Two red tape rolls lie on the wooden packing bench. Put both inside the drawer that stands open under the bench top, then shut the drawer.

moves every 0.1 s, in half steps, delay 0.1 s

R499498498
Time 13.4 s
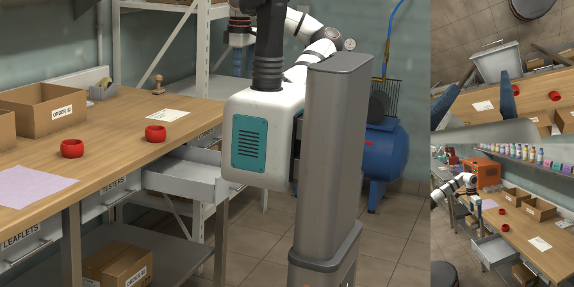C518 R517592688500600500455500411096e572562657

R497500500
R495500506502500503500
R491502519503500508500
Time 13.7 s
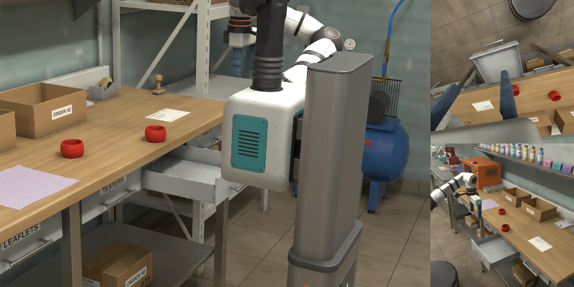C518 R516592688499600500455500411096e572563657

R487506532504498512500
R480510544506498518500
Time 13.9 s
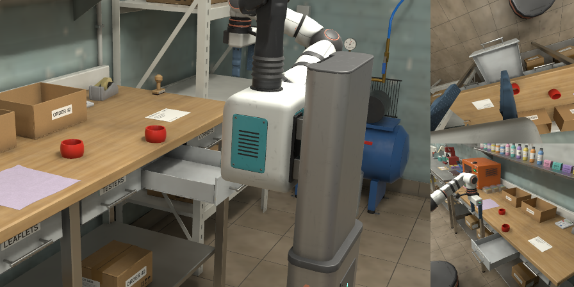C518 R515593691496600501455499410096e571566659

R475514553508500521500
R471522561508500521500
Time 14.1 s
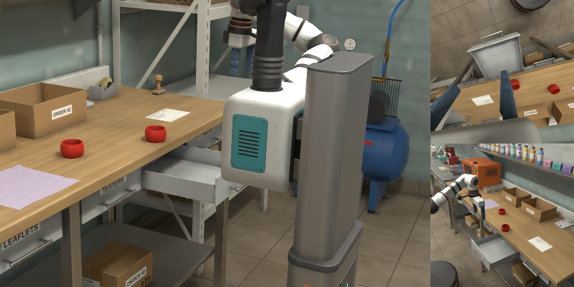C518 R513594697488599503456498410096e570573662

R465528568509502523500e469570528
R459536570509504523500e457582529
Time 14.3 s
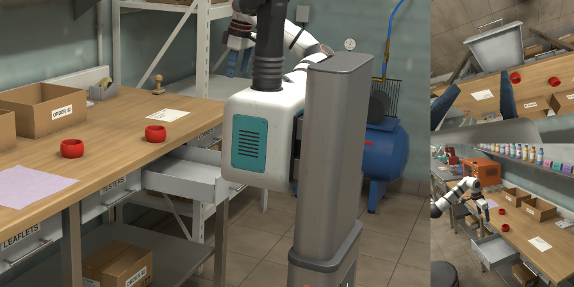C518 R510597704480598506456497410096e567580665

R451544568508504521500e445584526
R443554564507502520500e433582520
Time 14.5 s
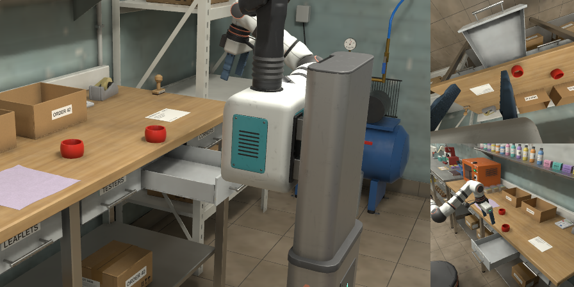C518 R506601712471595509456495410096e561590668

R436562555505502516500
R428568541504502512500
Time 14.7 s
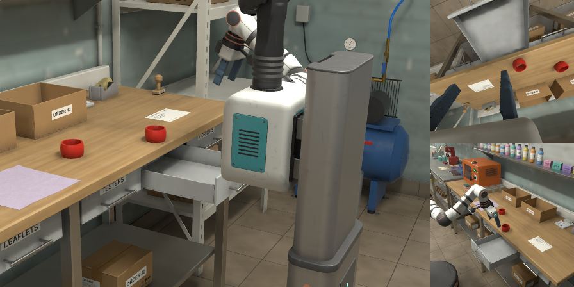C518 R499608719464593511456493411096e552599670

R417570526505502506500
R411570511504498502500
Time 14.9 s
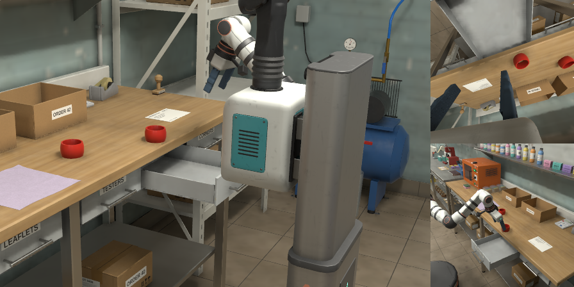C518 R491616723461591511456492411096e542606669

R409566495503496500500
R410558482502494496500
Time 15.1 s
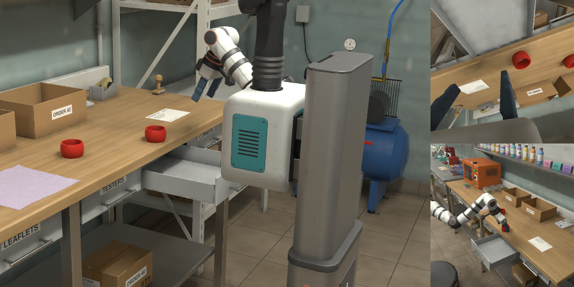C518 R481623724460591511457492410096e531611667

R413550472502490493500
R416540463504488492500
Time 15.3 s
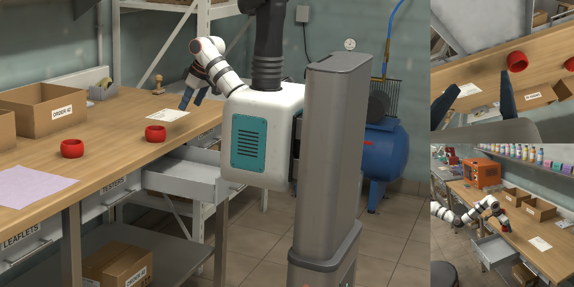C518 R471630722461592510460493409096e520614664

R426530460505490494500
R437520462505490494500
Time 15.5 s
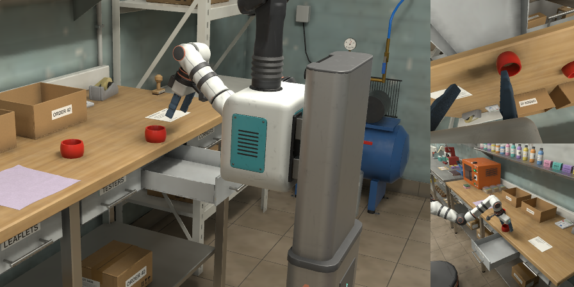C518 R462634718464593510464496407096e513615660

R452514466504490492500
R465508473504492495500
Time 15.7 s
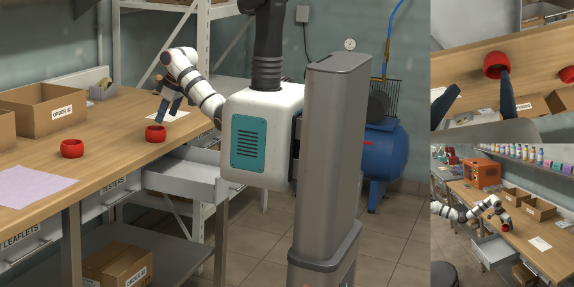C518 R455636714466593510467498406096e507615657

R480504483
R491500492
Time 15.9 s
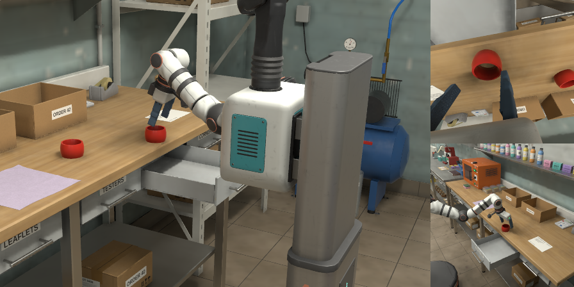C518 R452637711467594510470500405096e505615655

R499498496500500500500
hold
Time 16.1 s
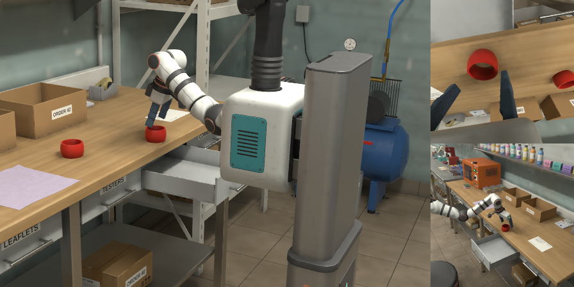C518 R451637711467594510470500405096e505615655

hold
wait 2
R502496496
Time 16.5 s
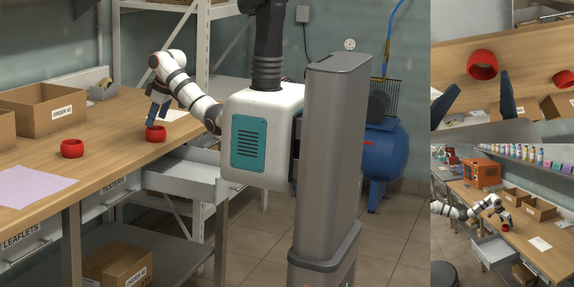C518 R451637711467594510470500405096e505615655

hold
hold
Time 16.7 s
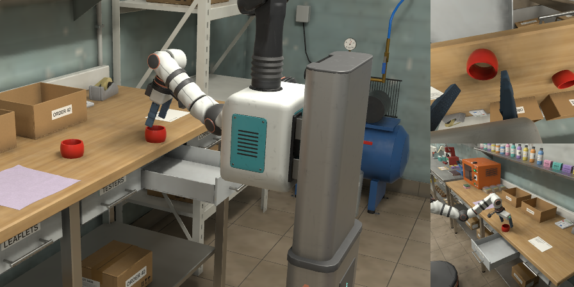C518 R452637711467594510470500405096e505615655

R503504498
R502514499
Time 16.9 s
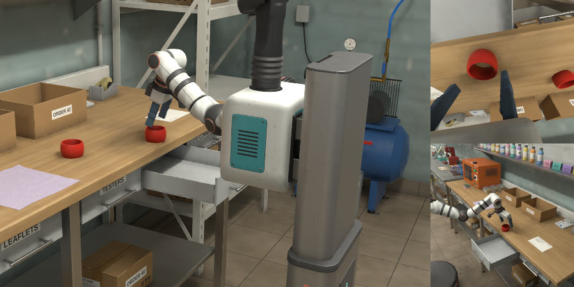C518 R452638711467594510470500405096e505616655

R502526499
R502536499
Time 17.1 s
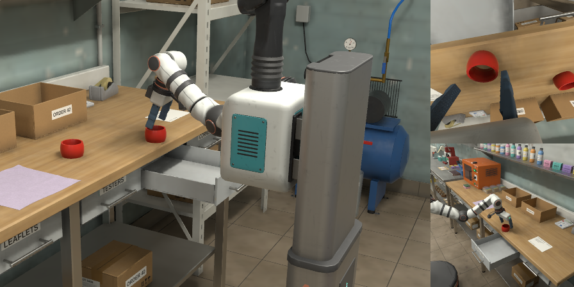C518 R452641711467594510470500405096e506617655

R501538502
R501538502
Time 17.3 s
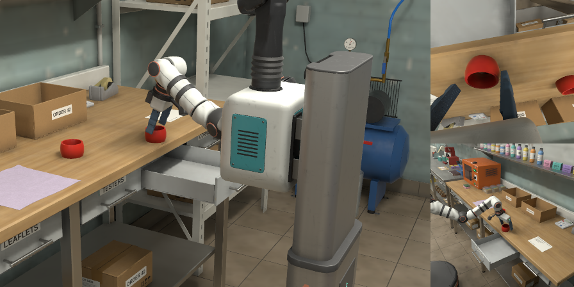C518 R452645711467594510470500405096e507619654

R502528499
R502516499
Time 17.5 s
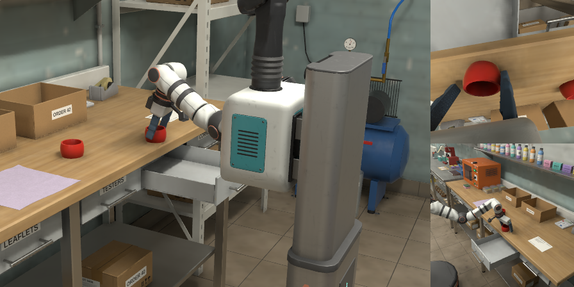C518 R452649711467594510470500405096e508620654

R502504499
hold
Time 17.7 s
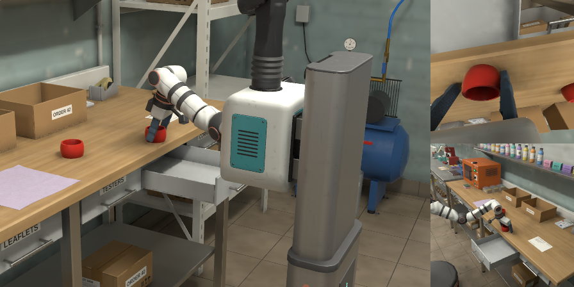C518 R452650712467594510470500405096e508621654

hold
R500498497502500499460
R500498497502500499460
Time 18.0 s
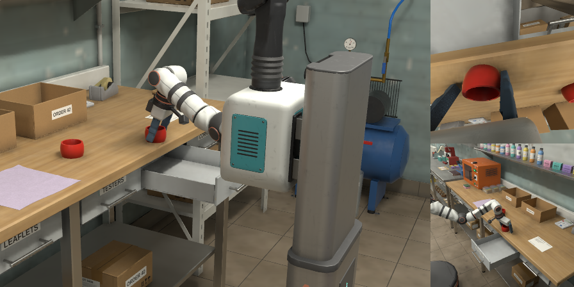C518 R452650712467594510470500405096e508621654

R500498497500500500460
R500498497500500500460
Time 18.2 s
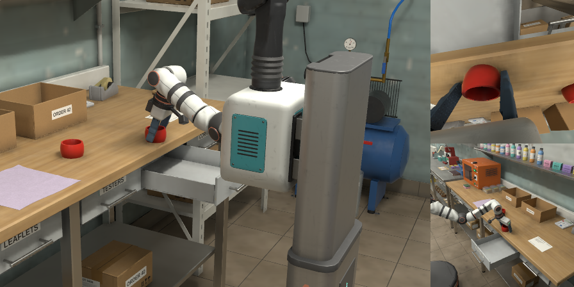C518 R452650712468594511470500405064e508621654

R500498497500500500490
R500498497500500500490
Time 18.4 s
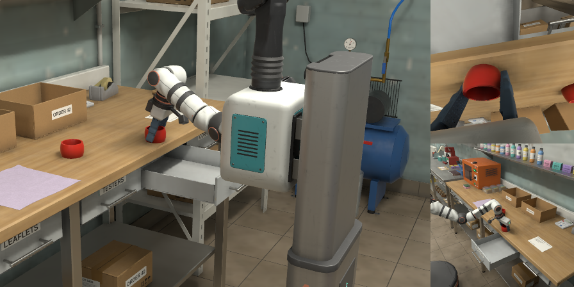C518 R452650712468594511470500405064e507620654

R500498497500500500490
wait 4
R502492496
R502484496
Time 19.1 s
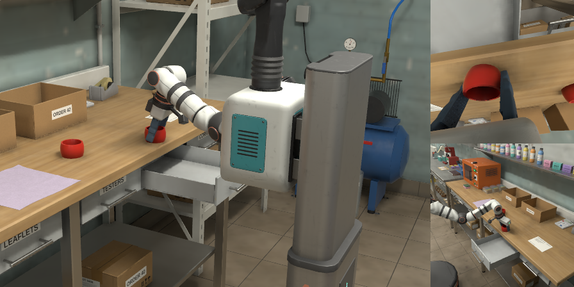C518 R452649711468594510470500405064e507620654

R508476494
R517470490500502500500
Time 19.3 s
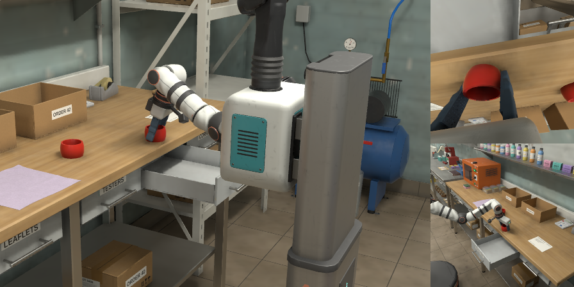C518 R452647711468594510470500405064e508620654

R530472483500504500500
R541480475500506500500
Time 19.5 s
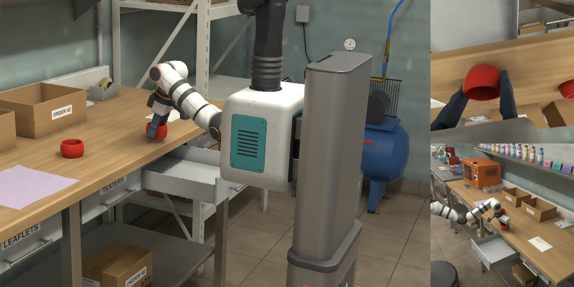C518 R454644710468594511468500405064e511622655

R552492469500506500500
R557506466498506501500
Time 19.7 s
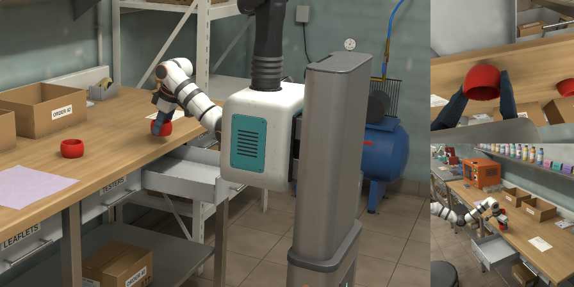C518 R459643708468594513466501406064e518626656

R556524464497504500500
R549538466499502498500
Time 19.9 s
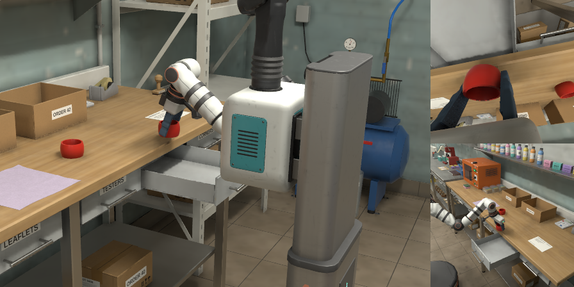C518 R466644704468594513463501407064e529629657

R533548473
R516552481
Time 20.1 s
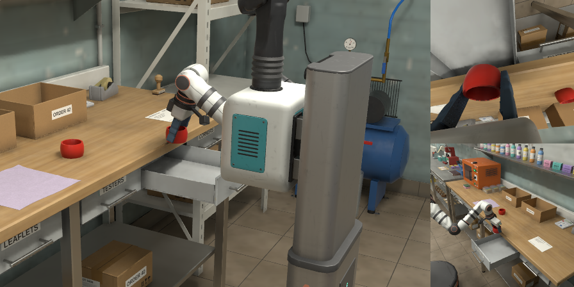C518 R471649701469594514463501407064e538630657

R504544492497498500500
R498528497500498500500
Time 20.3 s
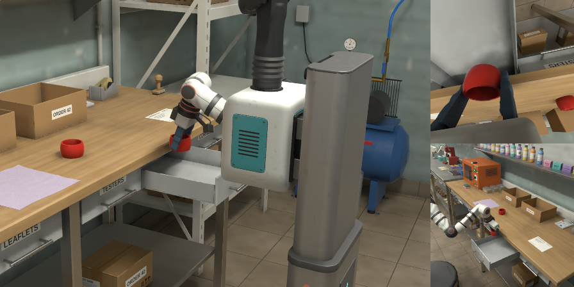C518 R472655699469594513463500407064e540631656

R497514500
hold
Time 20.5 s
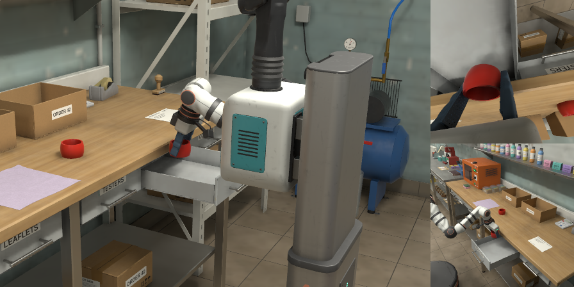C518 R471657699468594512464500407064e540632655

R500498497
hold
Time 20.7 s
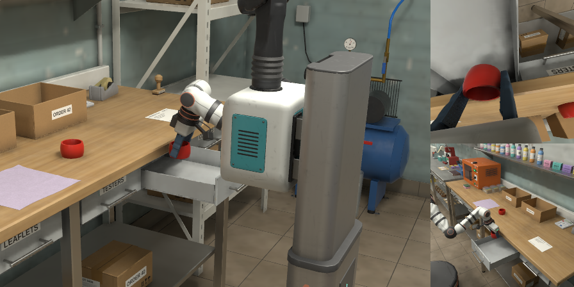C518 R471658699468594513464500407064e540632655

R500500497
R499506498
R499516498
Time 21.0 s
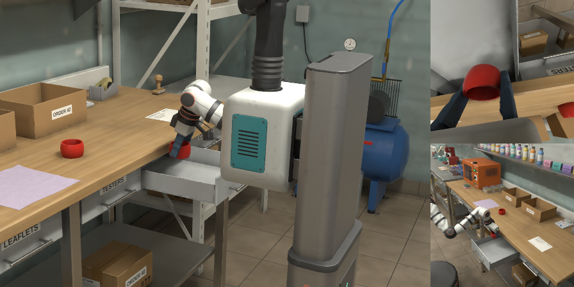C518 R471658699468594513464500407064e540632655

R499530498
R500544497500500500500
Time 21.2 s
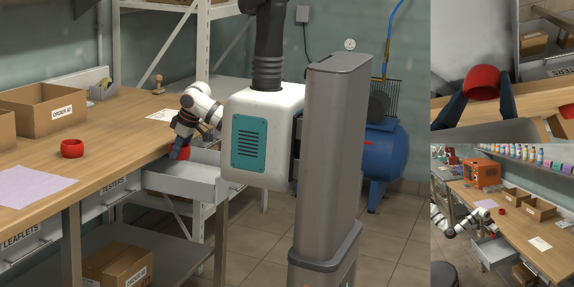C518 R471660699468594512464500407064e540634654

R500556497
R499560498
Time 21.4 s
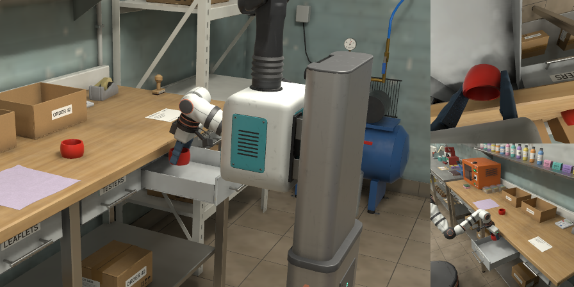C518 R471666699468594512464500407064e540636652

R500558497
R500548497
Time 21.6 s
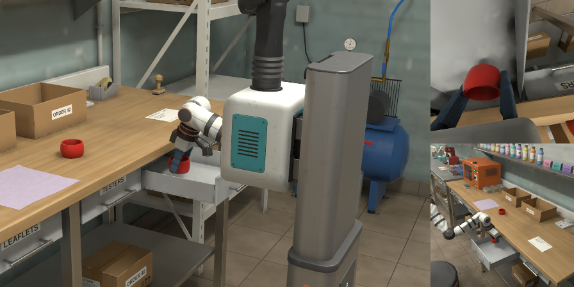C518 R471673699468594512464500407064e539638650

R500534497
R500522497
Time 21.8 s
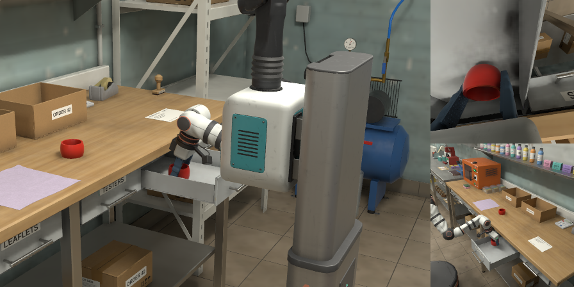C518 R471678699468594512464500407064e539639648

R502512499
R502508499500500500516
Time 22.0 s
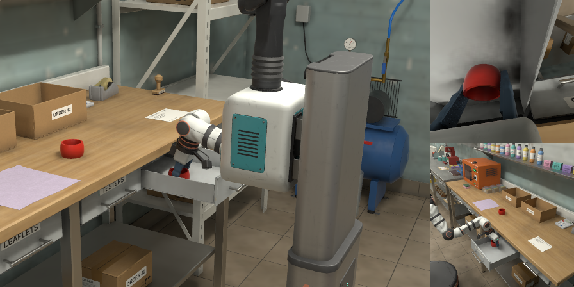C518 R471681699468594512464500407064e539640647

hold
hold
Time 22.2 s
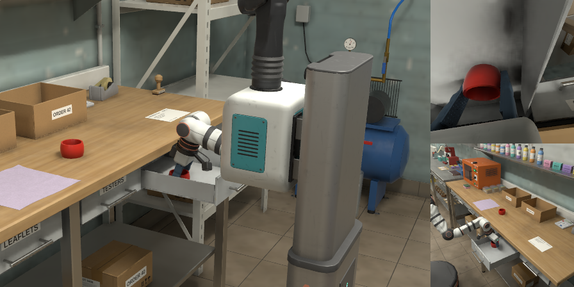C518 R471681699468594512464500407064e539640647

hold
hold
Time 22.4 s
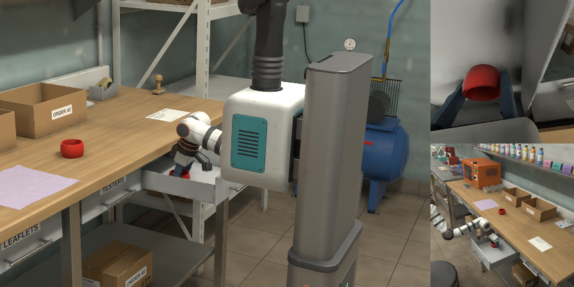C518 R471681699468594512464500407080e539640647

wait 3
R498490497
R499480496
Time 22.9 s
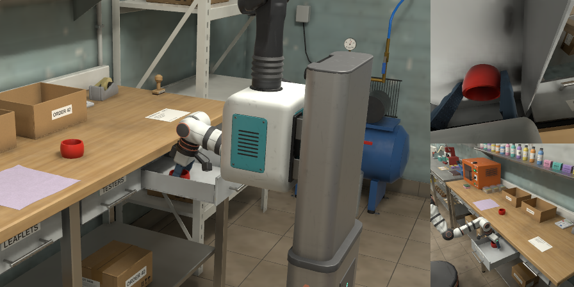C518 R471681699468594512464500407080e538640647

R498464494
R497448492
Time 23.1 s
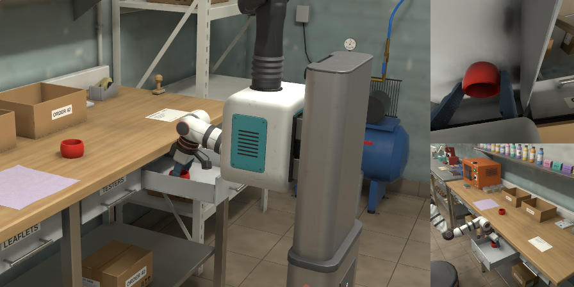C518 R471678699468594512464500407080e539639648

R495432486503502500500
R489420478506504501500
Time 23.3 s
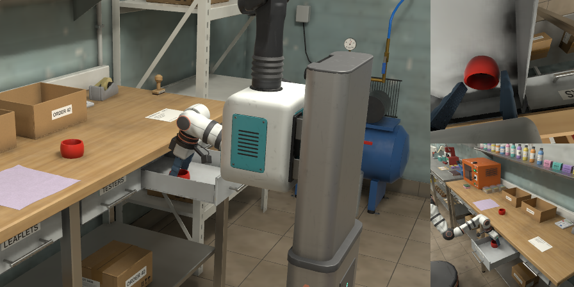C518 R470672698468594513464500407080e539638650

R477416469508504504500
R462418461508504507506
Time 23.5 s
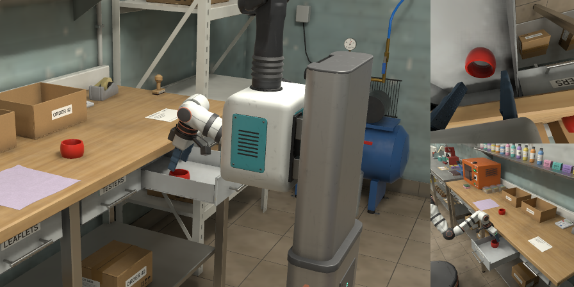C518 R469662696468593516462503408080e538637650

R445426459506502508500
R431436457503498510510
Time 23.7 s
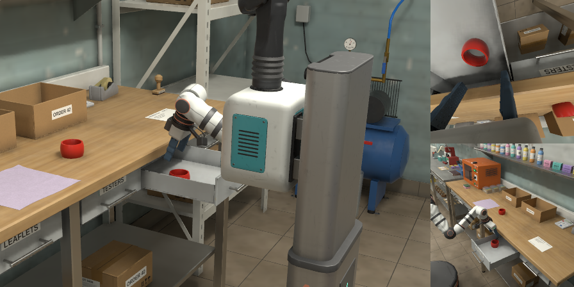C518 R464654691465592520460505408082e529639647

R416448460501492512500
R408458463499490513503
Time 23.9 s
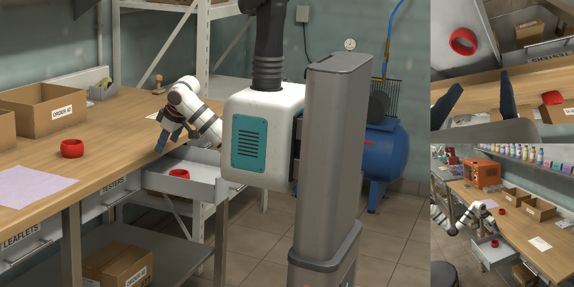C518 R456647687461590520461504408090e518639642

R402468465499488513500
R401472466500488510503
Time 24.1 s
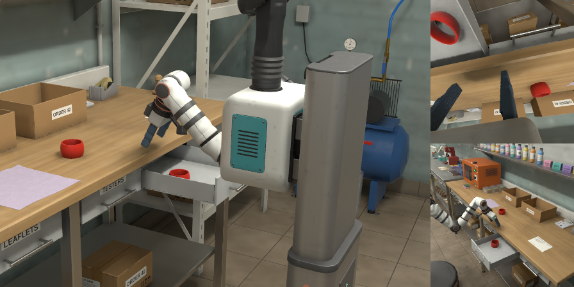C518 R446643683456588518465502406093e507637638

R401474466500488507500
R401474466500486507500
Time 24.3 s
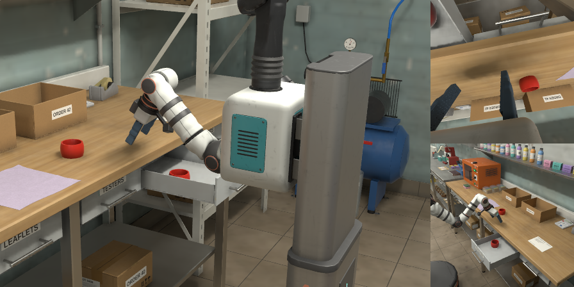C518 R434640680453587515470500405096e498632633

R403476467500488507500
R406480470502490509500
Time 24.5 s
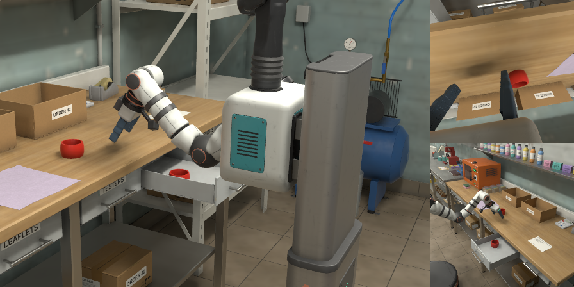C518 R423637676450586512475500403096e491626630

R409486475503490508500
R416492477502492506500
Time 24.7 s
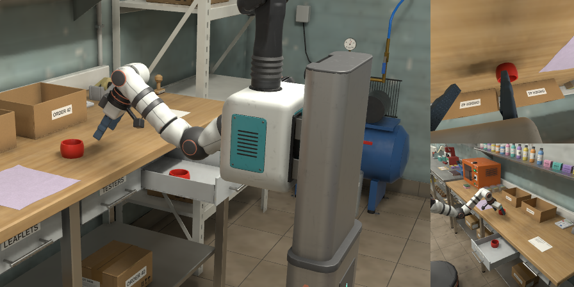C518 R413636673448584511479499402096e486620628

R429498481502494506500
R443502487502496506500
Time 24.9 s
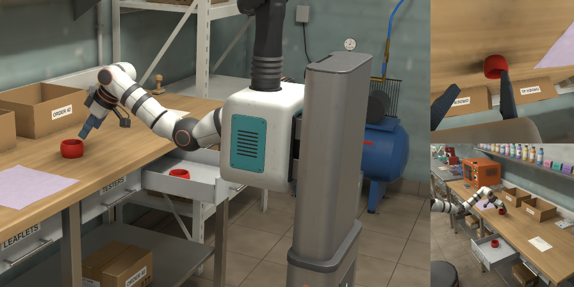C518 R403635670446584509483500402096e483614627

R462502493502498506500
R481504494501498504500
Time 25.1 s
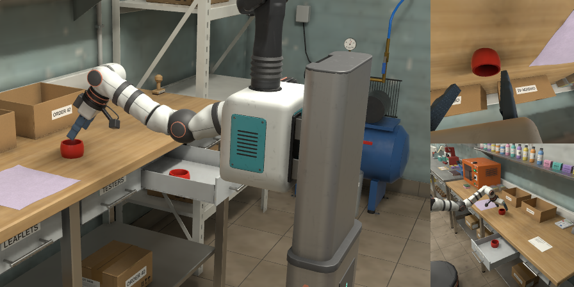C518 R398635669445583509484500401096e481610627

R493504498
hold
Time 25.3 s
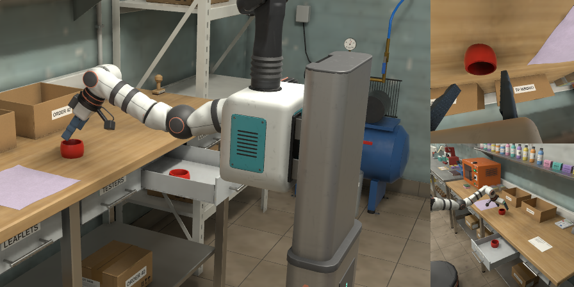C518 R396636669444582508485500401096e481609627

hold
hold
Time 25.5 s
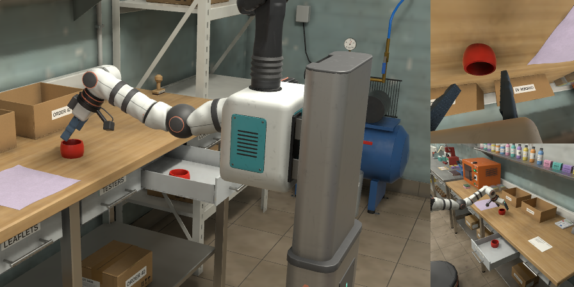C518 R396636669443582508485500401096e481609627

hold
R502504499
R502512499
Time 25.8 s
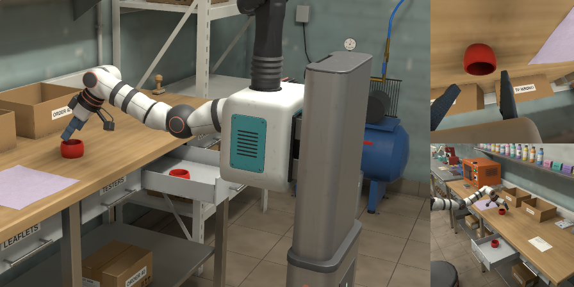C518 R396636669443582508485500401096e481610627

R502526499
R500538500
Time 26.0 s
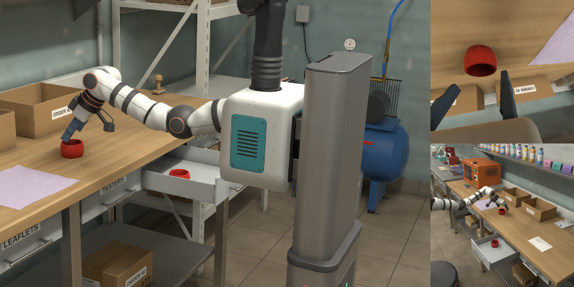C518 R396638669443582508485500401096e481611627

R501542502
R501538502
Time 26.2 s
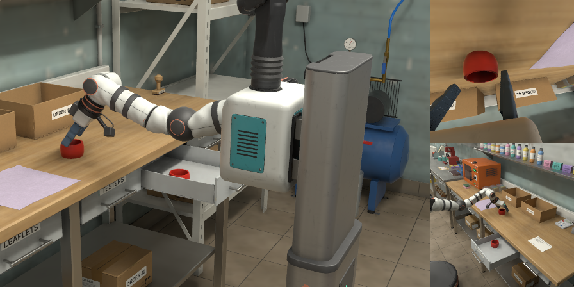C518 R396643670443582508485500401096e482612627

R502528499
R500516497
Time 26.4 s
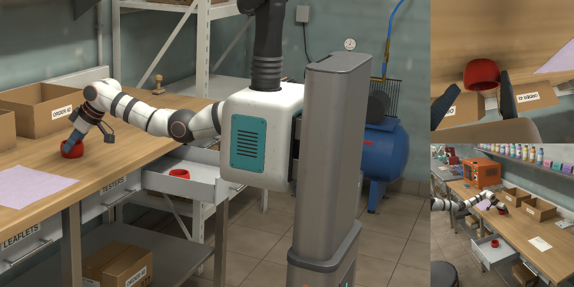C518 R396647670443582508485500401096e482613627

R500508497
hold
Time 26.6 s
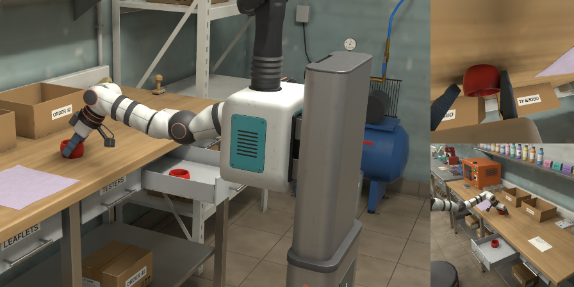C518 R396649670443582508485500401096e482613627

hold
R502496499500500500460
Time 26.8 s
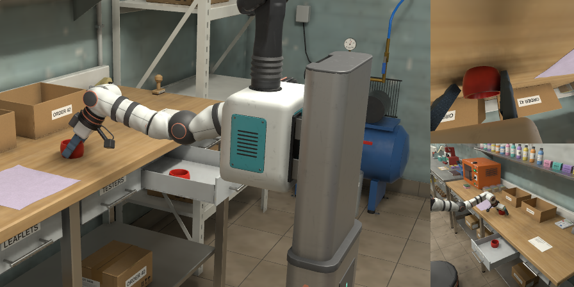C518 R396649670443582508485500401096e482613627

R503496498500500500460
R502498496502500499460
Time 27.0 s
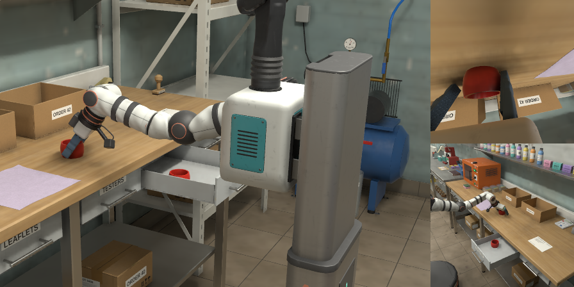C518 R396649670443582508485500401085e482613627

R500500497502500499460
R500500497500500500490
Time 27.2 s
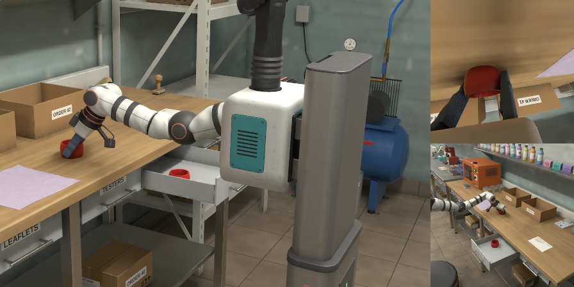C518 R396649670444582509485500401064e482613627

R500500497500500500490
R500500497500500500490
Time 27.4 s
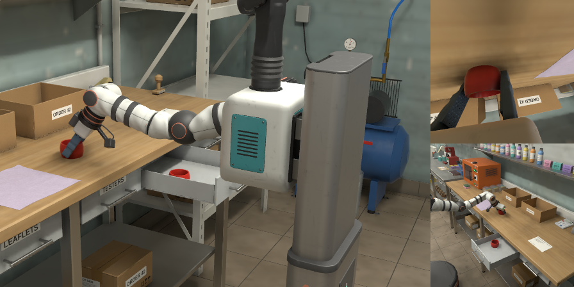C518 R396649670444582509485500401064e482613627

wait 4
R500492497
R502484499
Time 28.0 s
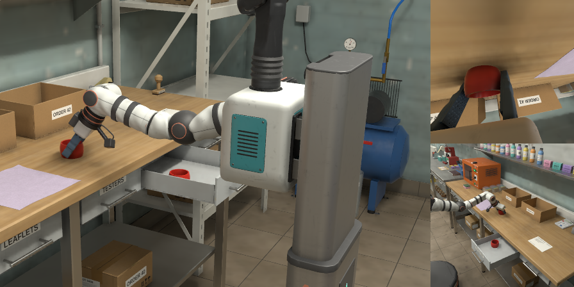C518 R396648670444582509485500401064e482613627

R511474504501506502500
R524470512501512502500
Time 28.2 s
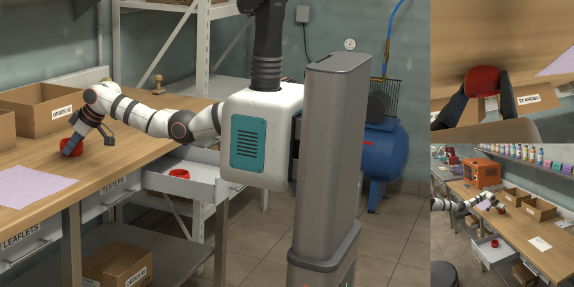C518 R397646671443582510483500401064e483614627

R543472525500518500500
R561478539500524500500
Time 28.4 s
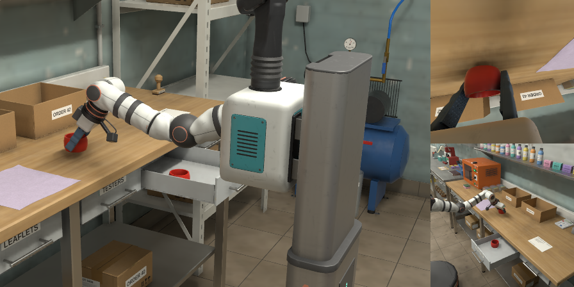C518 R401643673444582514476500403064e484617627

R578488549500528500500
R588494555499528498500
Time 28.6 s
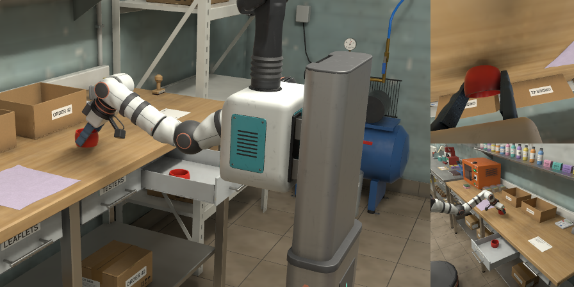C518 R409641679445581520466500406064e488623629

R594496557499528498500
R597496558500526497500
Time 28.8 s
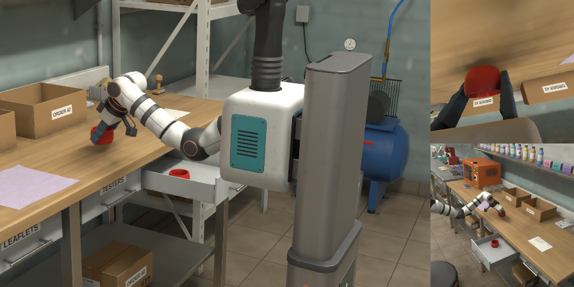C518 R420641685448582525456499410064e493628632

R598496555500526497500
R598494555500526500500
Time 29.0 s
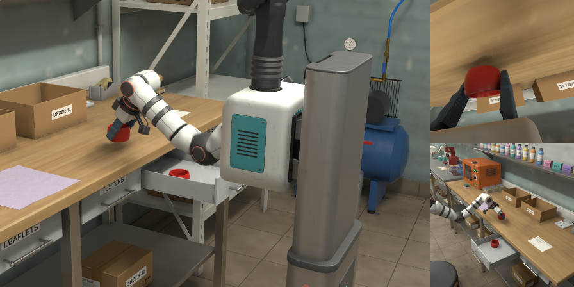C518 R430641692451582530447500415064e499631636

R598494555500528500500
R599496556502528499500
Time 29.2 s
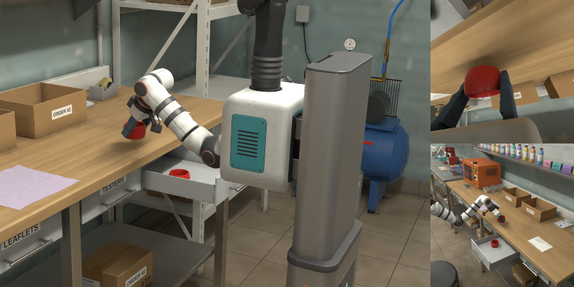C518 R441640698454582535439499421064e507634641

R599500556502528499500
R598506555500528497500
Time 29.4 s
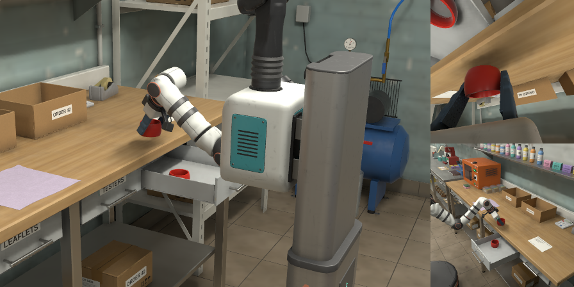C518 R452640705458582540431500428064e516635646

R596512556500528497500
R592520557500528497500
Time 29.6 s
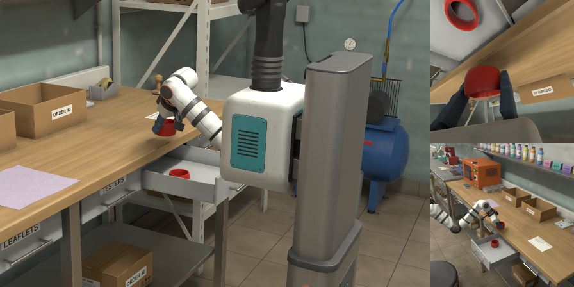C518 R462642711463582544423500436064e526634651

R586530556502528499500
R580540555502528499500
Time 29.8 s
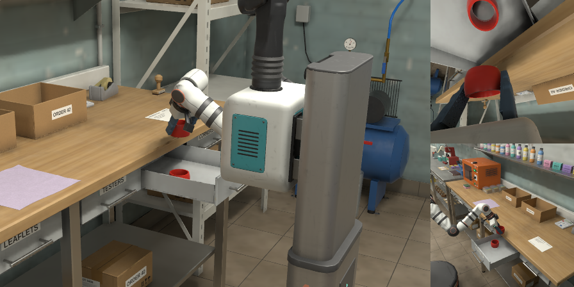C518 R472645718469582548417500445064e537632655

R564544547502524499500
R547546537500520500500
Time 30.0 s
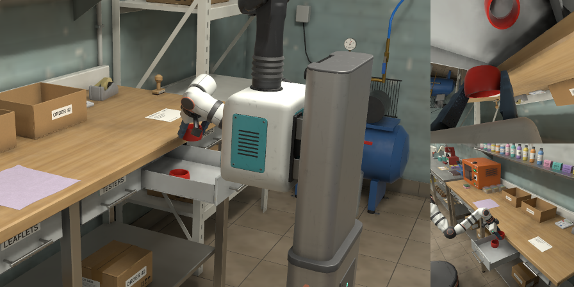C518 R479651724473582550412500453064e544630657

R531536525500516500500
R518524514
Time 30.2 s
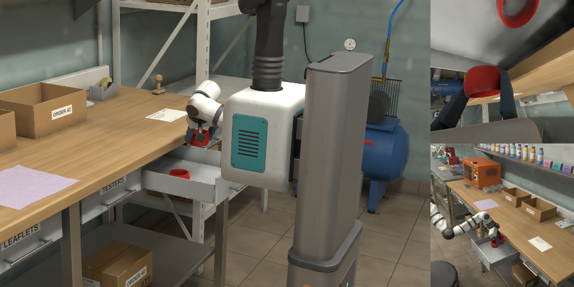C518 R483655727476582552409500458064e546630657

R508512504502504499500
hold
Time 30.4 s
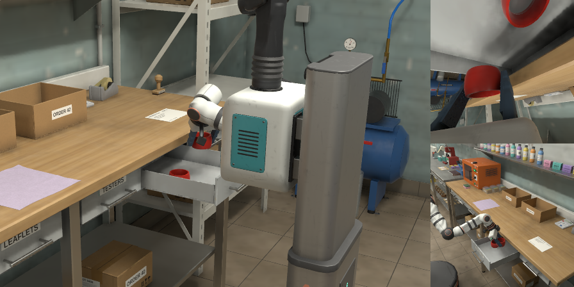C518 R484657728477582552409500460064e546630656

hold
hold
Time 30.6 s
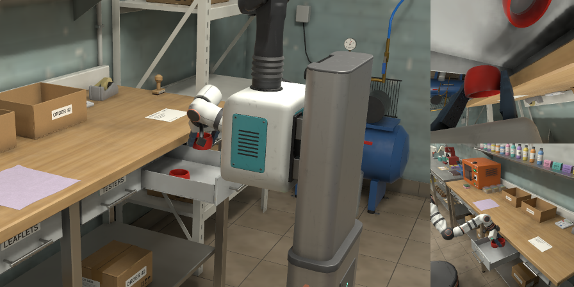C518 R484657728477582553408501460064e546631656

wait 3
R499498498
hold
hold
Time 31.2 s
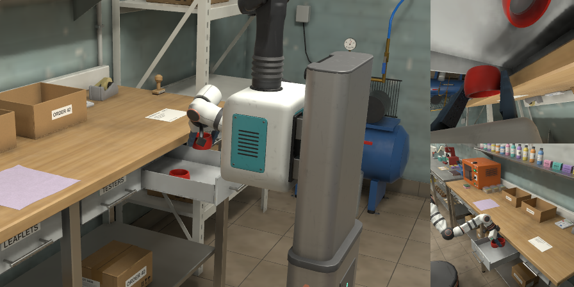C518 R484657728477582553408501460064e546631656

hold
R500506497
R500516497
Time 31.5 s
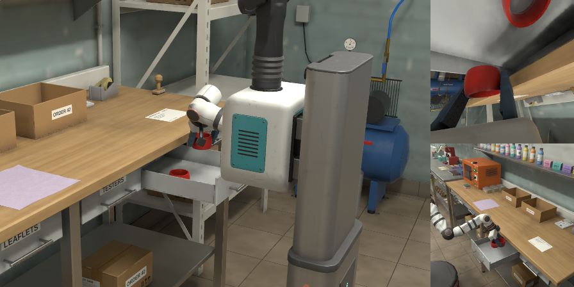C518 R484657728477582553408501460064e546631656

R500530497
R500546497
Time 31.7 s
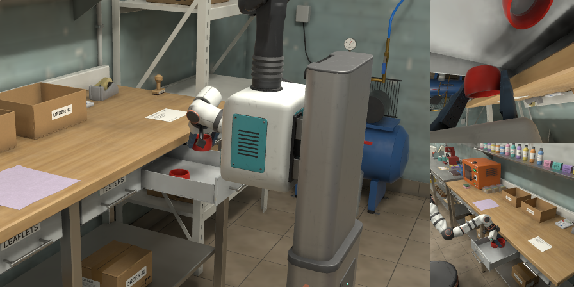C518 R484660728477582553408501460064e545632655

R500556497
R499560496
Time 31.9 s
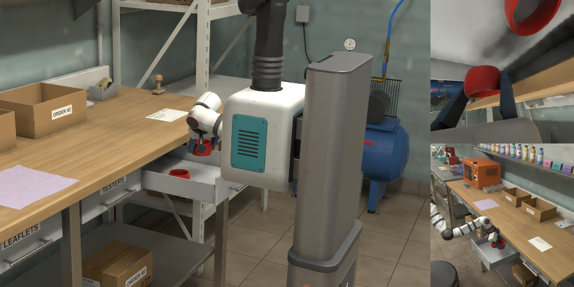C518 R484666728477582552408500460064e545635653

R499556496501500502500
R500546497
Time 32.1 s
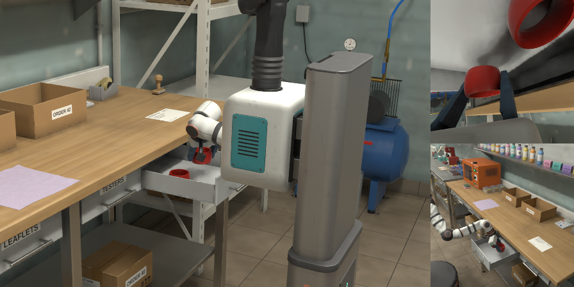C518 R484672728477582552409500460064e544637650

R500534497
R500524497
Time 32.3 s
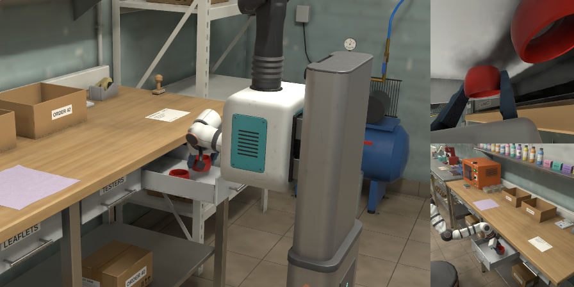C518 R484677728477582552409500460064e543638649

R500514497
R500506497500500500516
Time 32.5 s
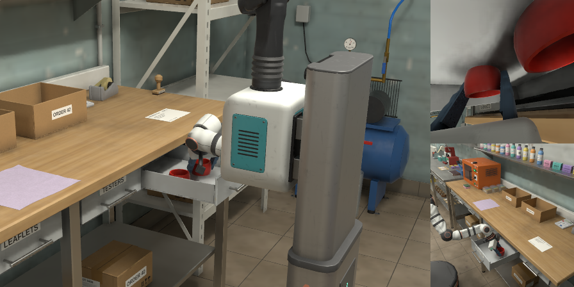C518 R484680728477582553408500460064e542639648

hold
hold
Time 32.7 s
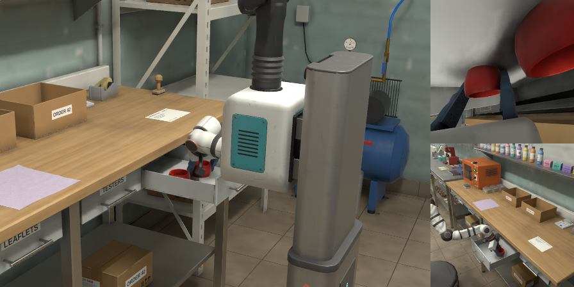C518 R484680727477582552409500460072e542639648

hold
hold
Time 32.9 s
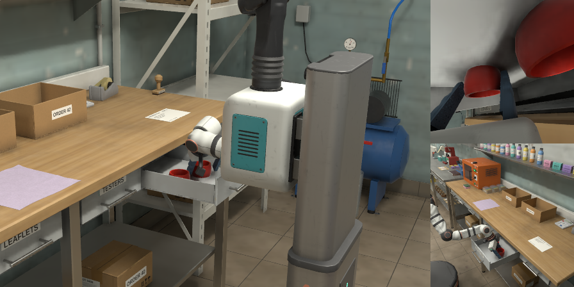C518 R484680727477582552409500460080e542639648

hold
R499492498
R499480498
R498464494500502500500
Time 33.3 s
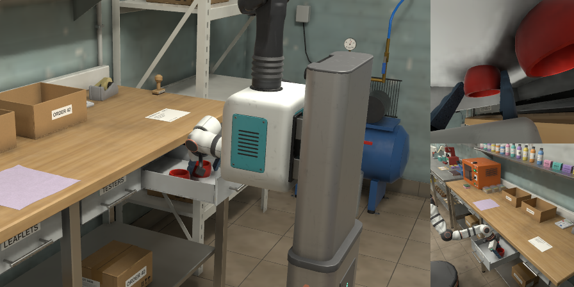C518 R484679728477582553408500460080e543638649

R497452490503504500500
R502444479509506498500
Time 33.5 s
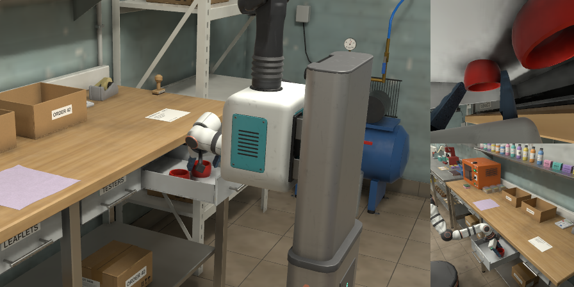C518 R483675727477582553408500461080e544638650

R509442466514510499497
R519448449522514499500
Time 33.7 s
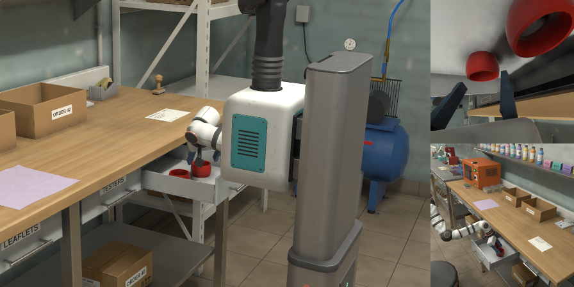C518 R484668724479579557407502464080e547638649

R530454433526516498479
R539462422526516498500
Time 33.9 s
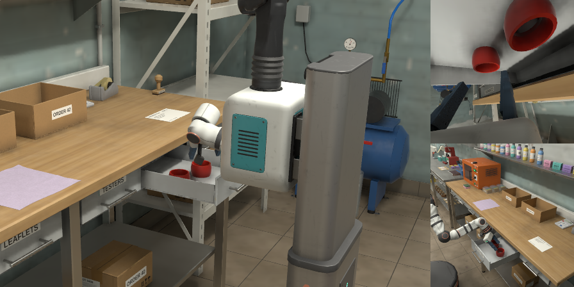C518 R487663718484574565405506470072e552640646

R547470416526514501479
R554476415525512504500
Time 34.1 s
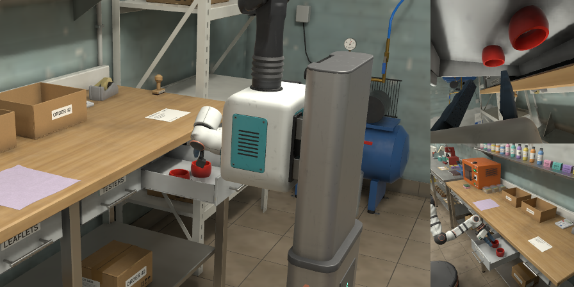C518 R491659709488567573403509476054e558642640

R561482418525510504478
R565490423524508502500
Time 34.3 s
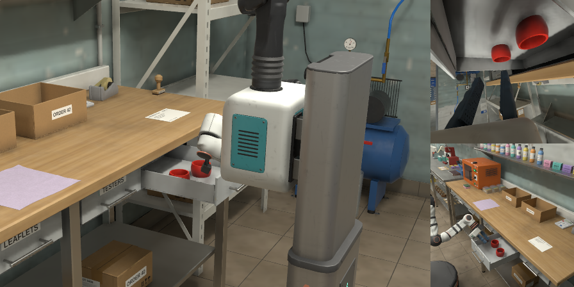C518 R498656699490559580402509481036e565644631

R565498427524504502474
R562512432520498503500
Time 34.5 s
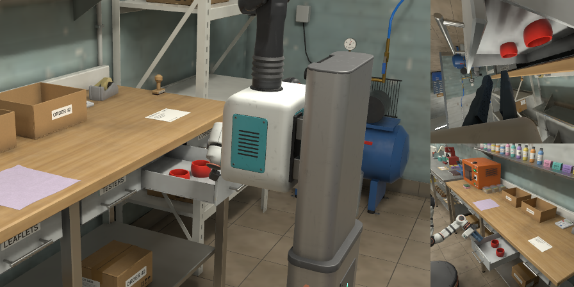C518 R506655691492551585402510485017e573644620

R555530437515494504500
R540556446510490507500
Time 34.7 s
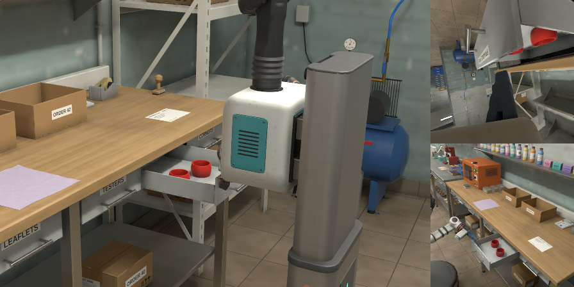C518 R512657684490545589402509484000e582640611

R522576456504484509500
R506582468499482508500
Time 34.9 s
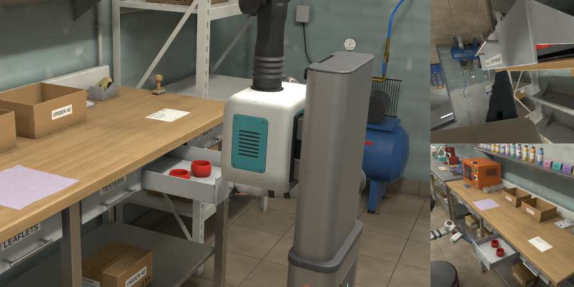C518 R516664679485542590402506481000e587635605

R495576479494482509500
R492556489495486506500
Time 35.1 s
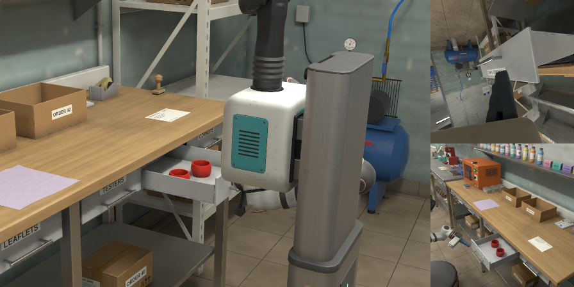C518 R517672676478542588403503474000e589633604

R492536493497490502500
R495518496498494501500
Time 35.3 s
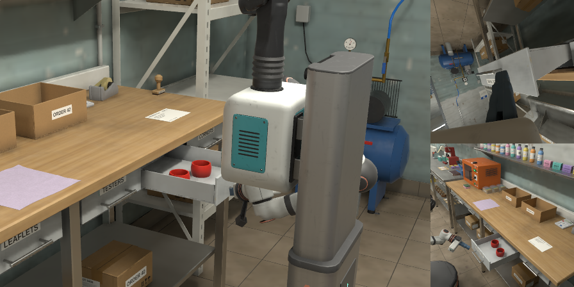C518 R516678675473542587405500470000e589633604

hold
hold
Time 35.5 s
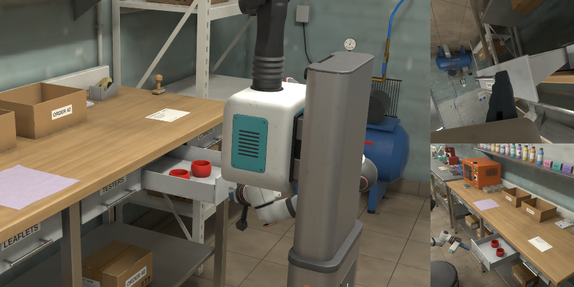C518 R516679675471542586405500468000e589633605

hold
hold
hold
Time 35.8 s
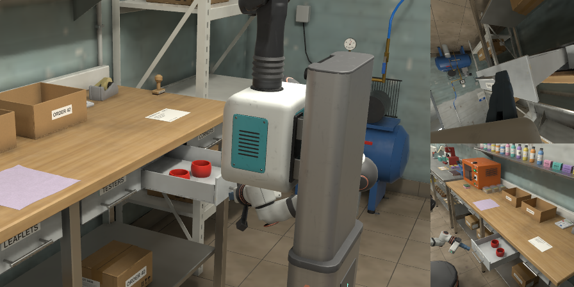C518 R516679675471542586405500468000e589633605

R496502501
hold
hold
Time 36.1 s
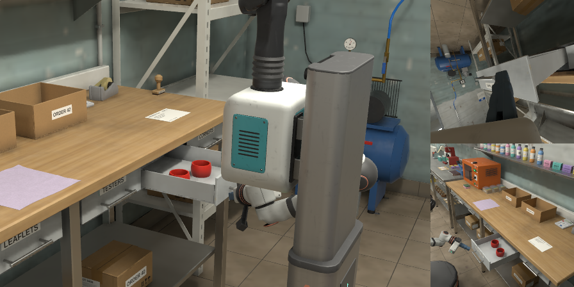C518 R516679675471542586405500468000e589633605

hold
R493500500
R488500504
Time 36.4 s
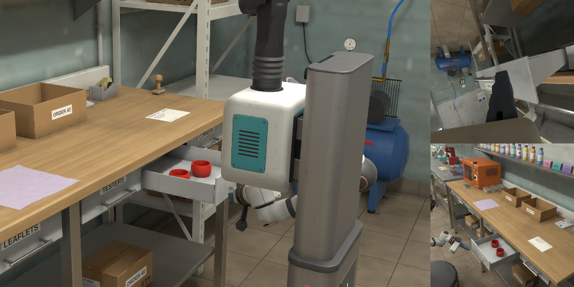C518 R515679675471542586405500468000e588634605

R477500509
R468500514
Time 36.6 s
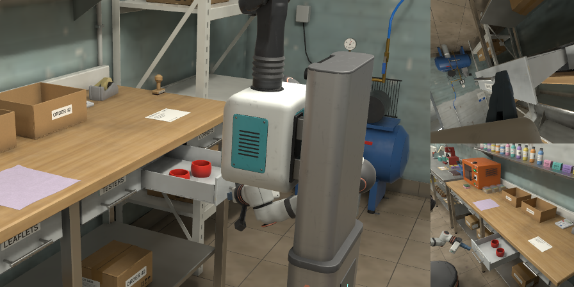C518 R514679676471542586405500468000e586636604

R455500520503500500500
R443500527506500501500
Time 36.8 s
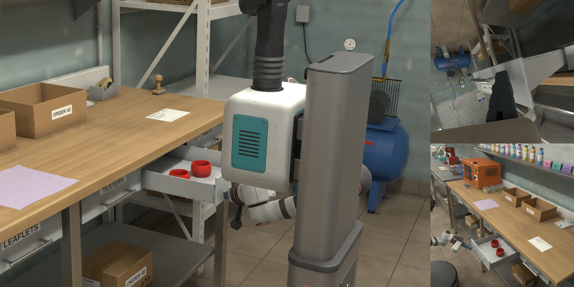C518 R510679678471542586405500468000e582640604

R431500534507500502500
R423500537510498503500
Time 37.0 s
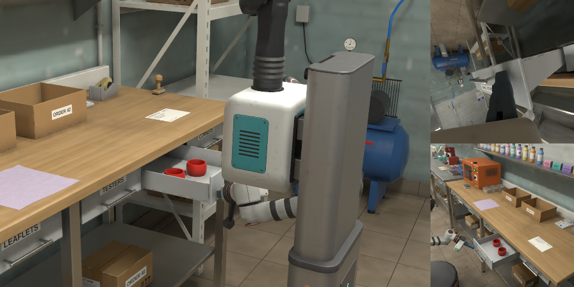C518 R503679681471540587405500469000e575645605

R420500537510498503500
R422500535510500503500
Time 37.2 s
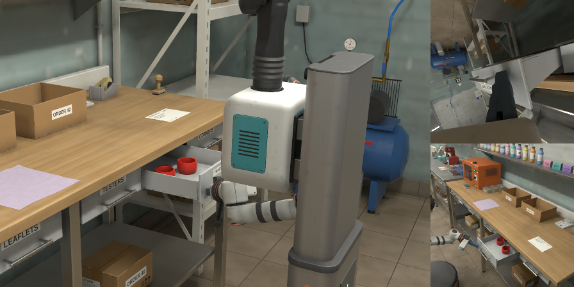C518 R495679685470536588405500468000e566649606

R420500537512500503500
R420500537512498503500
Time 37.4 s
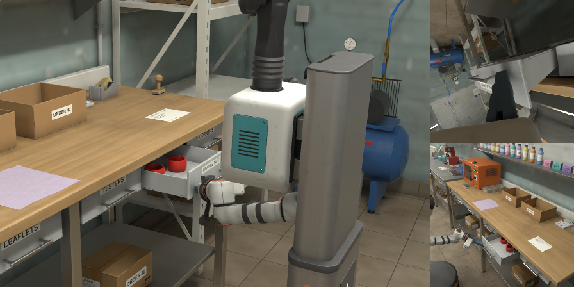C518 R486679690470532590405500468000e557653609

R420500537511498504500
R422498535510500503500
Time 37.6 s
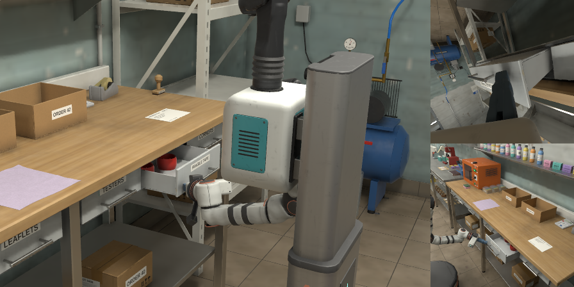C518 R477679694469527591405500468000e548654612

R426498535510500503500
R429500532510498503500
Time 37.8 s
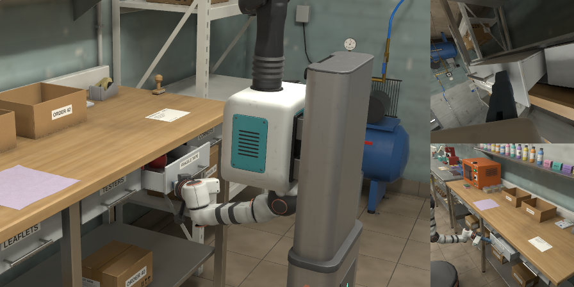C518 R469679698469523592405500469000e540654616

R439500528507498502500
R449500522
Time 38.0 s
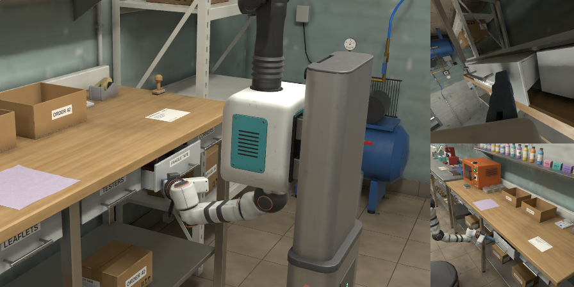C518 R461679702469519593405500468000e532653619

R462500516
R473500510500500500500
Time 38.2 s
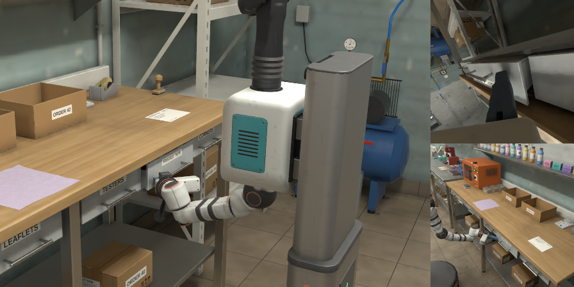C518 R456679704468518593405500468000e527652621

R485500506
R492498503
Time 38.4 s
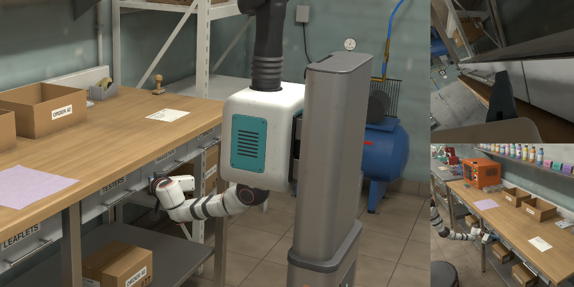C518 R453679705469518593405500468000e525651622

R496498501
hold
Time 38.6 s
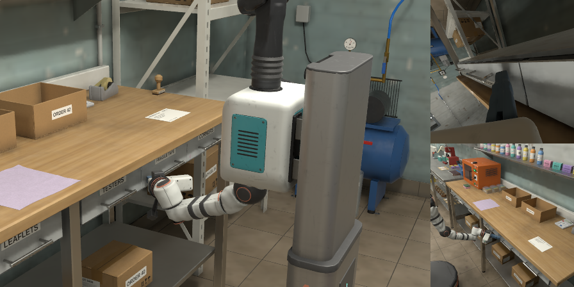C518 R453679706469518593405500468000e525651623

hold
R508498494
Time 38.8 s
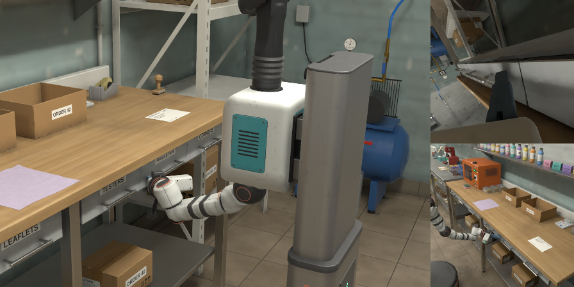C518 R453679706469518593405500468000e524651623

R521498487
R542500479
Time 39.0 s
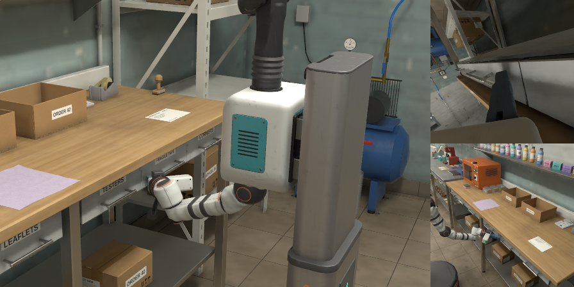C518 R454679705469518593405500468000e527652621

R557500470502500499539
R570498463
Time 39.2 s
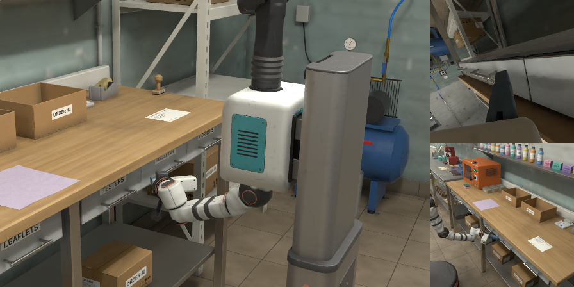C518 R459679702468518593405500468000e534653619

R576498461501500502540
R569498466501500502540
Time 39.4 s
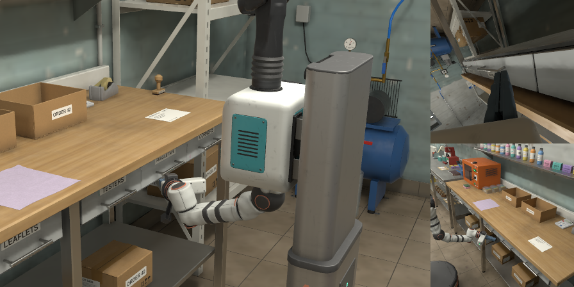C518 R467679698468518593405501468021e543654615

R557498470501500502540
R541500478500500500540
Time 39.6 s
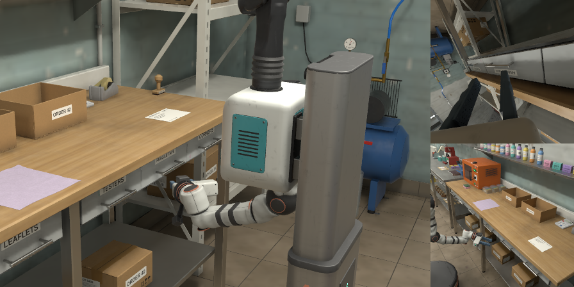C518 R474679695468518593405500467053e550654613

R525500487502502499533
R511500494
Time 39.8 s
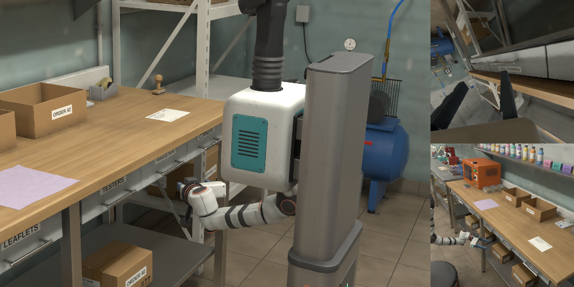C518 R479679693468518593405500467095e553653612

hold
hold
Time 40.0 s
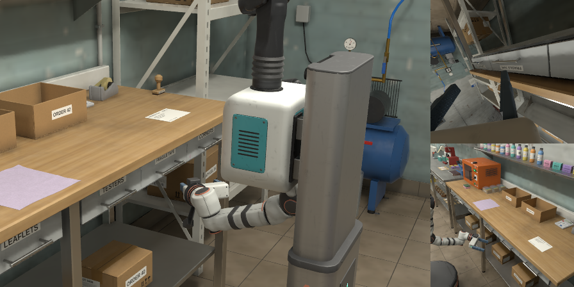C518 R479679692469518593405500468096e553653611

hold
hold
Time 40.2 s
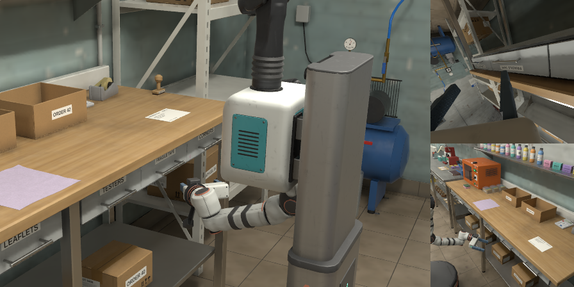C518 R479679692469518593405500468096e553653611

hold
hold
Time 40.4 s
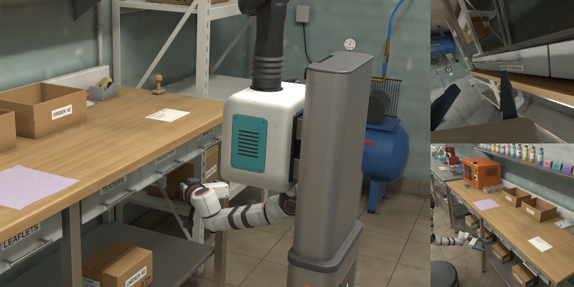C518 R479679692469518593405500468096e553653611

hold
hold
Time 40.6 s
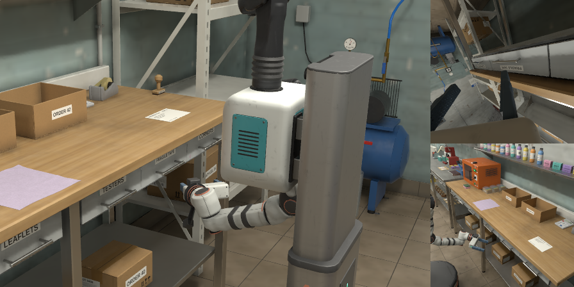C518 R479679692469518593405500468096e553653611

hold
hold
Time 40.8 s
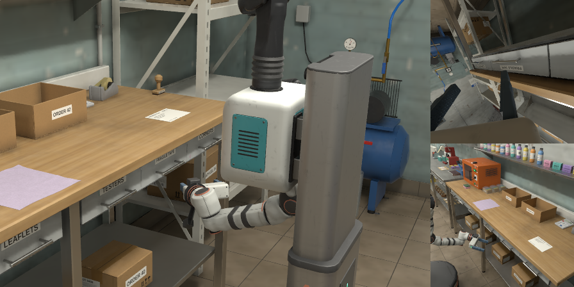C518 R479679692469518593405500468096e553653611

done
